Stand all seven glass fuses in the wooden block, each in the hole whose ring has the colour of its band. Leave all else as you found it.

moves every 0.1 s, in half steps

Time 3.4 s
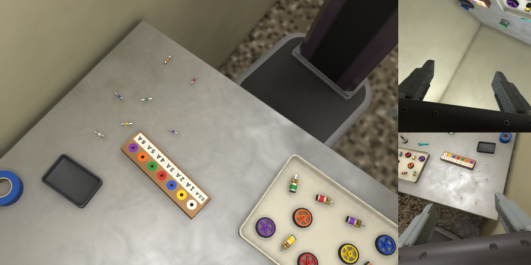C568 R504602368484573434402497521094e539497418 L576622292402507484517529406094e634550293

R501498503500500500460 L501498503
R499500497501496503460
R499504488502492505460
R496516476503484508472
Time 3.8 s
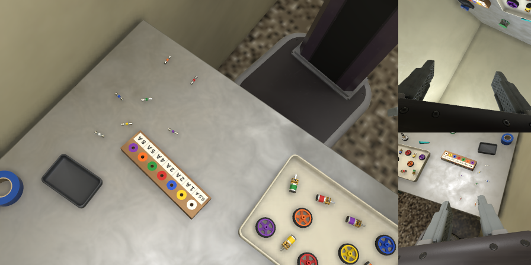C568 R504603366485574434402494517029e539497417 L576622292402507484517529406094e634550293

R493532461505476513500
R490552448506470519500
R488568438506470519500
R487576431505470518500
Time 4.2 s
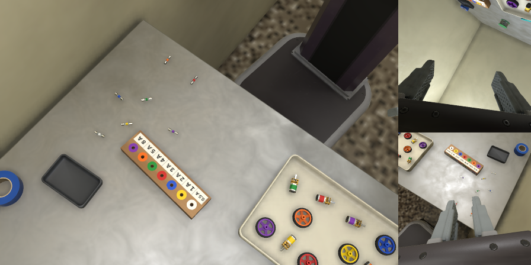C568 R502616354490575435402482495026e530506407 L576622292402507484518529406094e634550293

R487578431504468520500
R489578432504468520500
R488576434504470520500
R486576433504470520500
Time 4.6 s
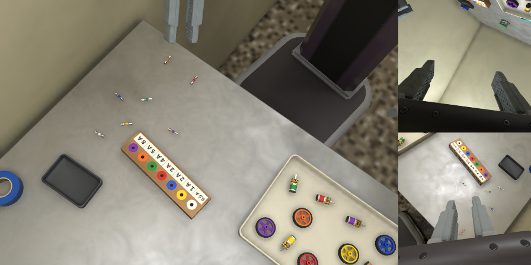C568 R499633339495577436409470471026e521522394 L576622292402507484518529406094e634550293

R487578431502470519500
R487578431502470519500 L499498502
R485574430502468519500
R485566435502468519500
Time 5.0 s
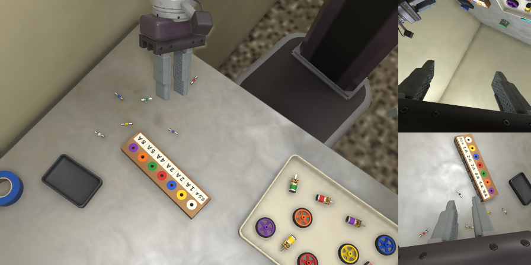C568 R495650323500578437423460450026e517540382 L576622292402507484518529406094e634550293

R489558441502470519500
R492542454502470519500
R494526468502468519500
R495512482504460524500
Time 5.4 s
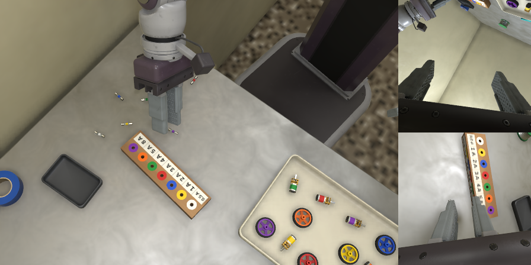C568 R494659314504580440443453433026e515552375 L576622292402507484518529406094e634550293

R500504496505446529500
R503500504505432536500
R502500505506422543500
R502500505506416546500
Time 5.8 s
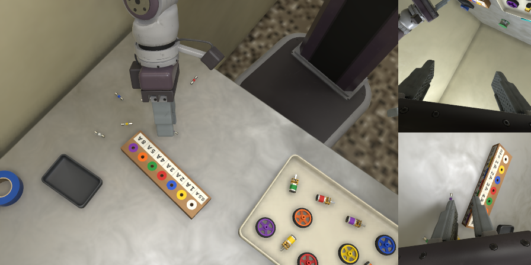C568 R494660314510585448500448415026e514553374 L576622292402507484517529406094e634550293

R502500505507414544500
R501500507507412544500
R501500507506412543500
R501500507506412541500
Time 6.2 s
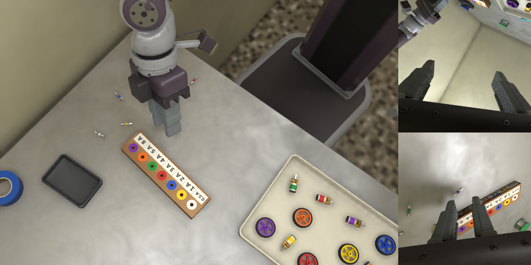C568 R494660315512591460567463436026e515553372 L576622292402507484517529406094e634550293

R499500506507410539500
R499500506508410538500
R498500508509410536500
R501500507510410534500
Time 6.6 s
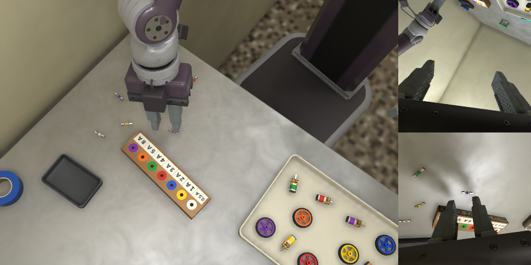C568 R494660316509596474599489494026e517554369 L576622292402507484517529406094e634550293

R499500506509408531500
R498498508511408528500
R498498508512408526500
R497498505513410522500
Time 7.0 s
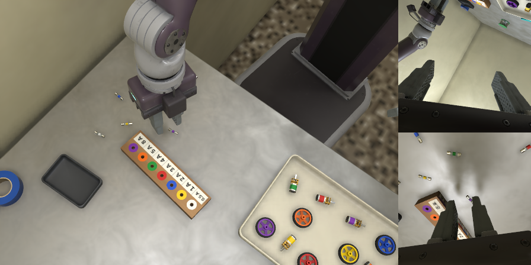C568 R493661317503599487580506559026e520555366 L576622292402507484517529406094e634550293

R499500506513416520500
R499500506511432514500
R498498504509450509500
R499498502506472505500
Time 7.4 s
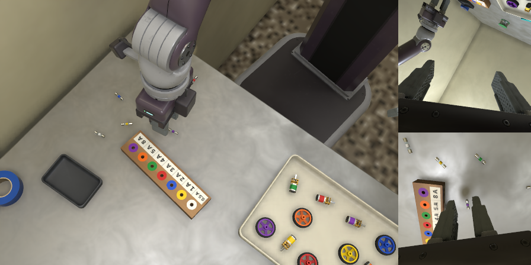C568 R493660317498600495544505589026e522557364 L576622292402507484517529406094e634550293

R501498503503490504500
hold
hold
hold
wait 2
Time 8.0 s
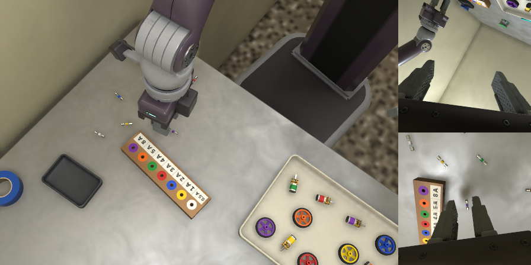C568 R493661318497600496543505590026e523557364 L576622292402507484517529406094e634550293

R499498506
hold
hold
hold
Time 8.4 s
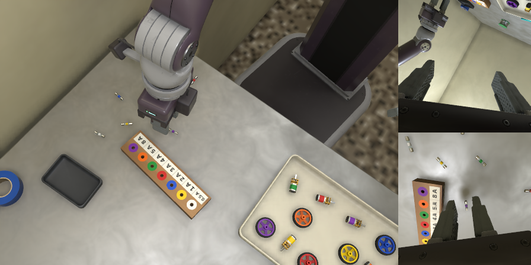C568 R493661318497600496543505590026e523556364 L576622292402507484517529406094e634550293

R499508502500504500500
R498520504498506499488
R497524505498508499500
R497522505500508500500
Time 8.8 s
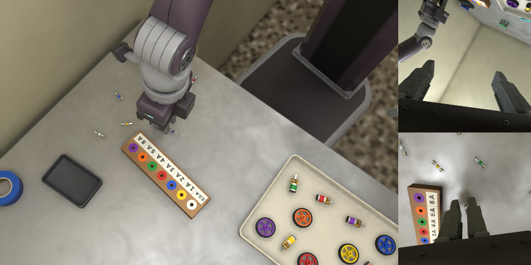C568 R492665318498600495547505588014e522559364 L576622292402507484517529406094e634550293

R500518504
R501514503499502502500
R499508502
R499504502
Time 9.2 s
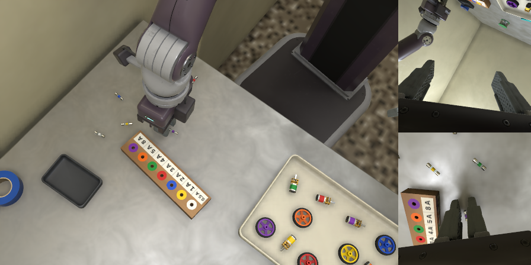C568 R492668319497600496549505587014e522562364 L576622292402507484517529406094e634550293

hold
R501500503
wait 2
R501500503500500500492
hold
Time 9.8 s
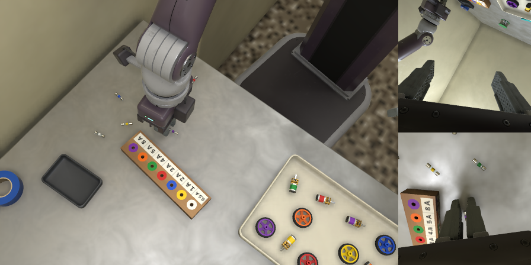C568 R493668319497600496549505587004e522563364 L576622292402507484517529406094e634550293

hold
hold
hold
hold
R500492500498500499497
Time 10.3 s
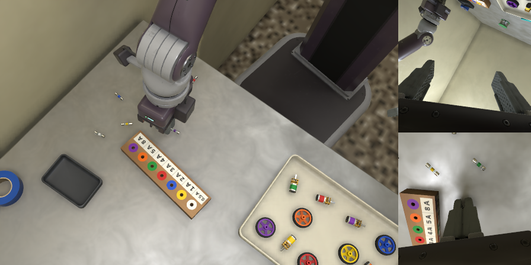C568 R493668319497600496548505587005e522563364 L576622292402507484517529406094e634550293

R500484500500498500500
R499478502500484504500
R498476504500468509504
R496482503503444517500
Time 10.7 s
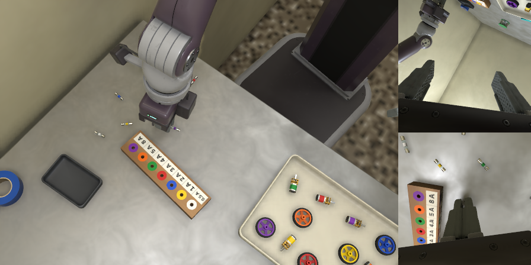C568 R492664318495600495537507592004e523559364 L576622292402507484517529406094e634550293

R496492503505424521500
R496498503509418522500
R495498502508426524500
R491494500505452529500
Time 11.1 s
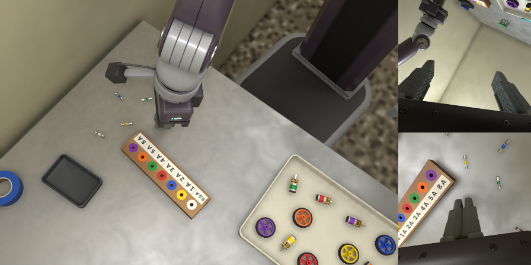C568 R491663318483598494487503599004e526556363 L576622292402507484517529406094e634550293

R491490500498478535500
R490486497493490537500 L501498503
R487484494491492536500e531502504
R483480489490492538500
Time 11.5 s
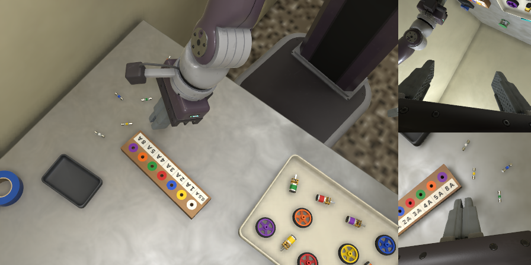C568 R489661317458590488468498595004e533555363 L576622292402507484517529406094e634550293

R481480488488492537500
R480478486485490535500
R480478486485488535500
R480480486483488534500
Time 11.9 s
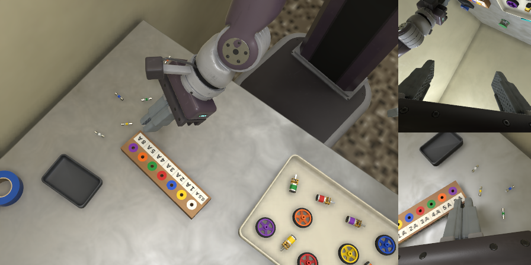C568 R485657314438575477460496592004e538560368 L576622292402507484517529406094e634550293

R479482483481486533500
R480484481479482530500
R482484482480480528500
R482486482479478525500
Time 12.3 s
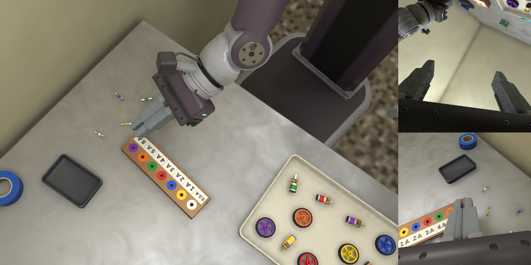C568 R481654310428556459449498586004e541568374 L576622292402507484517529406094e634550293

R482488482479476525500
R486492484478476522500e491548527 Le501500498
R491494487479476521500e485538517 Le500500496
R495496493483478516500
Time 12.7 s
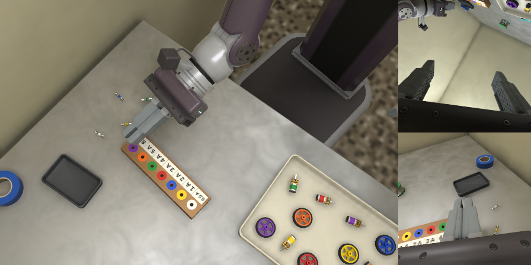C568 R478653306429537440435499576004e539577379 L576622292402507484517529406094e634550293

R497498496488484510500e488520507 Le499500497
R498502499
R499502502
hold
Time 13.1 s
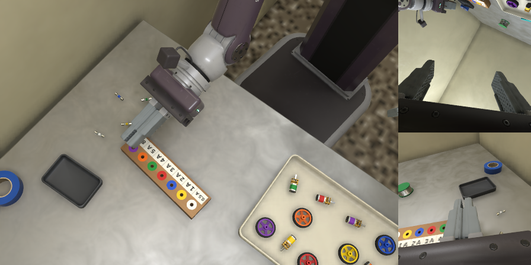C568 R478653305432531433430500571004e538580380 L576622292402507484517529406094e634550293

R500500504
hold
hold
R497504501
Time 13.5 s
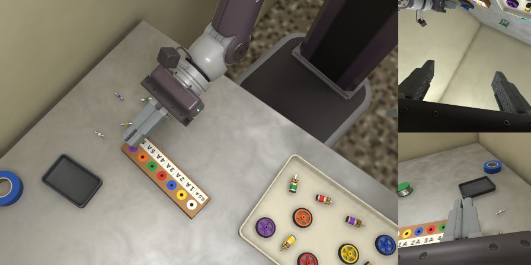C568 R478653305432531433430500571004e538580380 L576622292402507484517529406094e634550293

R497510501497500501500
R497510501
R498510504
R500508504
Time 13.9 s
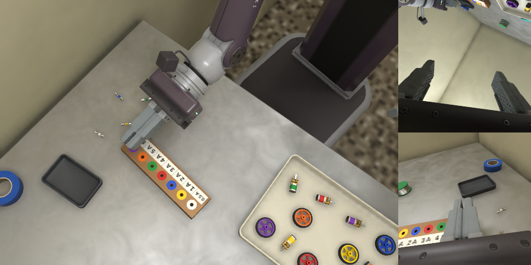C568 R477655305432530433430500571004e537583380 L576622292402507484517529406094e634550293

R501504503
R500502500
R498502499499498502500
R499504502491498509500
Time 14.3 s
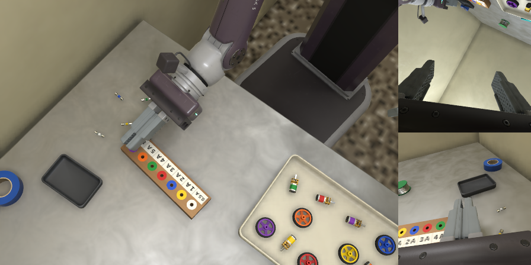C568 R477656305432529433430500571004e537584380 L576622292402507484517529406094e634550293

R504504506484500514500
Re502524496
hold
R502504505501500498500
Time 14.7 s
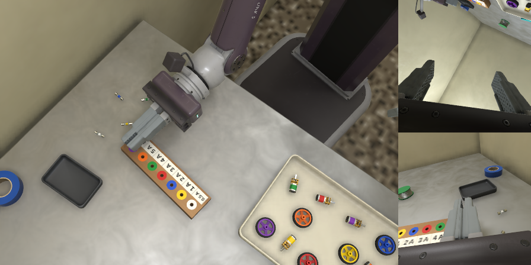C568 R477656305430519431430500571004e537589380 L576622292402507484517529406094e634550292

hold
hold
R502500505
R502496505503500499500
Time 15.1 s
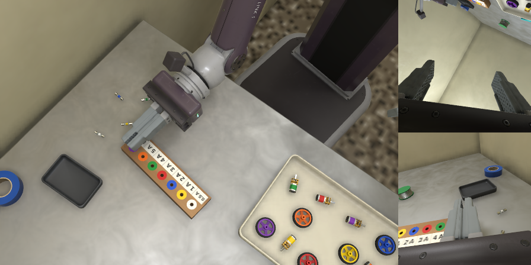C568 R478656305430519431430500571004e537589380 L576622292402507484517529406094e634551292

R502494505508500493500
R501496503512500488500
R501500503511500492500
R499502502
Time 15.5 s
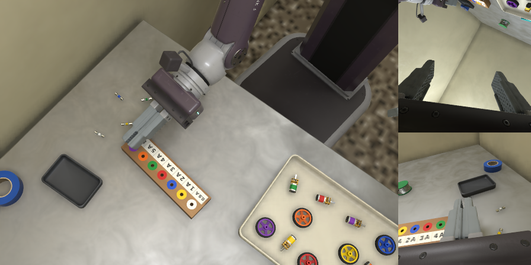C568 R478656305432528432430499571004e537584379 L576622292402507484517529406094e634550293

hold
R497500501
R498500499497500501500
R498500499496500503500
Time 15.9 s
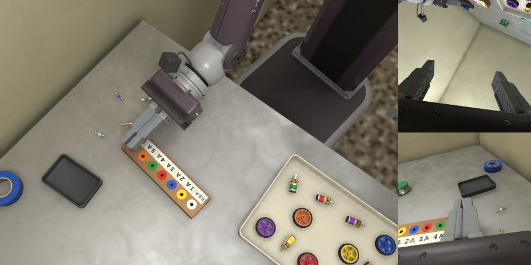C568 R477657305431527432430500571004e537585379 L576622292402507484517529406094e634550293

R501500503492500507500
R504502506488500512500
R504502506491500509500
hold
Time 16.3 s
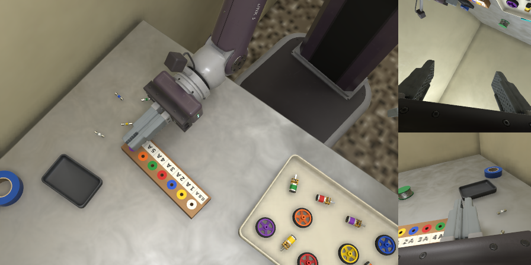C568 R478656305430517431430499571004e538590380 L576622292402507484517529406094e634550293

hold
R501488503511500487500
R501476503519500480500
R499474502514500485500
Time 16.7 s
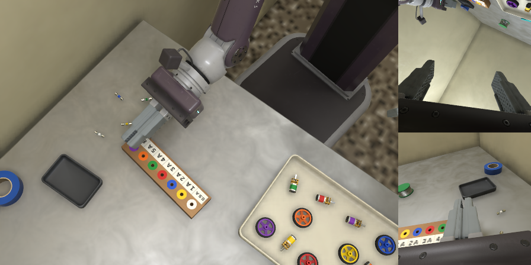C568 R478654305432529433430500571004e537582380 L576622292402507484517529406094e634551292

R499484502
R499492502504506496500
R500496504505512494500
R504496511511518487500
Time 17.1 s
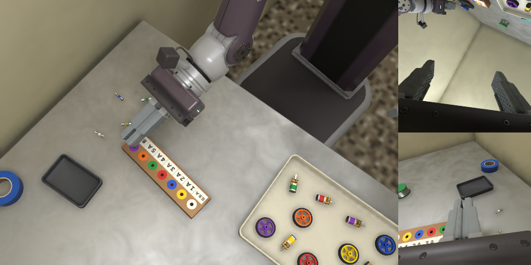C568 R478653306430535438434500575004e538577378 L576622292402507484517529406094e634550293

R507498517516524481500
R512502521520526478500
R516506521520526477500
R516508521520524474500
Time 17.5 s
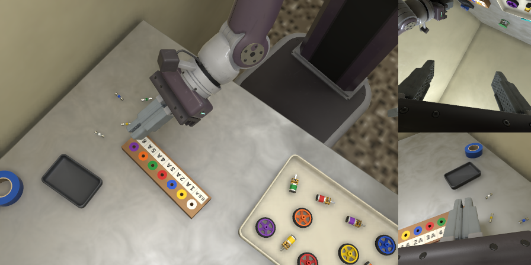C568 R480654309427554457448499586004e540569374 L576622292402507484517529406094e634551293

R518510522520522474500
R517512524519520471500
R518512522518518469500
R519514521516516468500
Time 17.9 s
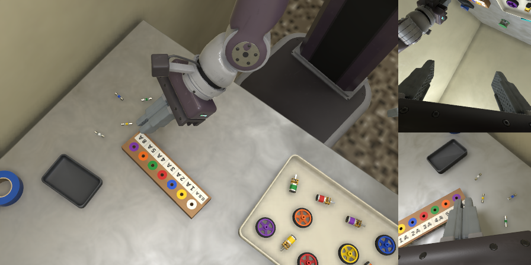C568 R484657314436573475460497592004e539560368 L576622292402507484517529406094e634550293

R519516521514514467500
R520518519513512464500
R518518518513512464500
R517516515512510463500
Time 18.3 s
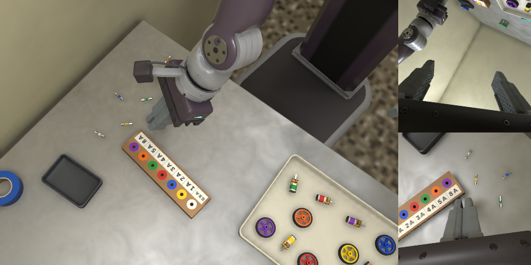C568 R488661317455589488469497595004e534555363 L576622292402507484517529406094e634550293

R516514512508510462500
R513510511505510462500
R510508507504512464500
R509504504498536468500
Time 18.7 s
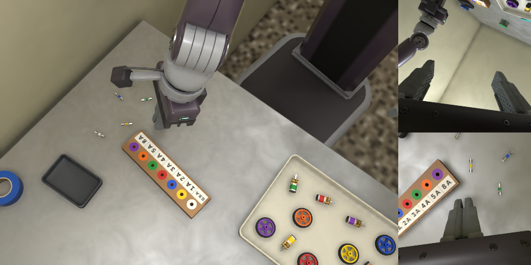C568 R491663318479598494478501598004e527554361 L576622292402507484517529406094e634550293

R507502504491562473500
R505498503490578475500
R504500504492582476500
R503508504496566480500
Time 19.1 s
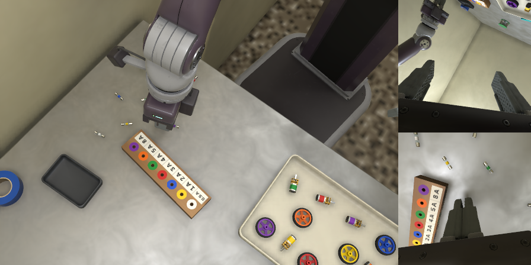C568 R492664318494600495535507593004e523556362 L576622292402507484517529406094e634550293

R503520504500544487500
R503520504504522491500
R502514505507508495500
R500506504
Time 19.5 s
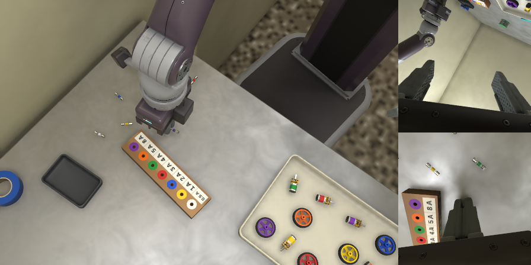C568 R493668319499600500549501587004e521563362 L576622292402507484517529406094e634550293

R500504504503500499500
R501500503
hold
hold
hold
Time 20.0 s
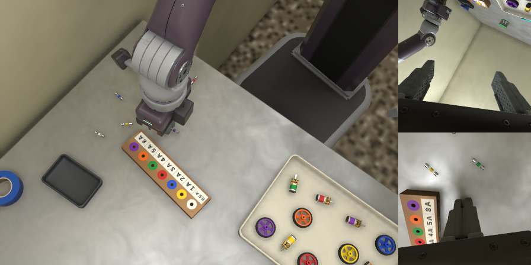C568 R493668319500600500549500587004e521564362 L576622292402507484517529406094e634550293

R501498503500498500516
hold
hold
hold
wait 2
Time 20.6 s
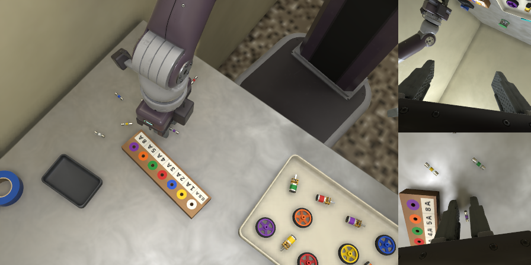C568 R493668319500600500548500588020e521564362 L576622292402507484517529406094e634550293

R499498502498502499487
hold
R501498503500500500500
R501498503500498500497
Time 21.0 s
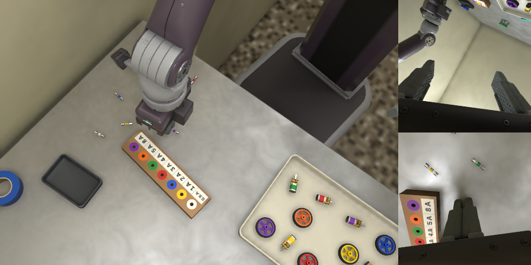C568 R493668319500600500549500587005e521564362 L576622292402507484517529406094e634550293

hold
hold
R499498502500502500509
hold
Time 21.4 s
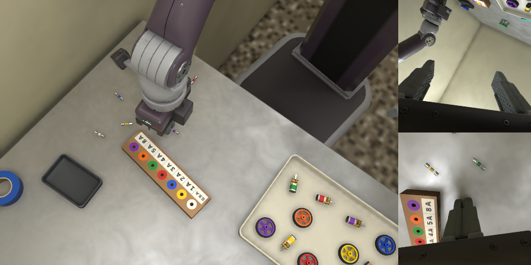C568 R493668319500600500549500587004e521564362 L576622292402507484517529406094e634550293

hold
hold
hold
R500492504500500500504
R500484504499496502500
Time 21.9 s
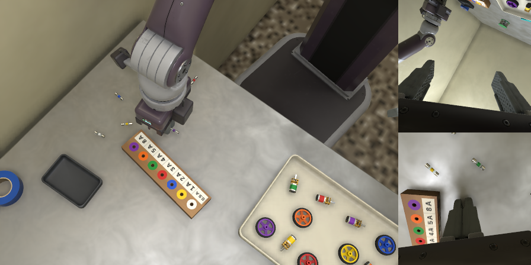C568 R493667319500600500549500587004e521563362 L576622292402507484517529406094e634550293

R499478502500484504500
R499476502501466507500
R498484504503442513500
R496492503503422517500
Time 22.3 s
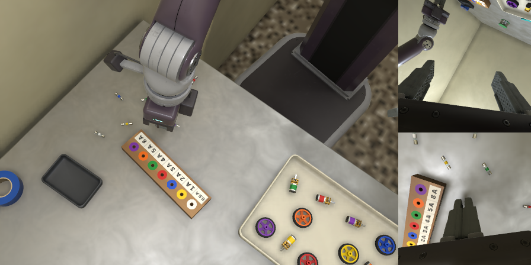C568 R492664319493600500518501598004e523558362 L576622292402507484517529406094e634550293

R496496500504416520500
R495498502507424521500
R491494500504452529500
R489492499498478535500
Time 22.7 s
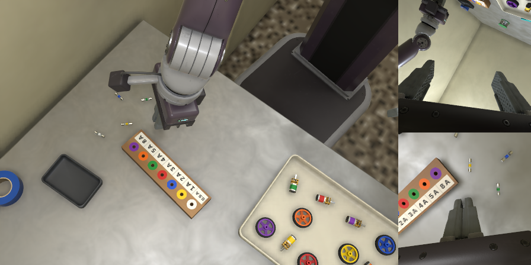C568 R491663319478598497473497596004e526555361 L576622292402507484517529406094e634550293

R488486496492490538500
R487482494490492538500
R485480490488490537500
R481478488487490536500
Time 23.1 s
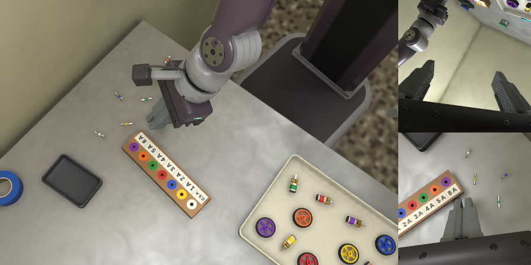C568 R487660317451586488465494594004e533554361 L576622292402507484517529406094e634550293

R479478488484490537500
R480480486482488536500
R479480483481486533500
R479480483480484532500
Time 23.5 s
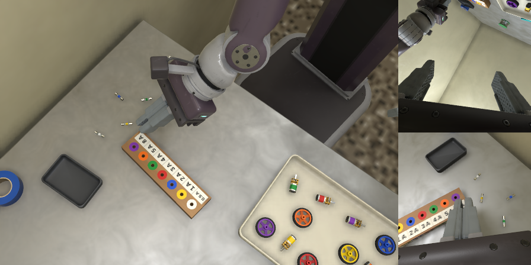C568 R484656313435572475458494591004e538558365 L576622292402507484517529406094e634550293

R480482481479482530500
R482484482477480529500
R482486482478478527500
R482488482477476524500
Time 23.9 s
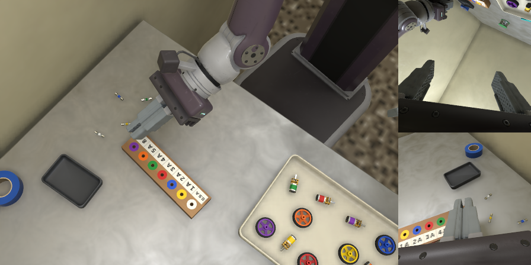C568 R479653308427549453444497583004e538566370 L576622292402507484517529406094e634550293

R484490483478474522500
R488494488479474521500
R495496493481480515500
R498500499487486509500
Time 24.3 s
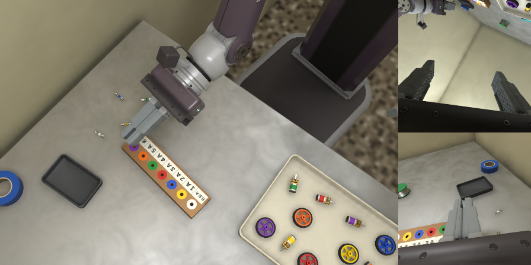C568 R478652305431533435431499573004e536574375 L576622292402507484517529406094e634550293

R499502502494492504500
R497502501
hold
hold
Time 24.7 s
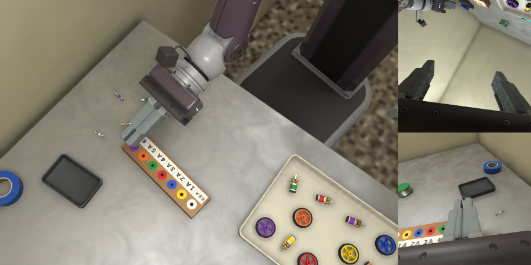C568 R477653305432531433430500571004e535576376 L576622292402507484517529406094e634550293

hold
R501506503499500502500
R501514503
R501514503e505522507
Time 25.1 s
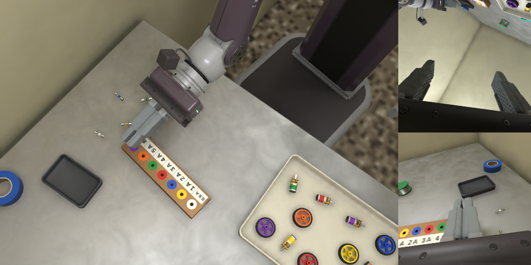C568 R478655305432530433430500571004e535578376 L576622292402507484517529406094e634550293

R501510503e505520512 Le500500500
R501506503
R499504502
R497502501497500501500
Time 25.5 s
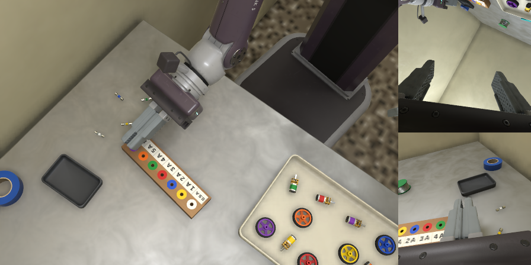C568 R478657305432530433430500571004e536581377 L576622292402507484517529406094e634550293

R497502501496500503500
R501500503491500509500
R504500506484500514500
R504498506488500512500
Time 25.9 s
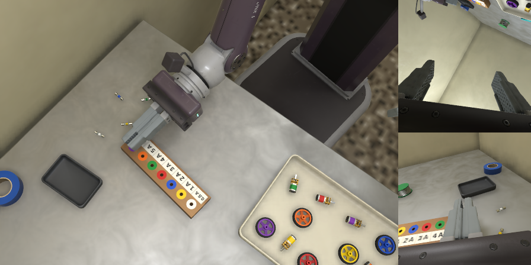C568 R478657305430520431430500571004e536586378 L576622292402507484517529406094e634550293

Re509522513 Le501500498
hold
hold
hold
hold
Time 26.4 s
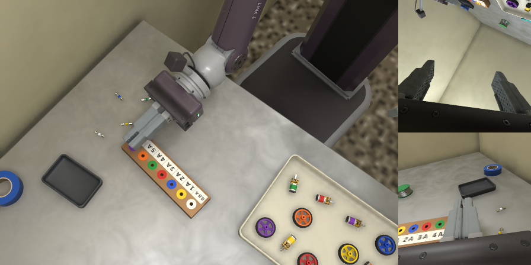C568 R478657306430519431430500571004e537589380 L576622292402507484517529406094e634550292

R501498503496500503500
R501500503494500504500
R501500503496500504500
R502500505496500504510
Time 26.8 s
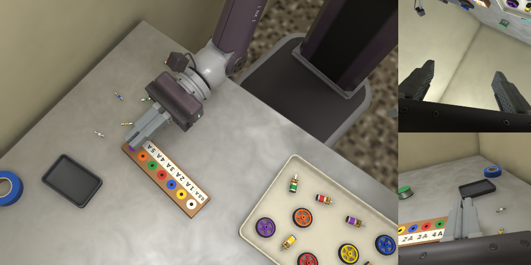C568 R478657306430515431430500571004e538591380 L576622292402507484517529406094e634550292

R500498504496500503508e508520515 Le501500498
R501498503
hold
hold
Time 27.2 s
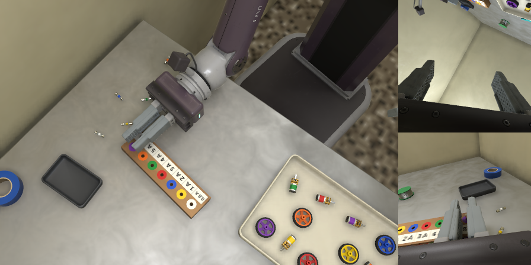C568 R478657306429514430430500571014e539593382 L576622292402507484517529406094e634551292

hold
hold
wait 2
R499494502
R500488504
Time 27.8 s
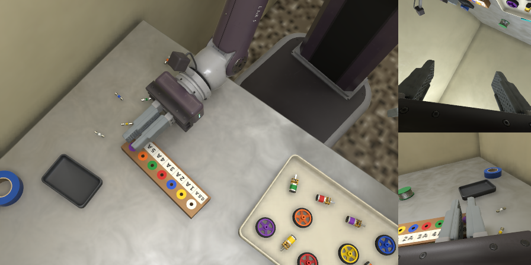C568 R478657306429514430430500571012e539593382 L576622292402507484517529406094e634551292

R501482512502506496500
R501482521504514493500
R504488533504522491500
R507494544508526488514
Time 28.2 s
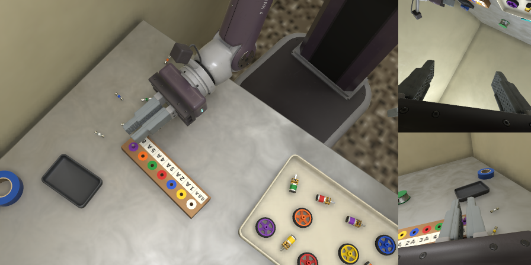C568 R479654310424518437436501577012e541587381 L576622292402507484517529406094e634551292

R510500556509528487500
R512504566509530487500
R514508572509530487500e520472505
R513514569509530487500e519482507
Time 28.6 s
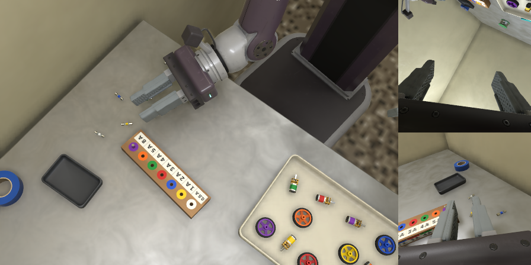C568 R481655323416530455454502589026e545579382 L576622292402507484517529406094e634551292

R510520556506530487500
R508524546506528487500
R505522529507522490500
R503516517505516494500
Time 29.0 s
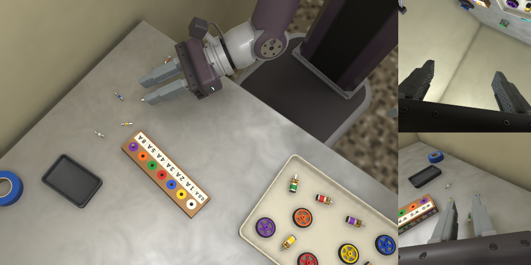C568 R483659331412538471470501595026e547578381 L576622292402507484517529406094e634551292

R502510510
R502502505501504498500
hold
hold
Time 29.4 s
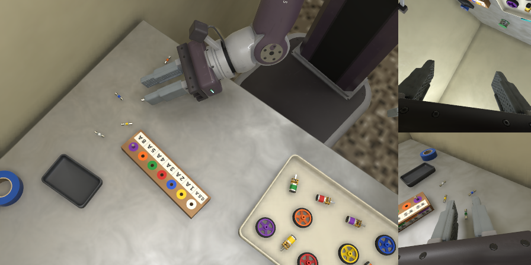C568 R483661333411540477475500597026e547578379 L576622292402507484517529406094e634551292

R498506499500502500488
R496514498499504502500
R498514499
R499510502498502499500e505524516 Le501500498
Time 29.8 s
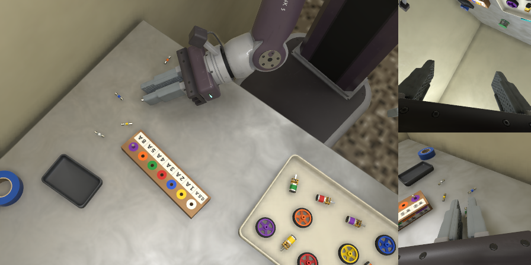C568 R483663332411540479477500597014e547581378 L576622292402507484517529406094e634551292

R501508503
R501506503
hold
hold
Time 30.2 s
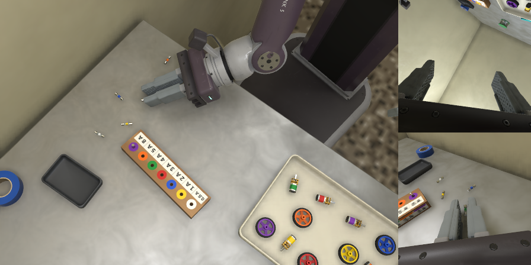C568 R483665332411540479478500597014e548584380 L576622292402507484517529406094e634551292

R499498502500500500492
hold
hold
hold
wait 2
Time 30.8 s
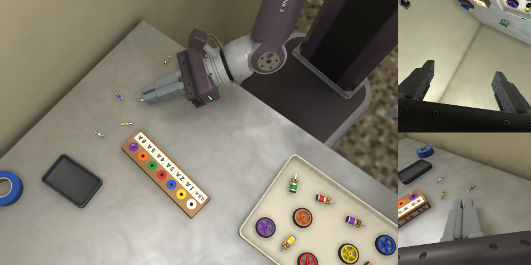C568 R483665332411540479478500597005e548584380 L576622292402507484517529406094e634551292

R502490501496502496497
R502480496490504493500e498472495
R503466486484510488500
R503458470480514481504
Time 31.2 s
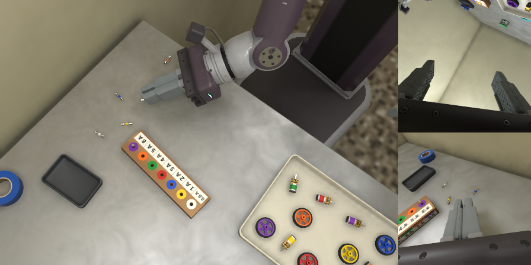C568 R483660330413545480483510598004e548579379 L576622292402507484517529406094e634551291

R508456448479516479500
R509456428479516479500
R511466419479518479500
R511474414477518480500
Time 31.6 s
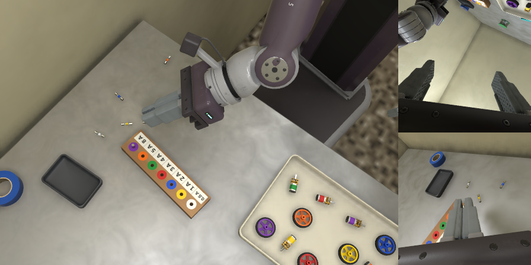C568 R485652314418555483499527596004e548573373 L576622292402507484517529406094e634551291

R512482421477518480500
R511490434479518479500e494496454
R508496453479518479500
R505502471477522480500
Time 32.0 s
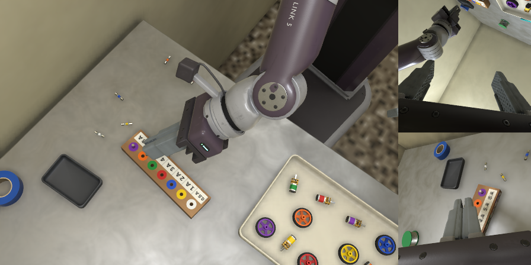C568 R487651300424564486518541589004e547573363 L576622292402507484518529406094e634551292

R504502487468534480500
R503502499457546474500e489492490
R503500504447558472500
R504502506442570469500e486486493
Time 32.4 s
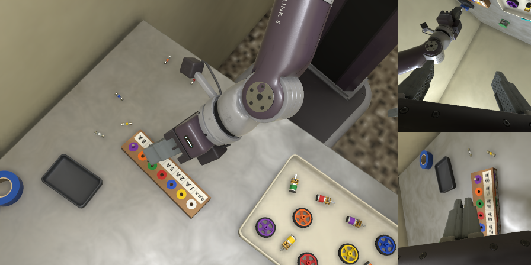C568 R488652299432573489556560557004e545572362 L576622292402507484517529406094e634551291

R504502506443576467500
R504500504444578468500
R504502504448580470500e482492491
R504502504450582471500
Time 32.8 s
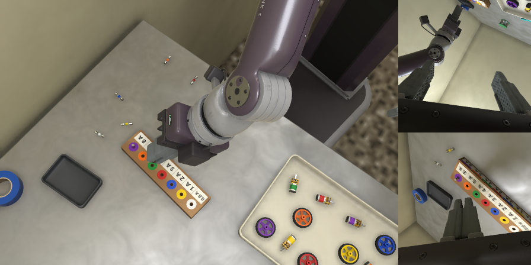C568 R488652300444583494583555488004e541570361 L576622292402507484517529406094e634551291

R504500504455580473500e480492490
R504502504463572475500e481492488
R503506504473556482500
R503512504483538489500e490510493
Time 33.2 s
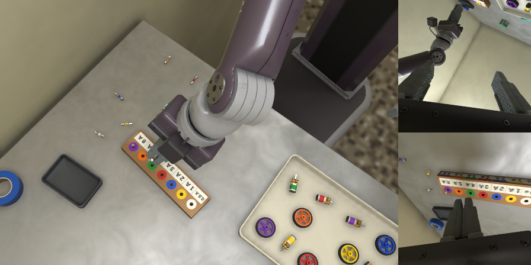C568 R489654300455589497571534438004e538569359 L576622292402507484517529406094e634551291

R501510503492518494500
R500506504496506498500
hold
hold
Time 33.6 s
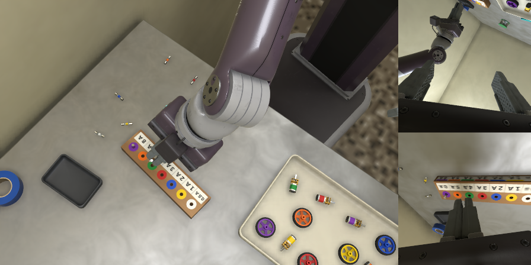C568 R489655300456590497568531434004e537570359 L576622292402507484517529406094e634551291

hold
R501512503504500496500
R501526503508502493500e491532487 Le499500497
R499526502
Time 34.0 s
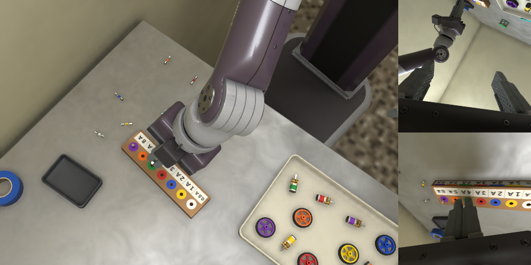C568 R490658300459591500568531434004e537574357 L576622292402507484518529406094e634551291

R499518502
R501508503e499506497 Le501500498
R501506503
R502502501498500499500
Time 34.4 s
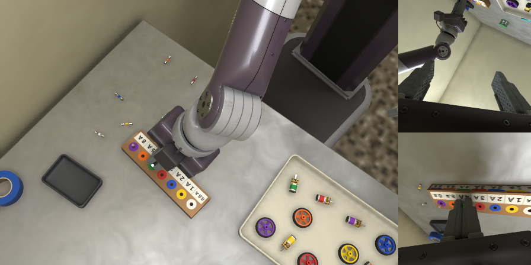C568 R490661300459591500568531434004e536576356 L576622292402507484517529406094e634551291

R503502499496500496500
R499500502491500491500
R498500504488500488500
R499500506491500491500
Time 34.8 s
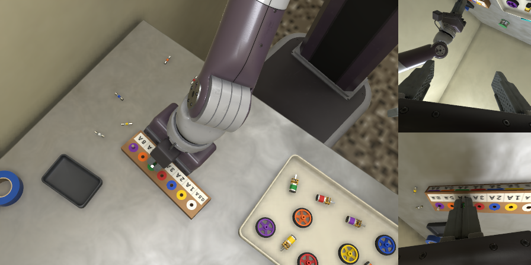C568 R490662300465593494570522432004e534573357 L576622292402507484517529406094e634551291

hold
hold
R501498503501500498500
hold
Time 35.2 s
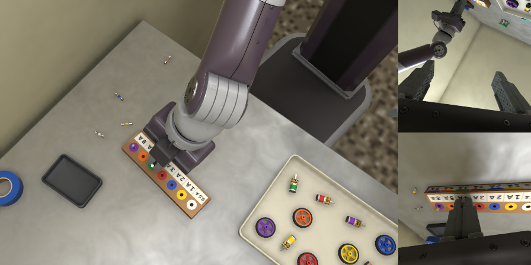C568 R490662300466594494571521432004e534572358 L576622292402507484517529406094e634551291

hold
R498500504490500493500
R498500504480500486500
R499500506479500483500
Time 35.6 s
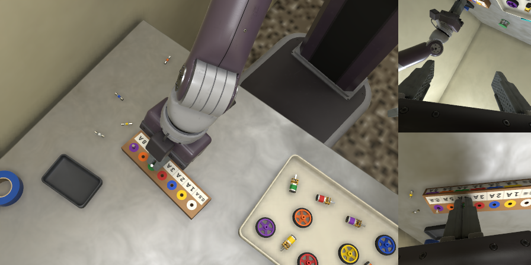C568 R489662300472595485572511431004e532569359 L576622292402507484517529406094e634551291

R499500506484500483510
R498500504492500489508
R498498504497500496500
hold
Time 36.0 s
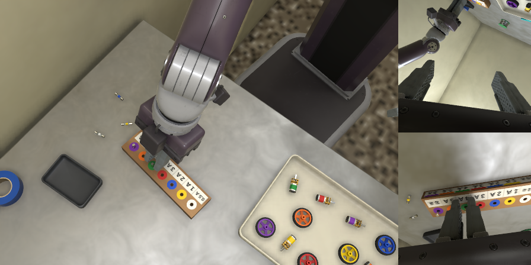C568 R489662300477595480572502431012e529566361 L576622292402507484517529406094e634551291

hold
hold
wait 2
R501488503
R501478503
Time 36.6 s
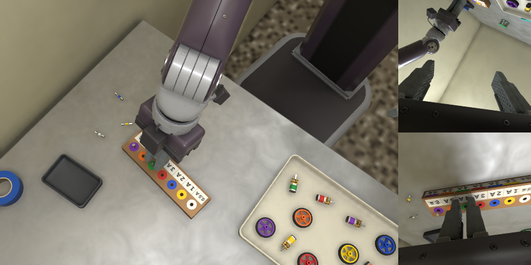C568 R489662300477595480572502431012e529565361 L576622292402507484517529406094e634551291

R497466505498504499500
R494460513497510496500
R484470528499518493500
R475488546498526490500
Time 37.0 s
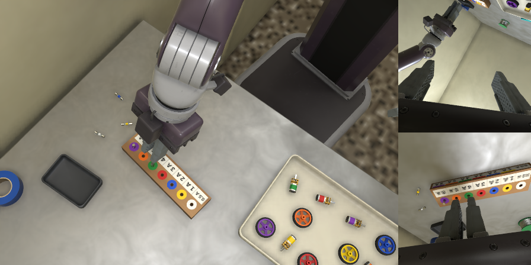C568 R488655303478596480567500426012e528559363 L576622292402507484517529406094e634551291

R464502563498530490500
R458512571499530488500
R456520574499528488500
R459524573498528490500
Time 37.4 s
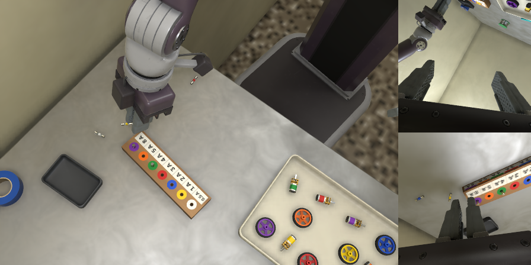C568 R480657317482597483549494413012e521556369 L576622292402507484517529406094e634551291

R464526563499530493500
R470526552500530491514
R480522537500528491500
R488516525500530491500
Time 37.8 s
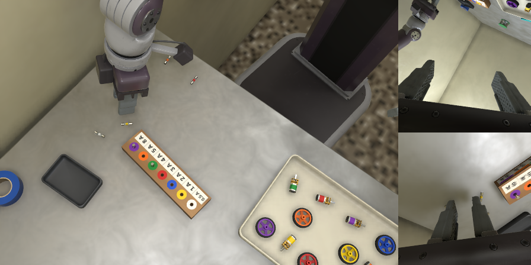C568 R473663328485598486528491405026e515558373 L576622292402507484517529406094e634551291

R495508515501544489500
R501502507501560485500
R503498504502572483500
R504498506504580482500
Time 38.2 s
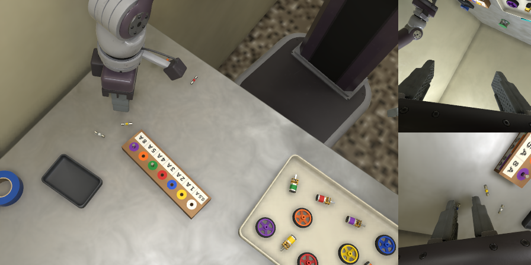C568 R473664330490599491493490401026e514561373 L576622292402507484517529406094e634551291

R504498504506582483500
R504498504507574486500
R503500504505556489500
R501500503503538495500
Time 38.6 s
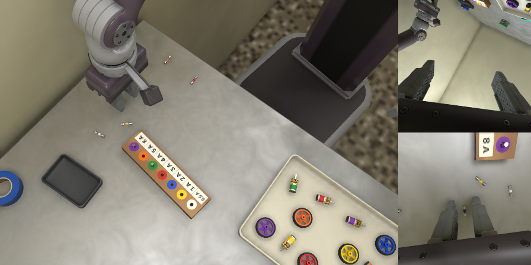C568 R473664330499600499437499422026e512566372 L576622292402507484517529406094e634551291

R501498503501520498500
hold
R501498503500500500500
hold
R501500503500498500494
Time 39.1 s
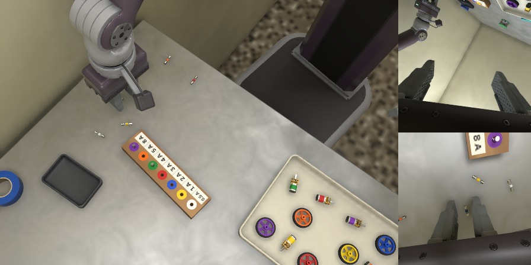C568 R474664330500600500430500428026e512566372 L576622292402507484517529406094e634551291

R501506503500496500500
R504512502500494500500
R504514502
R501512503
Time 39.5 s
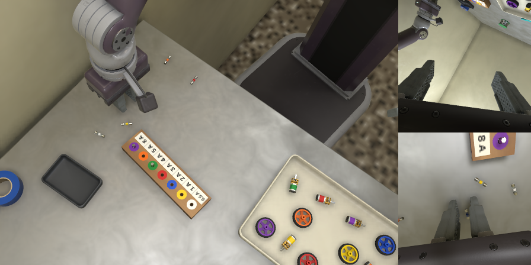C568 R474667330500600500432500426020e512569372 L576622292402507484517529406094e634551291

R499508502
R501506503
R501502503
hold
hold
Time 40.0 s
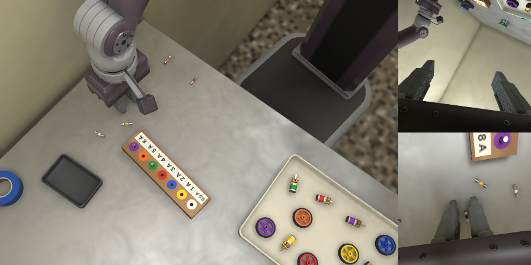C568 R474668330500600500432500426020e512570372 L576622292402507484517529406094e634551291

R501500503500500500486
hold
hold
hold
hold
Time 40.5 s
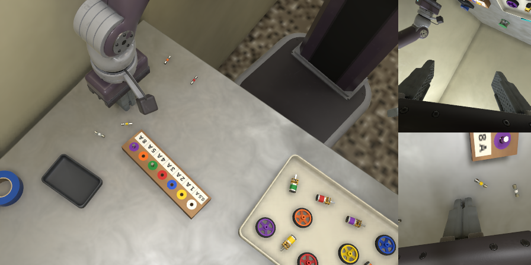C568 R474668330500600500432500426005e512570372 L576622292402507484517529406094e634551291

hold
R501494503500500500497
R501486503500502500500
R499478502496514503500
R500476500494532504504
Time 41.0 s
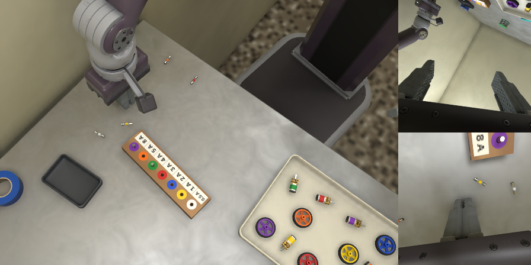C568 R474667330500600500431500427004e512567372 L576622292402507484517529406094e634551291

R498482499488556505500
R498492499482576505500
R496498498479590503500
R496496498475596501500
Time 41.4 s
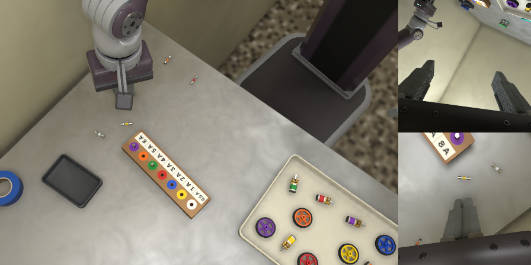C568 R473664330493599490404491475004e513561373 L576622292402507484517529406094e634551291

R496496498473590500500
R499496497476576499500
R503492490473550505500
R505486480469524514500
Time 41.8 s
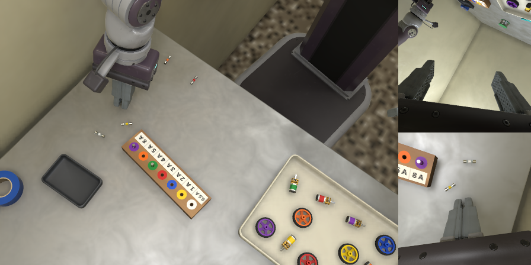C568 R473664328485597479405491528004e515556375 L576622292402507484517529406094e634551291

R512482470467512517500
R520478461467510517500
R527476451467510517500
R533478443466510514500
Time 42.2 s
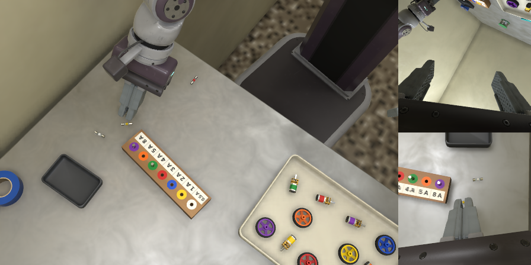C568 R477659319468585458410487542004e524558379 L576622292402507484517529406094e634551291

R536480440466510514500
R537480438465508516500
R540482437463508515500
R540484437462506513500
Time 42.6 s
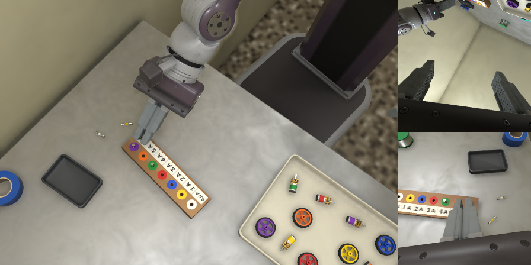C568 R483656308457570443415488551004e537571385 L576622292402507484517529406094e634551291

R540484437462506513500e530540484 Le501500498
R542486438462506513500
R537490447462504513500
R529494459464504514500
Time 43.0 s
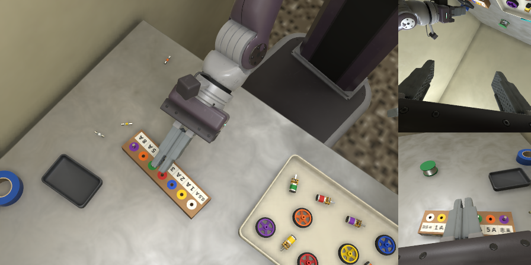C568 R492653293446545429419495558004e543579381 L576622292402507484517529406094e634551291

R520498472471502510500e507528468
R513500482479500505500
R506502492
R503504499497500501500e498506490
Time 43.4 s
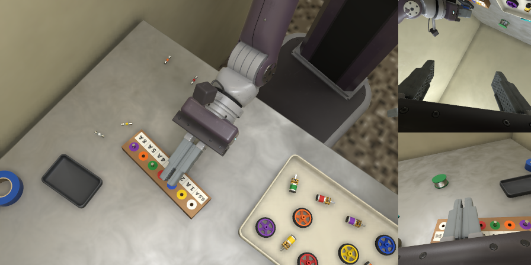C568 R495653288443531424420500560004e545584377 L576622292402507484517529406094e634551291

Re498500490
hold
hold
R502506501
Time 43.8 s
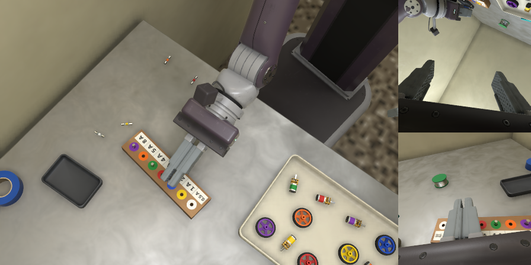C568 R495653288443531424420500560004e544584376 L576622292402507484517529406094e634551291

R502514501
R502516501500498500500e496508489
R501510503
R500508504
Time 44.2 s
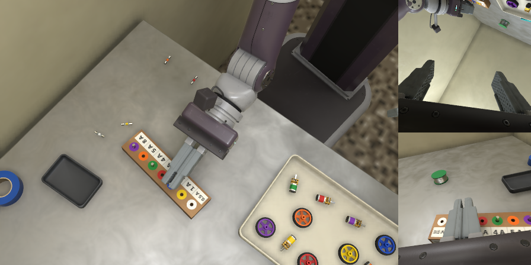C568 R495657288444531423419500559004e544586374 L576622292402507484517529406094e634551291

R501504503e496500489
R500502500
R498500499496500503500
R500502504489500508500
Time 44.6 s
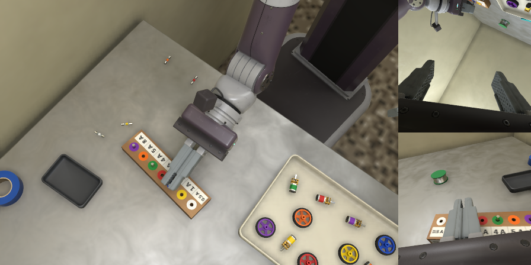C568 R495658288443529423419500559004e543586373 L576622292402507484517529406094e634551291

R504502506483500512500
R504500506487500509500
Re498504490
hold
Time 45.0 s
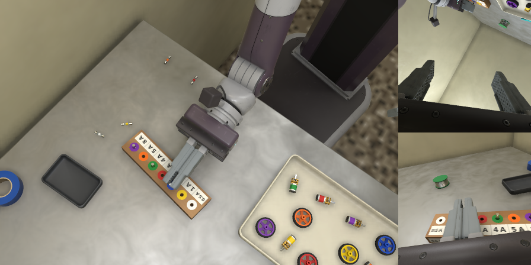C568 R495658288442520421419500559004e544591373 L576622292402507484517529406094e634551291

hold
hold
R500498504497500501500
R500500504494500504500
R500500504494500504500
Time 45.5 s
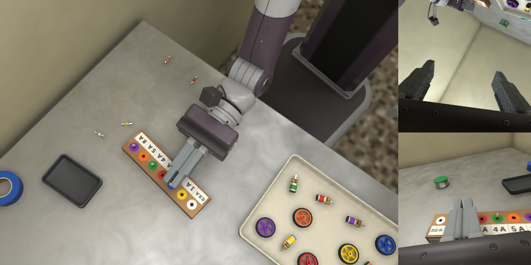C568 R495658288442518421419500559004e544592373 L576622292402507484517529406094e634551291

R503500504496500504510
R501500503496500503508
Re497496492
hold
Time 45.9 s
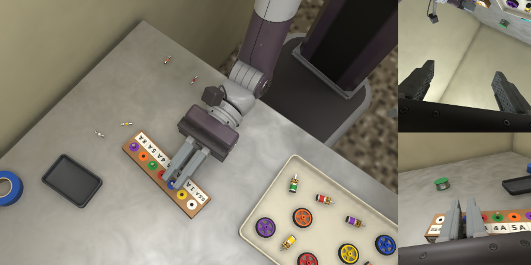C568 R496658289442514420419500559012e544594373 L576622292402507484517529406094e634551291

hold
hold
hold
R501492503
R501486503501500498500
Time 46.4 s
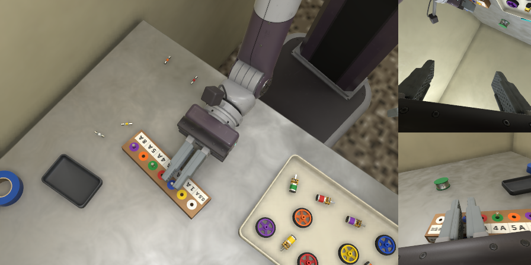C568 R496658289442515420419500559012e544593372 L576622292402507484517529406094e634551291

R498480504506500496500 Le497500505
R497478510512500493500
R496482522521500488500
R495492538529500483500
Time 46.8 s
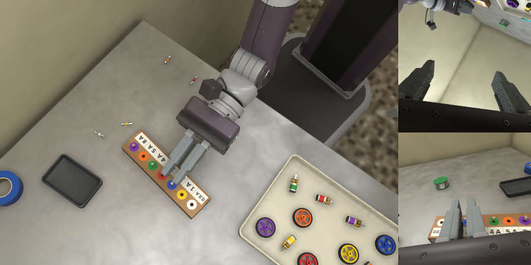C568 R495654291443525422419499559012e543582372 L576622292402507484517529406094e634551291

R493496550532500480500
R490500560532498480500
R490504564532498480500
R491506567535500479500
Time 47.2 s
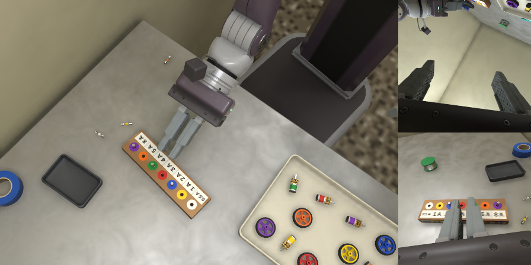C568 R494654303449550430418497557012e539566376 L576622292402507484517529406094e634551291

R493508568535498479500
R493508568535498479500
R491510567535498479500
R491510567533498478514
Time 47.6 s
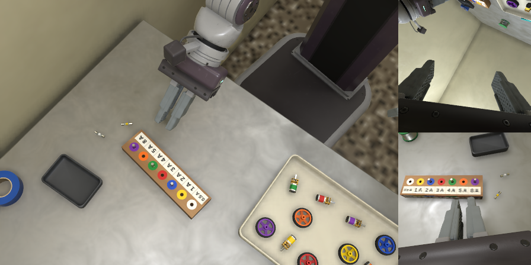C568 R493656317459573445417496555012e535555380 L576622292402507484517529406094e634551291

R492512570533498478500
R492512570533498478500
R492512570533498478500
R492514570533496478500
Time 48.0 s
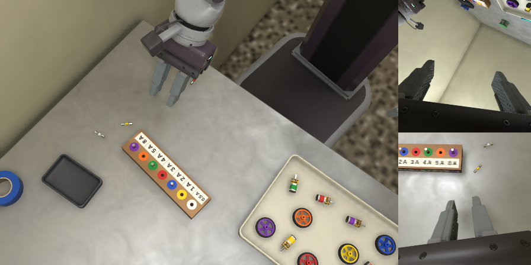C568 R492659331473589463415496553026e531550384 L576622292402507484517529406094e634551291

R492514570533496478500
R495516569533496478500
R496516563533498478500
R496514554533498478500
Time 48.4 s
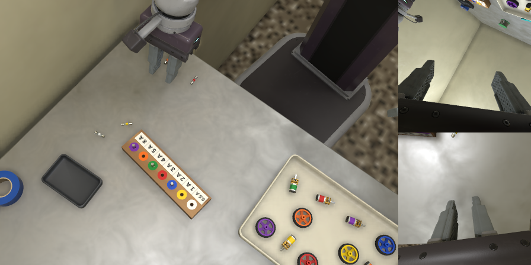C568 R491662345489598485414498550026e525550384 L576622292402507484517529406094e634551291

R497510541527498482500
R500508527521498486500
R499504515512498493500
hold
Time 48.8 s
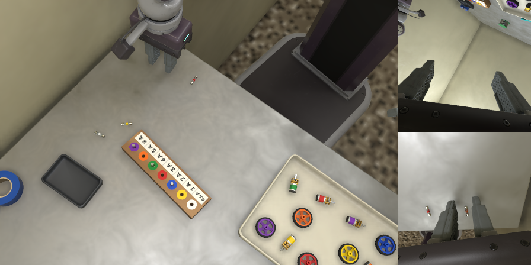C568 R491664351500600500413500549026e521553383 L576622292402507484517529406094e634551291

R501498503
hold
hold
hold
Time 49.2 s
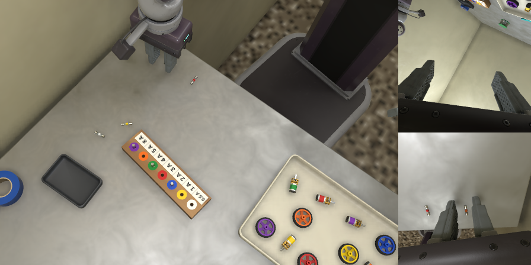C568 R491664351500600500413500549026e521553382 L576622292402507484517529406094e634551291

R500508500500504500494
R500516500499506497500
R499516502
R499512502
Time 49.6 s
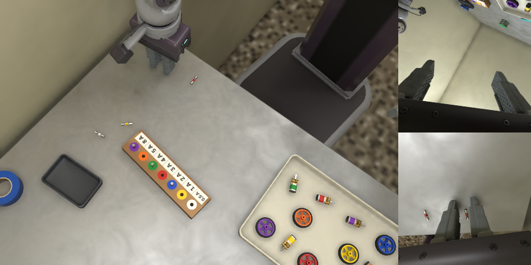C568 R491667350501600500414501551020e520555382 L576622292402507484517529406094e634551291

R499506502
R501504503
hold
hold
R501502503500500500486
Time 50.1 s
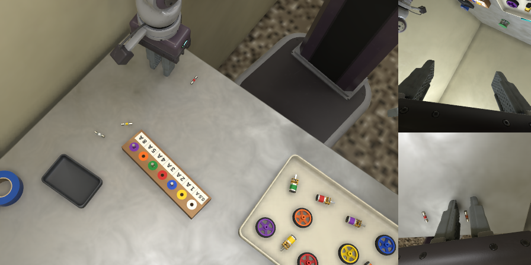C568 R490668350501600500414501551020e520556382 L576622292402507484517529406094e634551291

hold
hold
hold
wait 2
R502494501500500500497
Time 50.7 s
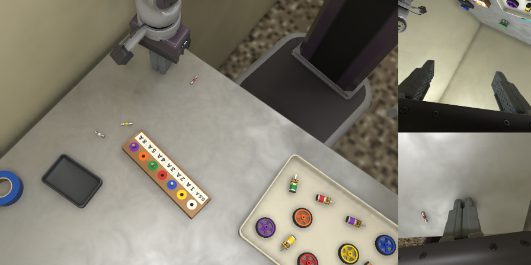C568 R490668350500600500414500551005e520556382 L576622292402507484517529406094e634551291

R502486501497500501500
R498476495491500505500
R498470486484498505504
R495472473476496508500
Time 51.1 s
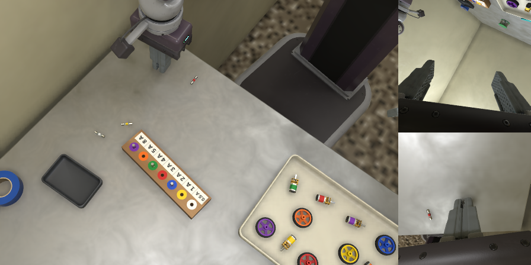C568 R490664349498600494414501550004e521552383 L576622292402507484517529406094e634551291

R494478463468496511500
R492482454464496514500
R491482446463494515500
R491482442463494515500
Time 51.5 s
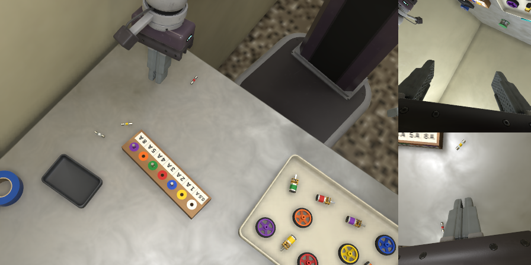C568 R489661340490596474412504547004e525551387 L576622292402507484517529406094e634551291

R493482443463496515500
R494484445466496514500
R494484445466496514500e524546523
R494486448469496514500
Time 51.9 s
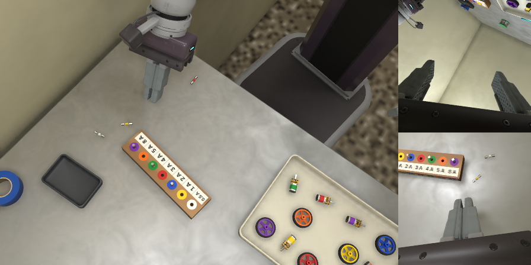C568 R487657326480583448410505543004e532560393 L576622292402507484517529406094e634551291

R494488453471496514500e504528500
R495488451469496514500
R493488447465498516500e504542496 Le501502498
R493486443464496518500
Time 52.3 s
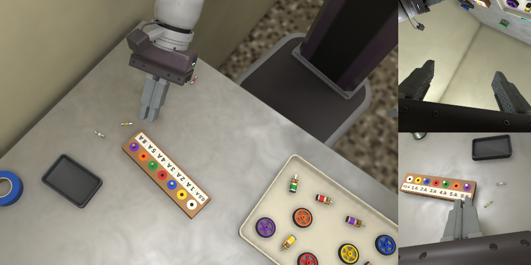C568 R485655315474568431408505540004e533567392 L576622292402507484517529406094e634551291

R491484442464498518500
R494488448462498517500
R495490455462498519500
R495492466467498517500
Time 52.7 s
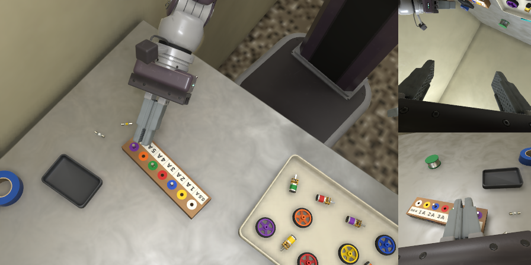C568 R483653304467544416407502537004e533578390 L576622292402507484518529406094e634551291

R497494479476498513500e490532484 Le501500498
R499498488484500510500
R500500496491500505500e492510489
R500500500
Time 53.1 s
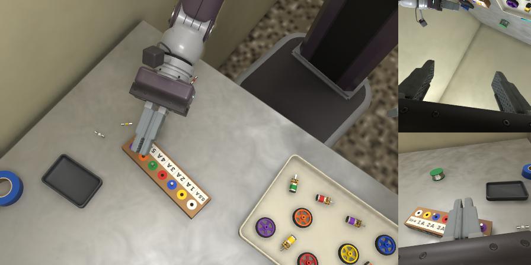C568 R483653300465531412407500537004e532583388 L576622292402507484517529406094e634551291

hold
hold
R501498503
hold
R501502503
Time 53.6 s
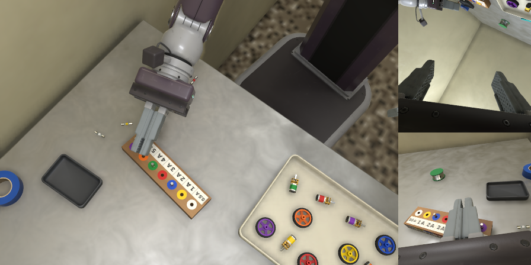C568 R483653300465531411407500536004e531583387 L576622292402507484517529406094e634551291

R501508503
R501512503499500502500e493506492
R501512503e492506489
R501508503e493504492
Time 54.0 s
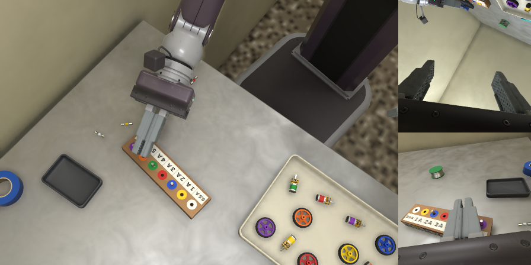C568 R483656300465530411407499536004e530585386 L576622292402507484517529406094e634551291

R501506503e495504493 Le501500498
R500504500e495502493 Le500500496
R498502499498500499500e493502492
R500502500495500502500
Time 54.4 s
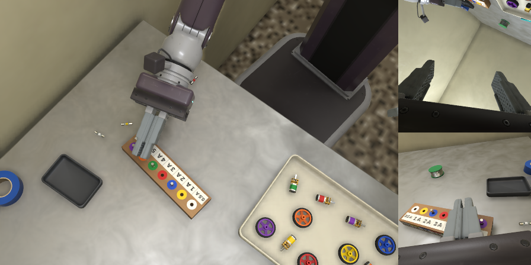C568 R483657300465530411407500536004e529585385 L576622292402507484517529406094e634551291

R500502504486500506500
R501500507481500506500
R501500507487500505500e492514494
hold
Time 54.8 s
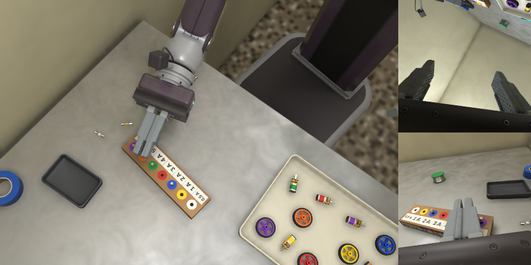C568 R483658301464519409407500536004e529590385 L576622292402507484517529406094e634551291

R501498503
hold
hold
R501498503496500500500
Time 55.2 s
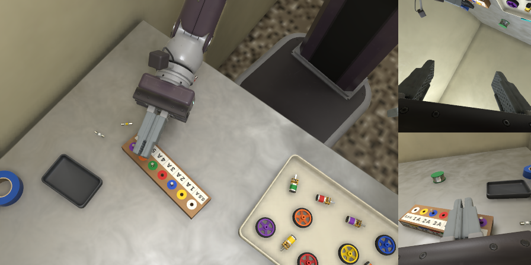C568 R483658301464519409407500536004e528589384 L576622292402507484517529406094e634551291

R502498505493500501500e505520509
R502498505494500504500e507522512
R501498503495500502510
R501498503497500501508
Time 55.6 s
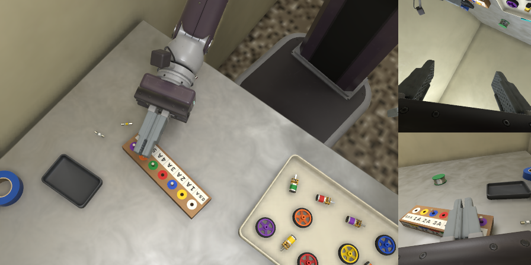C568 R483658301464515408407500536014e530593386 L576622292402507484517529406094e634551291

hold
R499498502
hold
hold
R501492503
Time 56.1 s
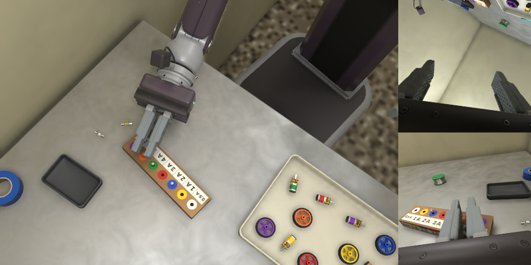C568 R483658301464515408407500536012e529593386 L576622292402507484517529406094e634551291

R501486503500498500500
R504480506504494500500
R506476510510490498500
R515480523517484497500
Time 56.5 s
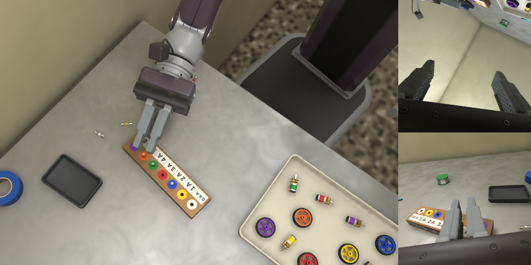C568 R485654302469520407405499531012e529587386 L576622292402507484517529406094e634551291

R524488537524478496500
R532496552529474496500
R540502564530474497500
R541508570531476495500e485432517
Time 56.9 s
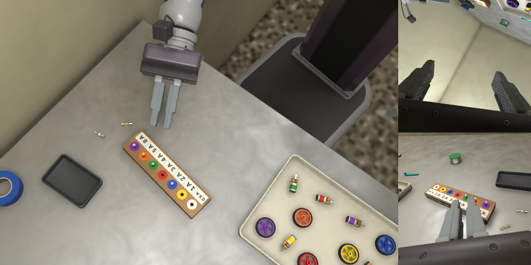C568 R492653314486539409401496514012e527573391 L576622292402507484517529406094e634551291

R541510570531478495500
R542514568533478496500
R542522572535480497500
R539518571536482500500
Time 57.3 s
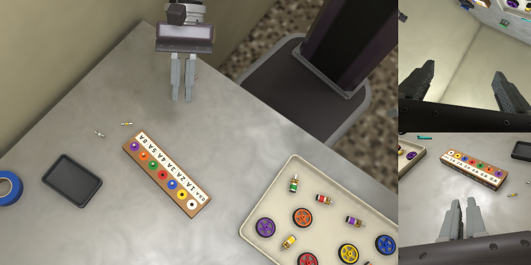C568 R501657328499560420400497499012e525561395 L576622292402507484517529406094e634551290

R539522571536482500500
R535524564538484501500
R529524554537486503500
R520520541537486503500
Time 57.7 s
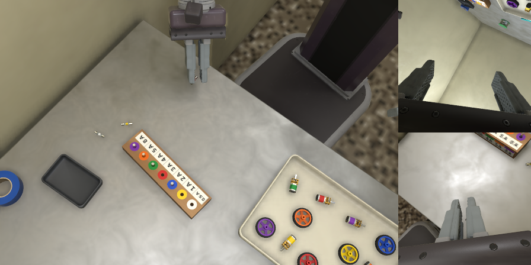C568 R508662340506579439401498487012e526553395 L576622292402507484517529406094e634551290

R514516531537482507500
R508510520528462520500
R504504511518440531500
R501502507514420538500
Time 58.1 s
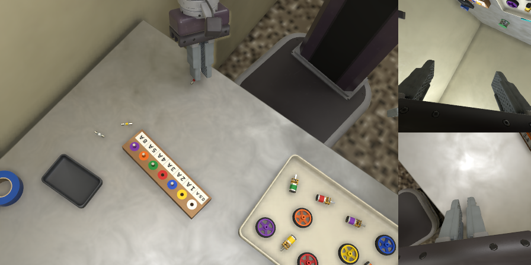C568 R509664344508590457412486454012e525549390 L576622292402507484517529406094e634551290

R501502507514406543514
R499500506514400543500
R498500508514400538500
R500500509515398532500
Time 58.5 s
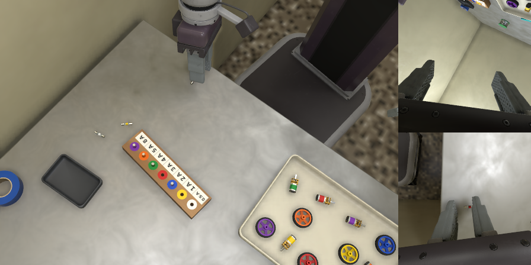C568 R509664345507596473474476407026e526547385 L576622292402507484517529406094e634551290

R498500508517396529500
R501500507518396527500
R501500507518396522500
R500500509518402518500
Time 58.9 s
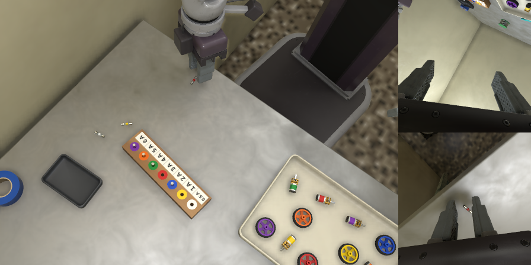C568 R509664346503599490551490414026e525544377 L576622292402507484517529406094e634551290

R498500508518412513500
R497498505513432509500
R498498504509454504500
R500498504505478503500
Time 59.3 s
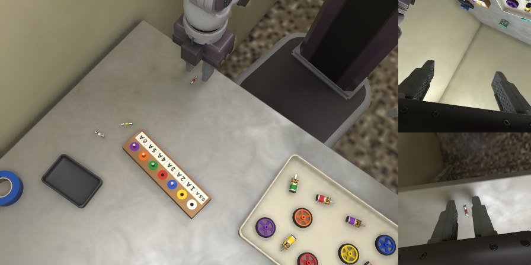C568 R509665347500600499582499443026e527545373 L576622292402507484517529406094e634551290

R500498504502494501500
hold
hold
R499506502500500500494
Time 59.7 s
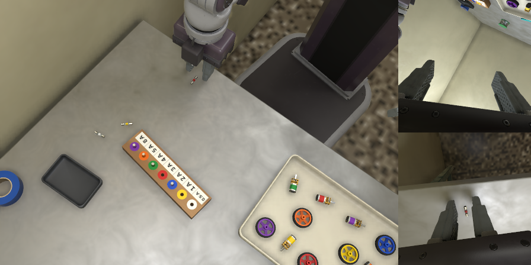C568 R509665347500600500584500446026e527545373 L576622292402507484517529406094e634551290

R498514504
R498516504
R499512502
R501508503
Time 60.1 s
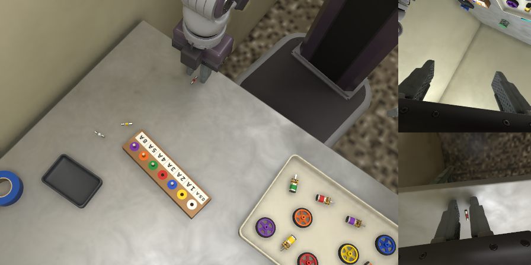C568 R508668347500600500584500446020e526548373 L576622292402507484517529406094e634551290

R501504503
R501502503
hold
hold
R501502503500500500487
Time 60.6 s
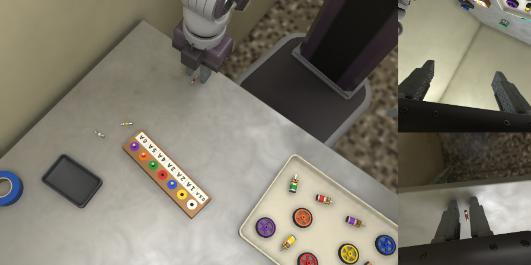C568 R508668347500600500584500446020e526548372 L576622292402507484517529406094e634551290

hold
hold
R499500502500500500508
hold
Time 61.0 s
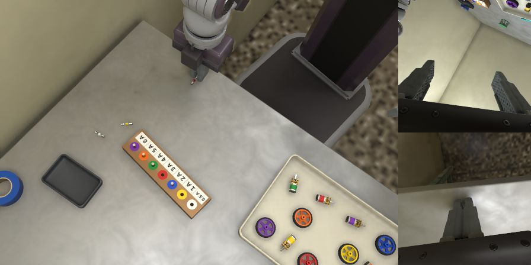C568 R509668347500600500584500446013e526548372 L576622292402507484517529406094e634551290

hold
hold
hold
R501498503500500500494
R501500503
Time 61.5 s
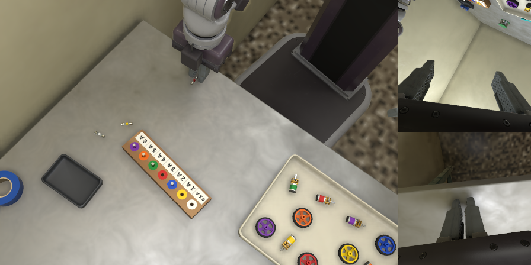C568 R509668347500600500584500446004e526548372 L576622292402507484517529406094e634551290

hold
R499500502499500502497
hold
R499500502500500500500
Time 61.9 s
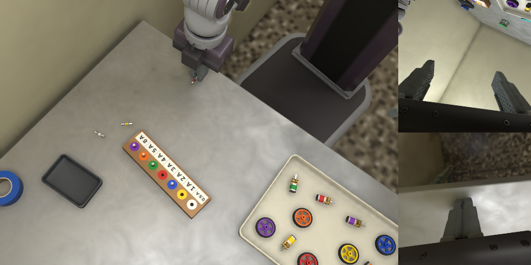C568 R509668347499600500584501446004e526548372 L576622292402507484517529406094e634551290

R499500502500500500509
hold
hold
R499494502500500500504
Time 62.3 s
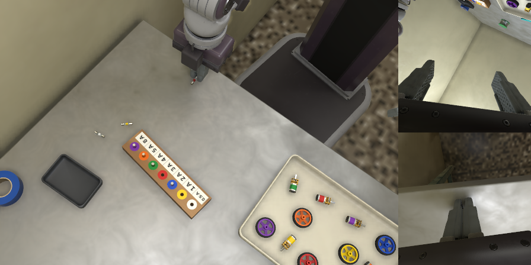C568 R509668347500600500584501446005e526548372 L576622292402507484517529406094e634551290

R499486502500498500500
R499478502498484504500
R499476502499466506500
R498484504501444512500
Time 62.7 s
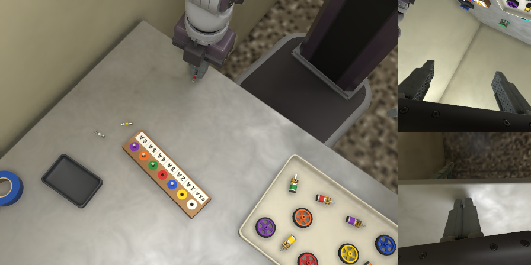C568 R508665347498600500588502453004e528545373 L576622292402507484517529406094e634551290

R496494503503422517500
R496498500506408523500
R496498500510400525500
R496496500512398526500
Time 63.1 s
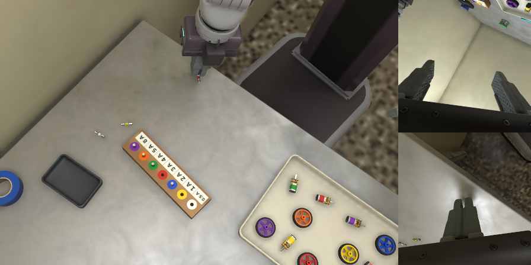C568 R507664347485599498598515512004e532544373 L576622292402507484517529406094e634551290

R493496501516398526500
R493496501522400529500
R494496499523400529500
R496496500528402529500
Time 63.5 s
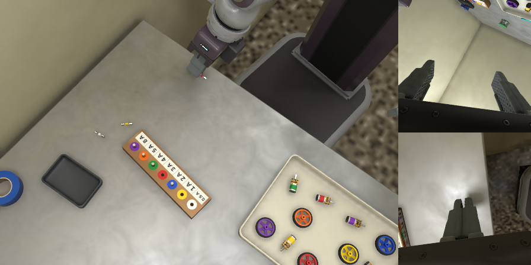C568 R506663346467594494550523583004e539546377 L576622292402507484517529406094e634551290

R496496500530406530500
R496496500528416529500
R496496498526428529500
R493490488514452529500
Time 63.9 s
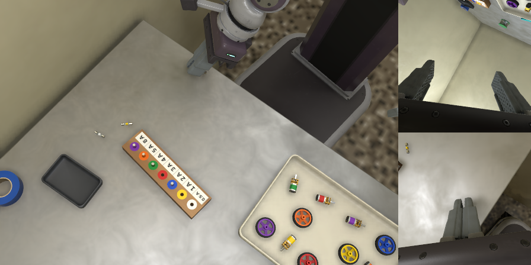C568 R505663346453588489486506599004e543549378 L576622292402507484517529406094e634551290

R488484474499474533500
R484478456490482533500
R481476439488482532500
R476474421487482531500
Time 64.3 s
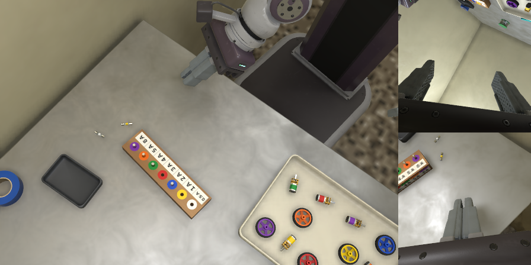C568 R502659337437574477468502595004e548554379 L576622292402507484517529406094e634551290

R474474409484482532500
R475476403485480530500
R476480401486478529500
R476482399484474528500
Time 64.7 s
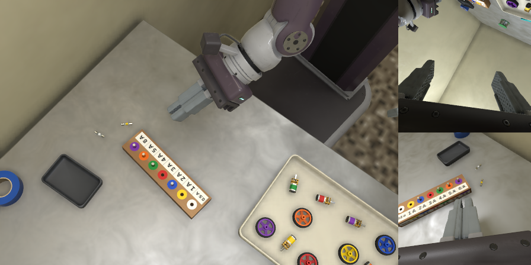C568 R496654316427556461454502589004e549563374 L576622292402507484518529406094e634551290

R479486403483472525500
R482488415484472523500
R485492430485472522500
R491498451488478516500
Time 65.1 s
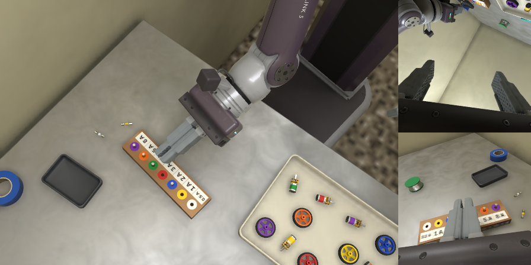C568 R491652297428537442437500578004e547576372 L576622292402507484518529406094e634551290

R495502471490484511500
R496504489
R497504501
hold
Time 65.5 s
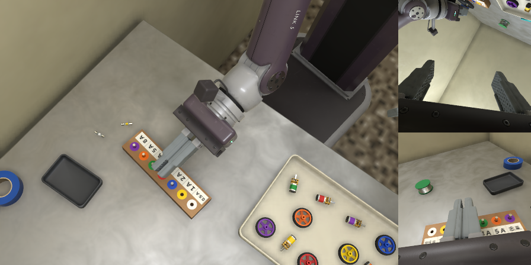C568 R491653292431531435432500573004e546581372 L576622292402507484517529406094e634551290

hold
hold
R499508502499500502500
R500514504
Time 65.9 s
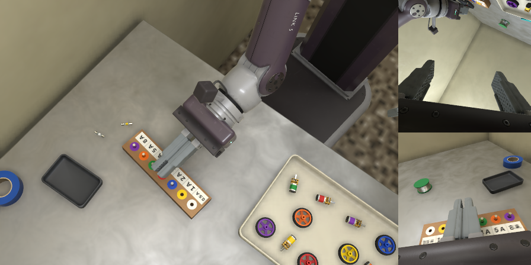C568 R491654292430531435432499573004e545583372 L576622292402507484517529406094e634551290

R500514504
R499510502
R501508503
R501504503
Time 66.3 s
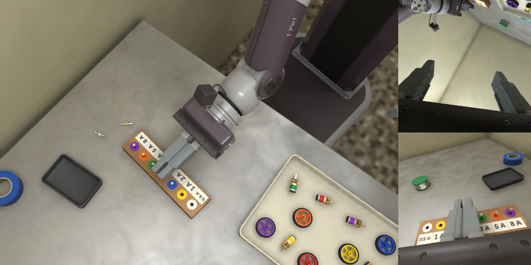C568 R491657293430531435432499573004e545585372 L576622292402507484517529406094e634551290

R499502502
R497500501496500503500
R499500502491500509500
R502500505484500514500e503536499 Le501500498
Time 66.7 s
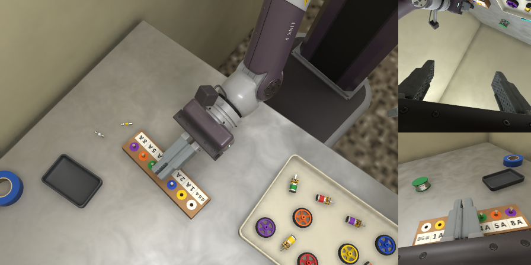C568 R490657292429525434432500573004e546588372 L576622292402507484517529406094e634551290

R504500506488498512500
hold
hold
R499498502
hold
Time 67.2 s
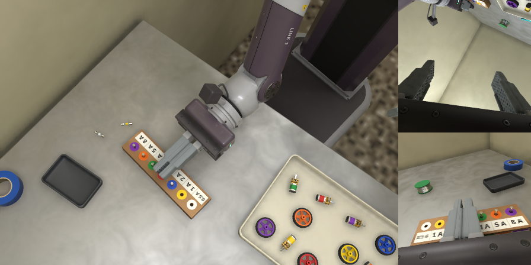C568 R491658293429520433431500573004e546591372 L576622292402507484517529406094e634551290

R501498503496502503500
R501498503496502504500
R501498503496500504500e505520509 Le501500498
R503500504496498504510
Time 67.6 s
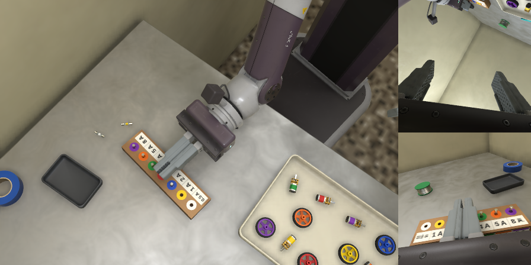C568 R491658293428516433432500573004e546594373 L576622292402507484517529406094e634551290

R502498505496500503508
R500498504
hold
hold
hold
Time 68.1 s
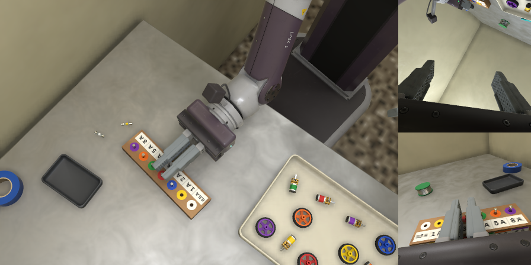C568 R491658293428515433432500573012e547595373 L576622292402507484517529406094e634551290

R499492502
R499488502
R495484511501506498500
R488482521503514495500
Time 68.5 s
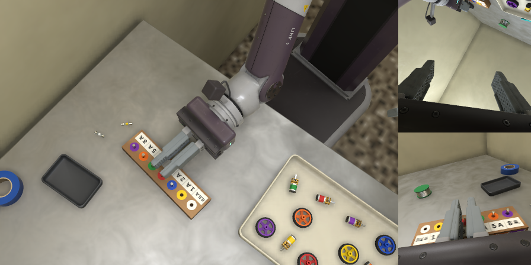C568 R490656294426516435434500575012e547593373 L576622292402507484517529406094e634551290

R480486532505522489500
R472494544506526487510
R466498555507528486500
R460502563507530486500
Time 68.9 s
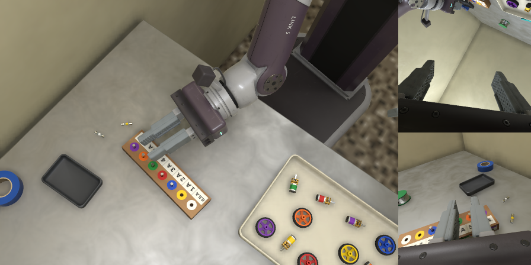C568 R484654304417526450449502586022e546585372 L576622292402507484517529406094e634551290

R458506566507532486500
R461512565509532487500
R467518557509530487500
R473522545506530487500
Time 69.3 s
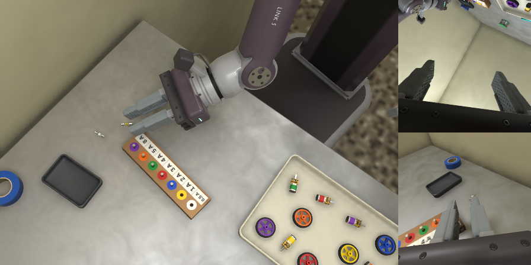C568 R477657315412535468466501594022e543581372 L576622292402507484517529406094e634551290

R483520530504524491500
R494516517504516493500
R500508509502508496500
hold
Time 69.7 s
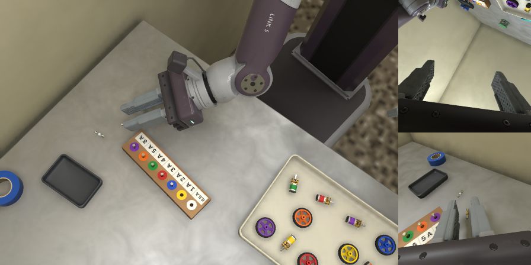C568 R475661319411541480479500598022e542582370 L576622292402507484517529406094e634551290

hold
hold
R497506501500504500492
R497514501500506500500
R499514502
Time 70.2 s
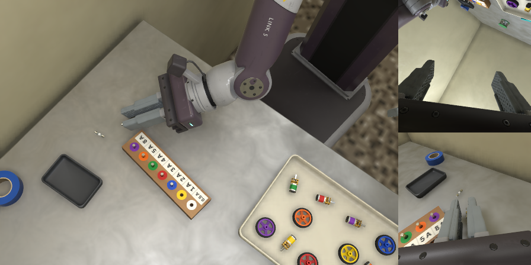C568 R475663319410541483481500598014e542585369 L576622292402507484517529406094e634551290

R500510504
R500508504
R499504502
R499502502
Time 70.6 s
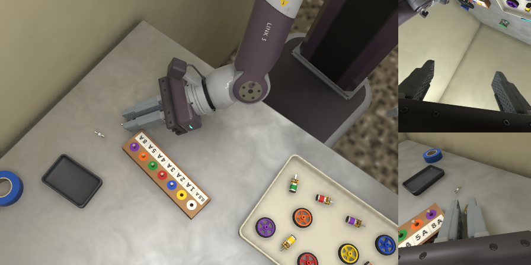C568 R475665319410540483481500598014e542587369 L576622292402507484517529406094e634551290

hold
hold
R501500503500500500492
hold
hold
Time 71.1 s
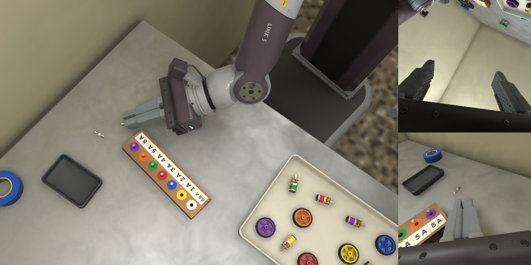C568 R475665319410540483481500598005e543587369 L576622292402507484517529406094e634551290

hold
hold
hold
R501490498496502496497
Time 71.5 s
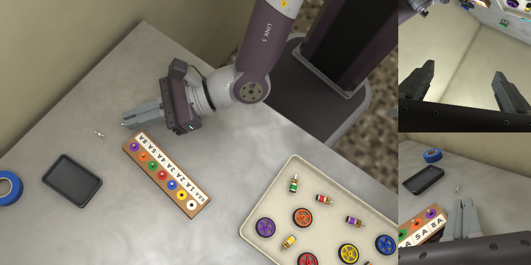C568 R475665319410540483482500598005e543587369 L576622292402507484517529406094e634551290

R504478496489504490500e502476505
R515464483481508484500
R529456468475512479504
R545456449474514476500
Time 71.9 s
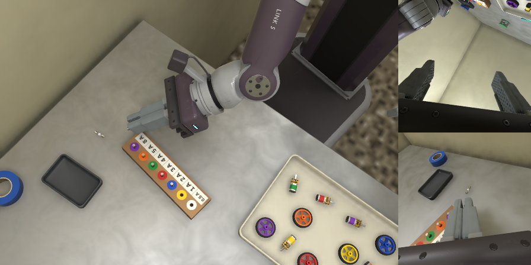C568 R479657314414549482489517598004e544579369 L576622292402507484517529406094e634551290

R557458430475514474500
R563466422476516472500
R566474421478516473500
R560486429477516475500
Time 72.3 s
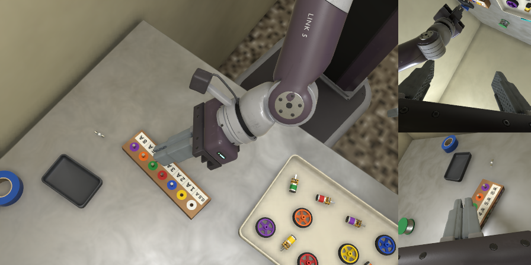C568 R492651297422561482506535594004e549574361 L576622292402507484517529406094e634551290

R553492439477518475500
R540498455478518473500
R528502471476520472500
R515504487467532472500e493494492
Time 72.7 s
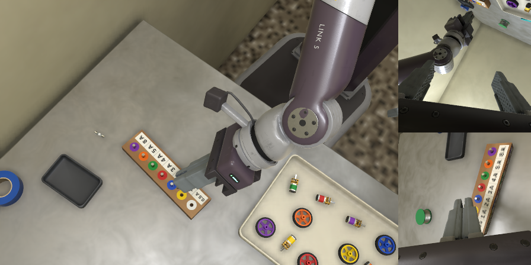C568 R500652288432571482528548583004e551575357 L576622292402507484517529406094e634551290

R505502498457548470500e488490496
R503500504449562463500
R503500504444572459500
R504500504444578459500e482488500
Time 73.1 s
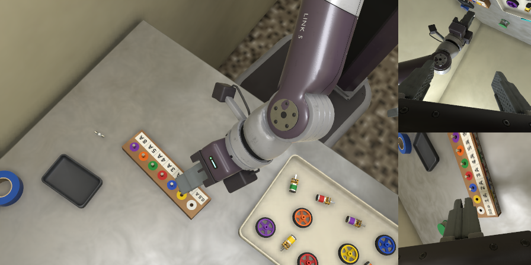C568 R501652287443580482572559536004e548573357 L576622292402507484517529406094e634551290

R504500504449582459500
R505500503455578460500
R504502502461572465500e481494497 Le499500502
R503508504471556472500
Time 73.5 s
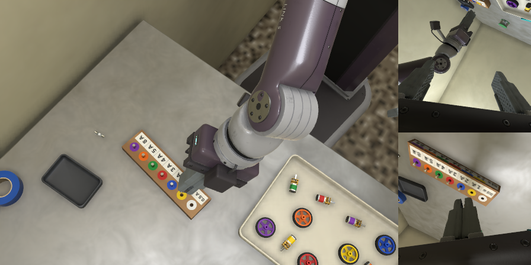C568 R502653287456588483588538472004e545571357 L576622292402507484517529406094e634551290

R503512504480538481500
R501510503491518491500
R501506503
hold
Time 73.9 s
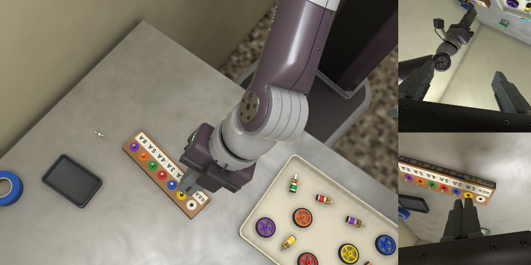C568 R502656287459590483586531459004e544573357 L576622292402507484517529406094e634551290

R500500504
hold
hold
R498510504501500498500
R498520504
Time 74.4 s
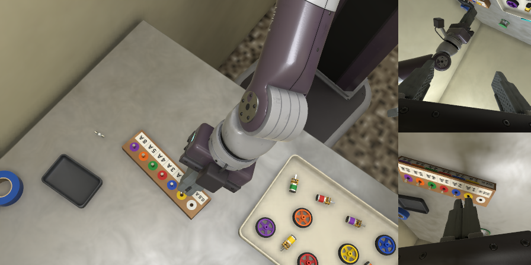C568 R502657288460590483586531460004e543574357 L576622292402507484517529406094e634551290

R500522504
R500516504500500500500
R501510503
R502506501
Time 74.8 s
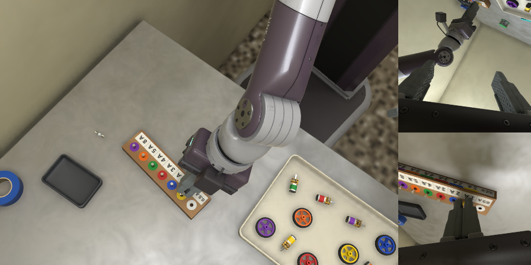C568 R502661288460590484586531460004e543578357 L576622292402507484517529406094e634551290

R502504501498500499500
R502500501497500496500
R501500503495500488500
R498498504493500483500
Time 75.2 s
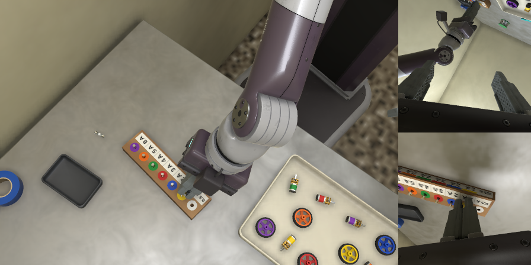C568 R502662287463591482587527459004e542577357 L576622292402507484517529406094e634551290

R498498504495500488500
hold
hold
R500500504495500488500
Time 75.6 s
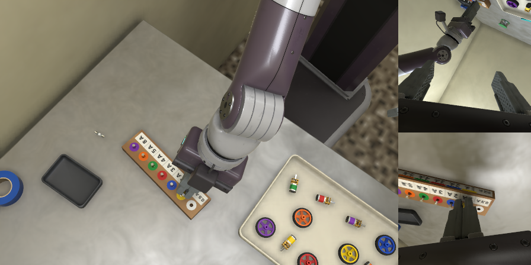C568 R502662288468593480588521458004e541576357 L576622292402507484517529406094e634551290

R500500504488500479500
R497500505487500476500
R496500504490500479510
R496498503495500488508
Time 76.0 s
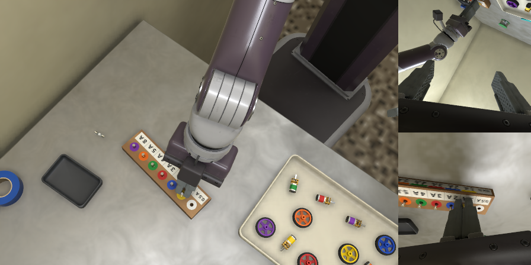C568 R502662288481594473590506457004e535573359 L576622292402507484517529406094e634551290

R501496503498500495500
hold
hold
hold
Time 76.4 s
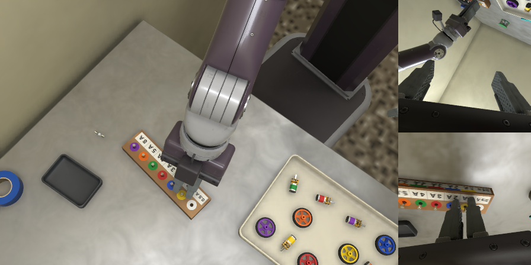C568 R502662288484595471590502457012e535573360 L576622292402507484517529406094e634551290

hold
hold
R499488502
R499478502500502500500
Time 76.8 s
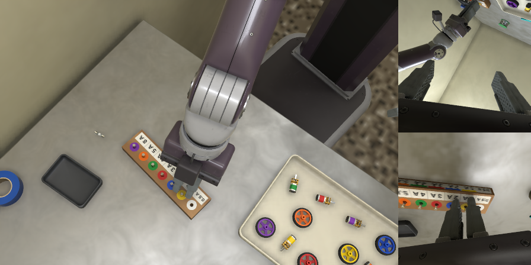C568 R502662288484595471590502457012e535572360 L576622292402507484517529406094e634551290

R500472504497514496500
R501472503494530490500
R501482503490552484500
R501494503487572476500
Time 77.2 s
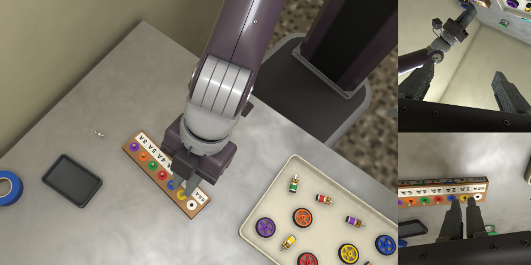C568 R502657288484594471578494438012e535568360 L576622292402507484517529406094e634551290

R499498502485586472500
R499498502483594471500
R501498503482596469500
R501498503482596469500
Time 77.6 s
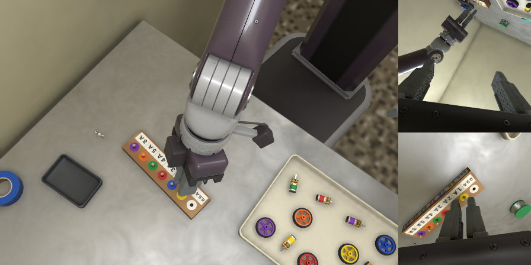C568 R502657288484594470519473406012e535567360 L576622292402507484517529406094e634551290

R498498504482596469500
R499496502482596469500
R501496503482596469500
R501498503482596469500
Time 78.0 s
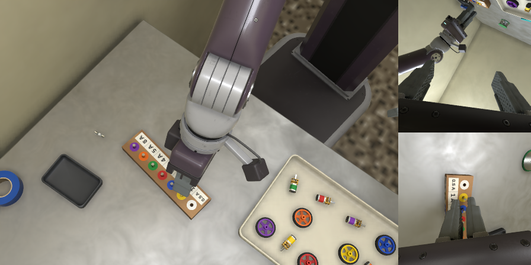C568 R501657288483594469455465418012e535567360 L576622292402507484517529406094e634551290

R501498503483586471500
R499496502486574475500
R490496506487558480500
R479496514492542485500
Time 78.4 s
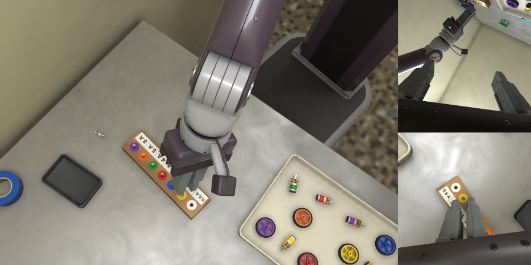C568 R501657288483593468409473468012e535566361 L576622292402507484517529406094e634551290

R463494524493536488500
R448494532493534488529
R435498541493534488500e468504524
R426500546495534488500e461508525
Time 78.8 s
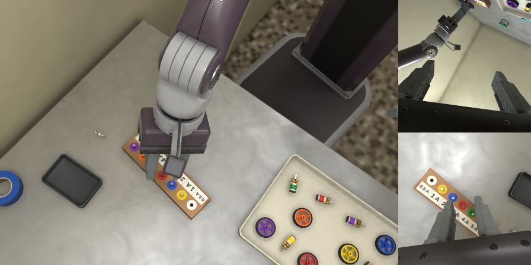C568 R490656294483593468402481494041e529565365 L576622292402507484517529406094e634551290

R421502548494534490500
R421504548492534489500
R422510549493534488500
R423512547495534488500
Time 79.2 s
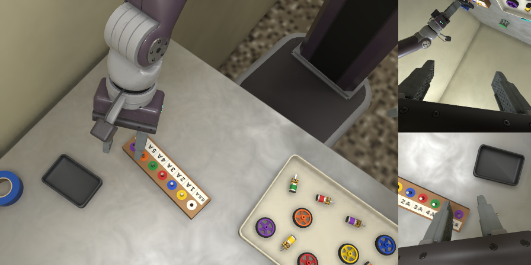C568 R474658304483593467403490520041e519567370 L576622292402507484517529406094e634551290

R436516540495536488500
R451518531494534490500
R467518522495526493500
R483516512496516496500
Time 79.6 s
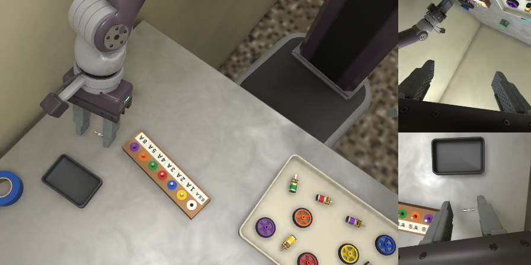C568 R463661311483593467409498541041e513573374 L576622292402507484517529406094e634551290

R495508506496508498500
hold
hold
R501498503500500500500
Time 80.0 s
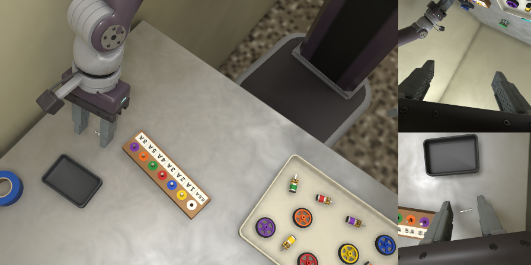C568 R462663312483593467411500546041e513574374 L576622292402507484517529406094e634551290

R501500503500500500494
R501506503503498499500
R503514504
R504514502
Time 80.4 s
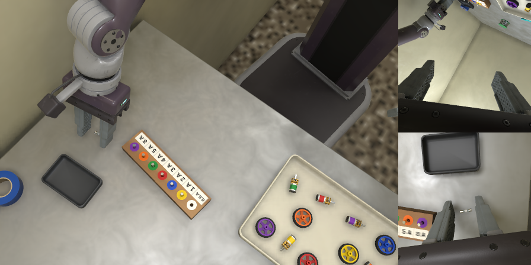C568 R462665312484593468411500545035e513576374 L576622292402507484517529406094e634551290

R502512501
R501508503
R501504503
hold
R501500503
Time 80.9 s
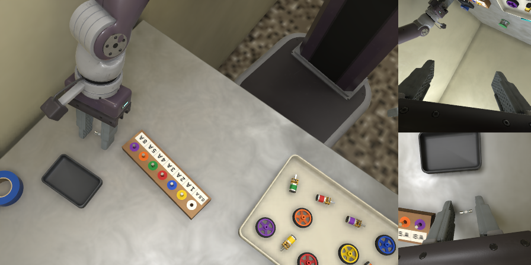C568 R462667312483593468411500546035e513578374 L576622292402507484517529406094e634551290

hold
hold
R501500503500500500483
hold
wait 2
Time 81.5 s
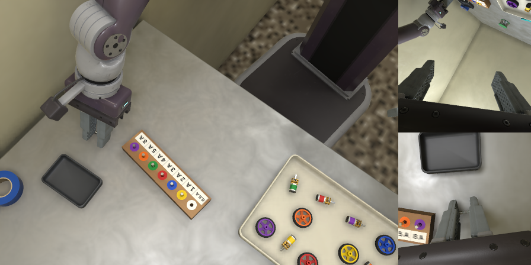C568 R462667312483593468411500545020e513578374 L576622292402507484517529406094e634551290

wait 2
R501494503500500500493
R505488507
R528480529
R554480558
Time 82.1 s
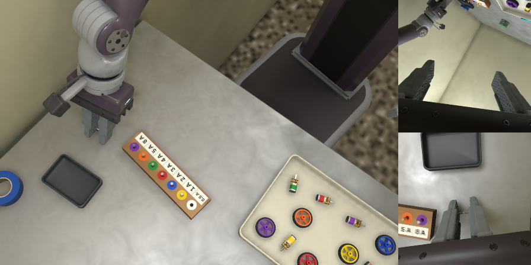C568 R463666313483593468411500546019e514572375 L576622292402507484517529406094e634551290

R568494574
R567512571e531464531
R540516545e519492521
R514512516501498498522e505506507
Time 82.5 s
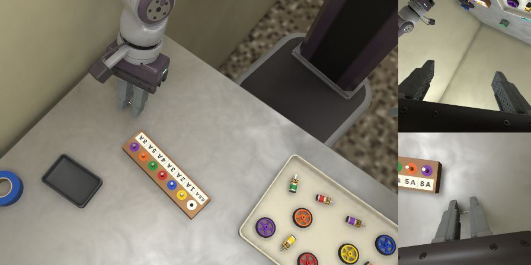C568 R477666326483593467411500546019e520562380 L576622292402507484517529406094e634551290

R503508504e500508500
R501502503e500504500
Re498502499
hold
hold
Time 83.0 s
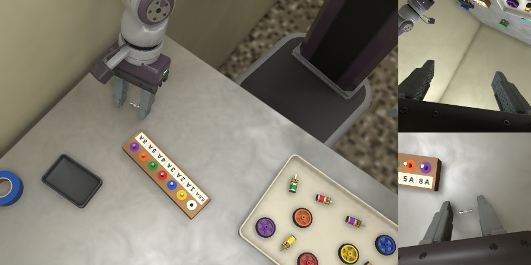C568 R477667327484593467411500545041e520563381 L576622292402507484517529406094e634551290

hold
R499494502500500500485
R501490503
R502484501502496501500
R506482501504492502500
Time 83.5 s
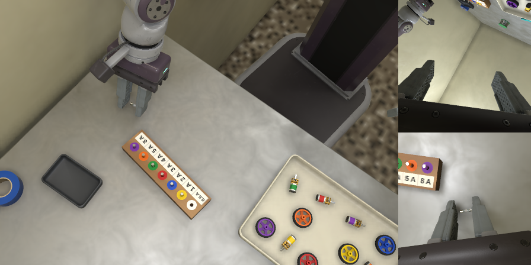C568 R477666327484593468411500545026e520561380 L576622292402507484517529406094e634551290

R513486495508484502500
R519494494512478504500
R516498495512474504500
R513500497512472504500
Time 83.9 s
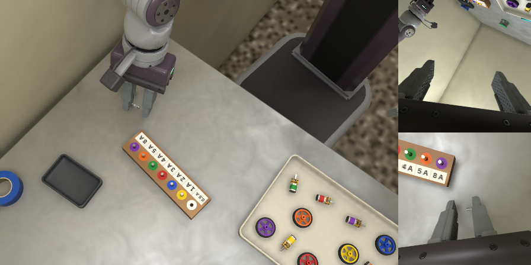C568 R480664325486595472406495532026e521559378 L576622292402507484517529406094e634551290

R508500502515458505500
R504500504519442507500
R502498505522428509500
R504500506523418507500
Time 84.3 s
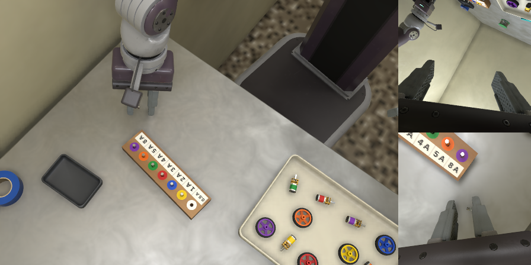C568 R481664325490597480401489496026e520561376 L576622292402507484517529406094e634551290

R502500505522414504500
R501500507521414502500
R503498508520418501500
R504498506516424499500
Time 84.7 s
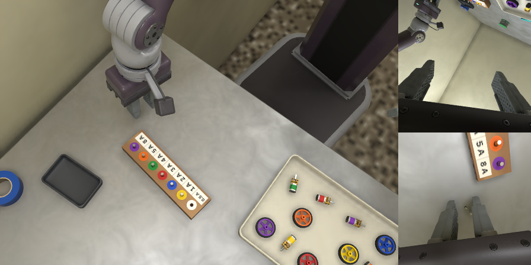C568 R482664327497600494428494431026e519565373 L576622292402507484517529406094e634551290

R502498505513442497500e494512486
R500498504508462497500
R501498503504482497500e495500491
hold
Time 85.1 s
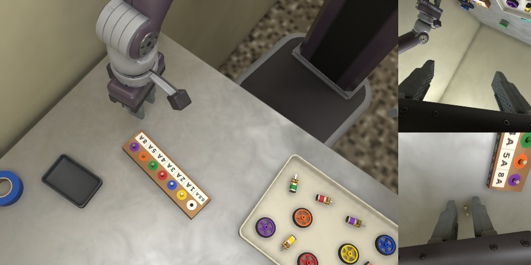C568 R482664327500600500453500412026e518566371 L576622292402507484517529406094e634551290

R501500503500500500500
hold
R501500503499500502494
R501506503499498502500
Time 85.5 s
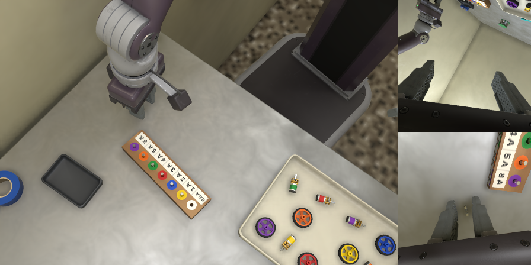C568 R482664327500600500454500411025e518566370 L576622292402507484517529406094e634551290

R501512503500496500500
R501514503
R501512503
R499508502
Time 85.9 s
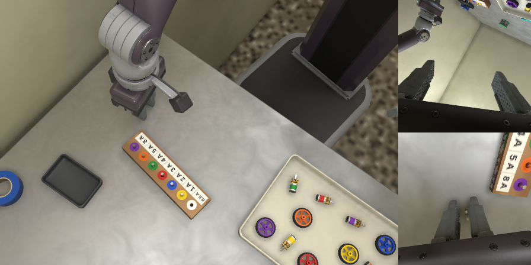C568 R482667327500600501455500411020e518569370 L576622292402507484517529406094e634551290

R501506503
hold
hold
R501500503500500500487
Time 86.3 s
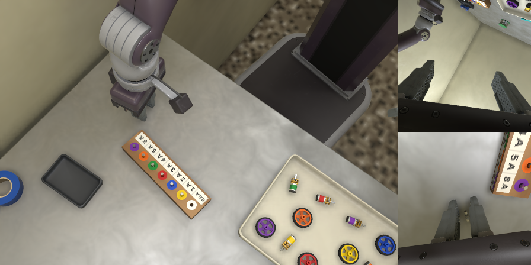C568 R482668327500600500455500411020e517569370 L576622292402507484517529406094e634551290

hold
hold
R501500503500500500497
hold
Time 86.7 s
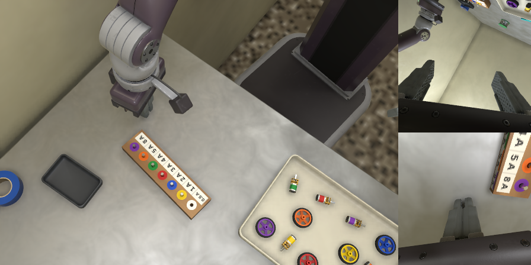C568 R482668327500600501455500411004e518569370 L576622292402507484517529406094e634551290

hold
R501500503500500500509
hold
hold
hold
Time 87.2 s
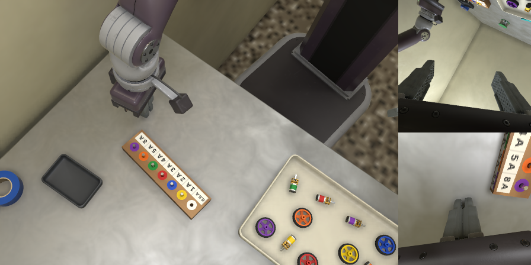C568 R482668327500600501455500411005e518569370 L576622292402507484517529406094e634551290

hold
R501494503500500500504
R499486502499502502500
R500478500496516503500
R500476500492534503500
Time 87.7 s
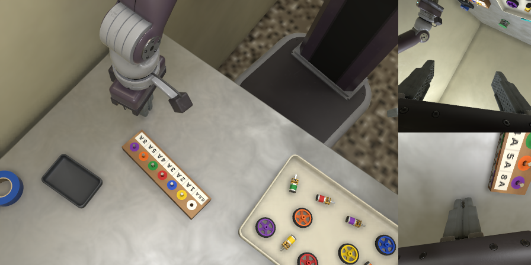C568 R482666327499600500451499413004e518566370 L576622292402507484517529406094e634551290

R500482500487558503500
R497492501483578503500
R496498498477592502500
R496498498473600500500
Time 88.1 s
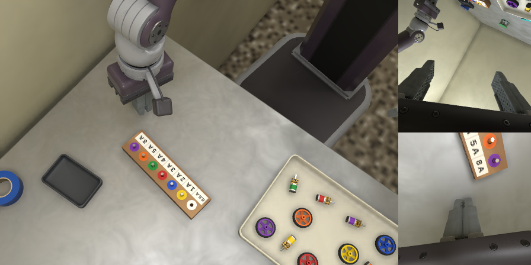C568 R482664326493599489413489451004e519560373 L576622292402507484517529406094e634551290

R496496498470602497500
R496496498470600494500
R496496498470590489500
R500496496470576489500
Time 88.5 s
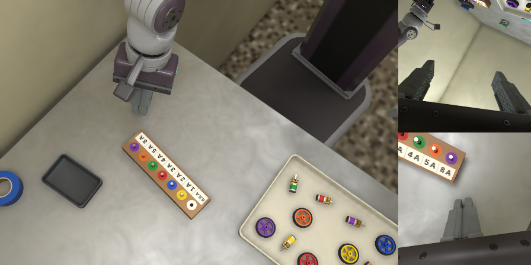C568 R481664325484596476403490524004e520557375 L576622292402507484517529406094e634551290

R503490486469546500500
R508484475468518511500
R517478461467506517500
R526476448466504519500
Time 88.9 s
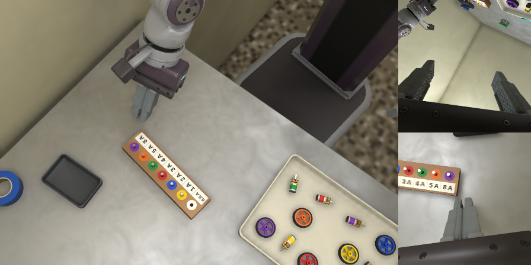C568 R483661319473587458412495547004e527558380 L576622292402507484517529406094e634551290

R536474433464504518500
R544474421464502518500
R546476416464502518500
R549480415462502517500
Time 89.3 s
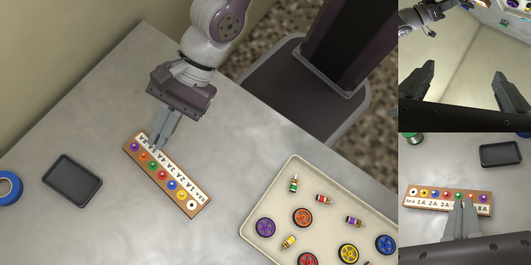C568 R491656304460570440414495551004e539570384 L576622292402507484517529406094e634551290

R552482414462502517500e534540468
R551482416462500517500e526530453
R545486427463500515500
R536488440463500515500
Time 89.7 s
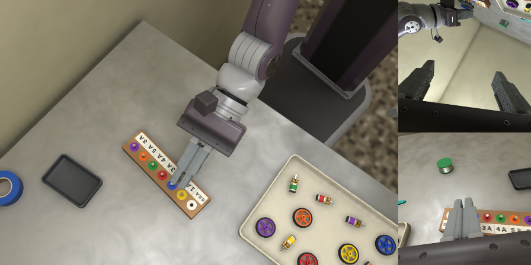C568 R500653286452546426416498554004e545578376 L576622292402507484518529406094e634551290

R525494459471500513500e515540470 Le501500498
R518500478482500509500
R510502489491498505500
R504502497e500504491
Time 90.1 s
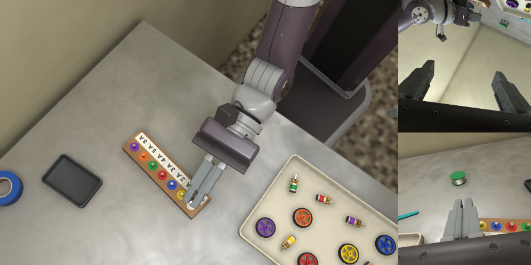C568 R504653279449531420416500554004e548585372 L576622292402507484517529406094e634551290

hold
hold
hold
hold
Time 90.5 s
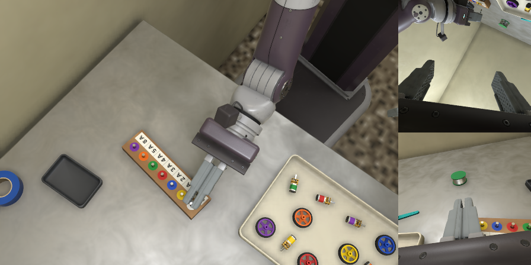C568 R504653279449531420416500554004e547584371 L576622292402507484517529406094e634551290

R499506502
R499514502498502499500e499512493 Le501500498
R501514503e498510490 Le500500496
R501510503500500500500e497506492 Le500500496
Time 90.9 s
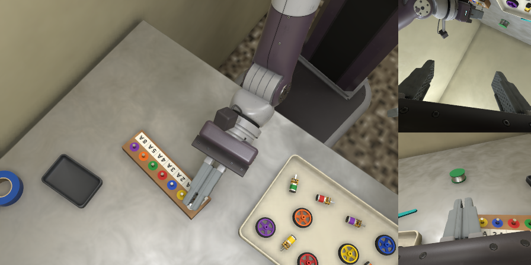C568 R504656279448531420416500554004e547586370 L576622292402507484517529406094e634551290

R501506503
R500506504
R499502502
R497500501496500503500
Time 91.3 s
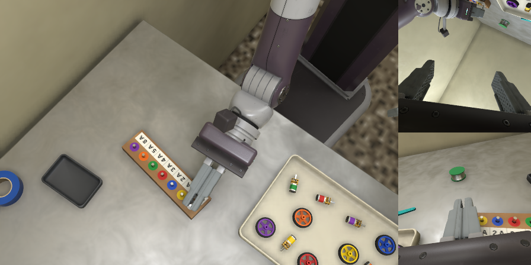C568 R504657279448531420416500554004e547587369 L576622292402507484517529406094e634551289

R499500502488500507500
R502500505481500511500
R504498506487500509500
hold
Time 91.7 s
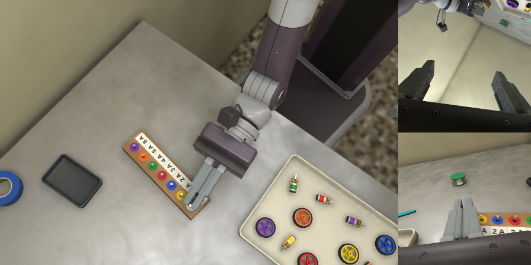C568 R504658279447520418416500554004e548593371 L576622292402507484517529406094e634551289

hold
hold
R500500504497500501500
R502500505494500504500
R502498505492500503500
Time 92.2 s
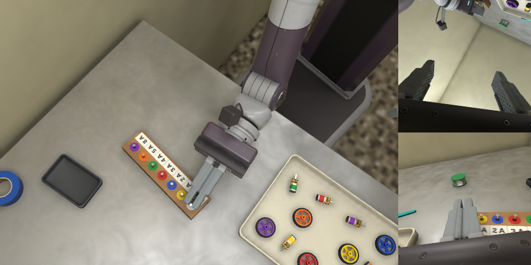C568 R504658280447517417416500554004e548595371 L576622292402507484517529406094e634551289

R501498503495500502510
R501498503496500503508
hold
hold
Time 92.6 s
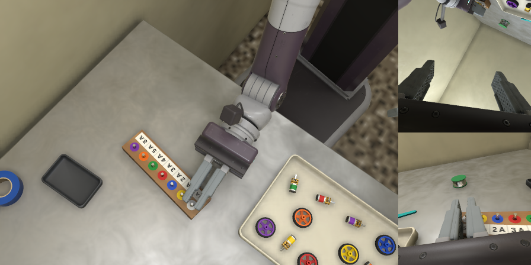C568 R504658280446515417416500554012e548597371 L576622292402507484517529406094e634551289

hold
R499498502
hold
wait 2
R501488503e495472479
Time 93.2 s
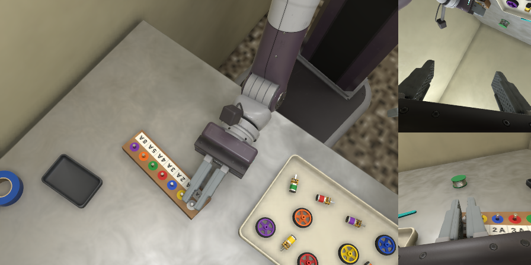C568 R504658280446515417416500554012e548597371 L576622292402507484517529406094e634551289

R501476503501500498500e495456479 Le497500505
R501458507507500495500
R504446515516500490528
R509436527525500486500
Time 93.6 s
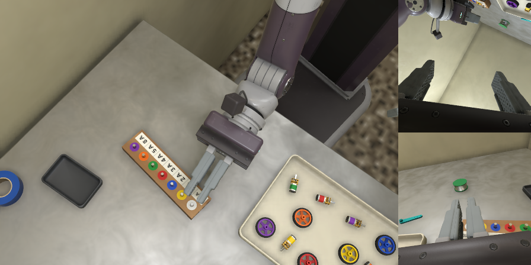C568 R505649282448524418416500554027e547582369 L576622292402507484517529406094e634551290

R513434538531500482500
R514442543532500480500
R515454546530502479500
R513468538526502484500
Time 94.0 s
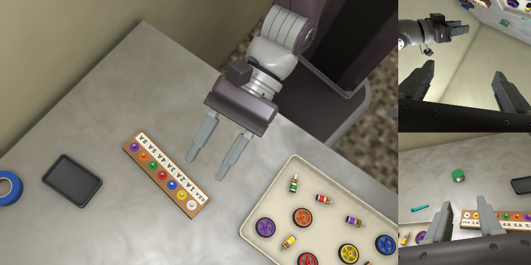C568 R509638291453548426416500554040e548556373 L576622292402507484517529406094e634551290

R509480527520500487500
R505490513512500493500
R499496506
hold
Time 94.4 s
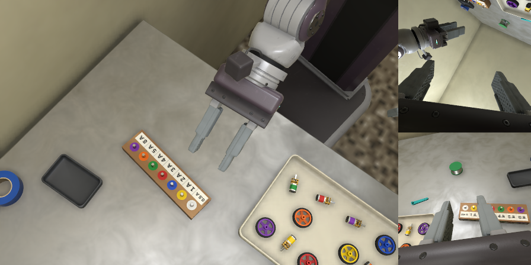C568 R510636293455555430416500554040e548549374 L576622292402507484517529406094e634551290

hold
hold
hold
hold
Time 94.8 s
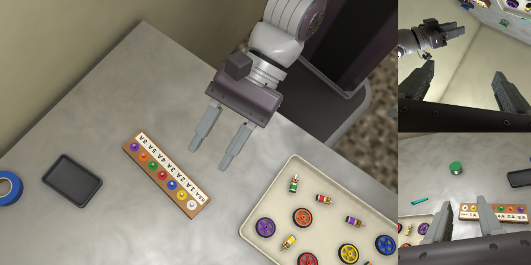C568 R509636293455556430416500554040e548549374 L576622292402507484517529406094e634551290

hold
hold
R501498503
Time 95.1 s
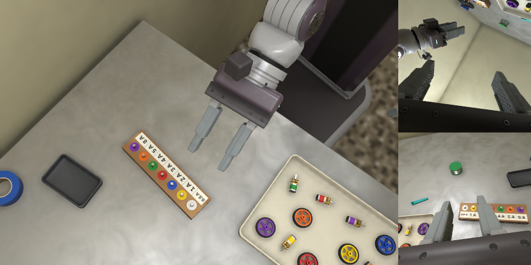C568 R509636293455556430416500554040e548549374 L576622292402507484517529406094e634551290

done
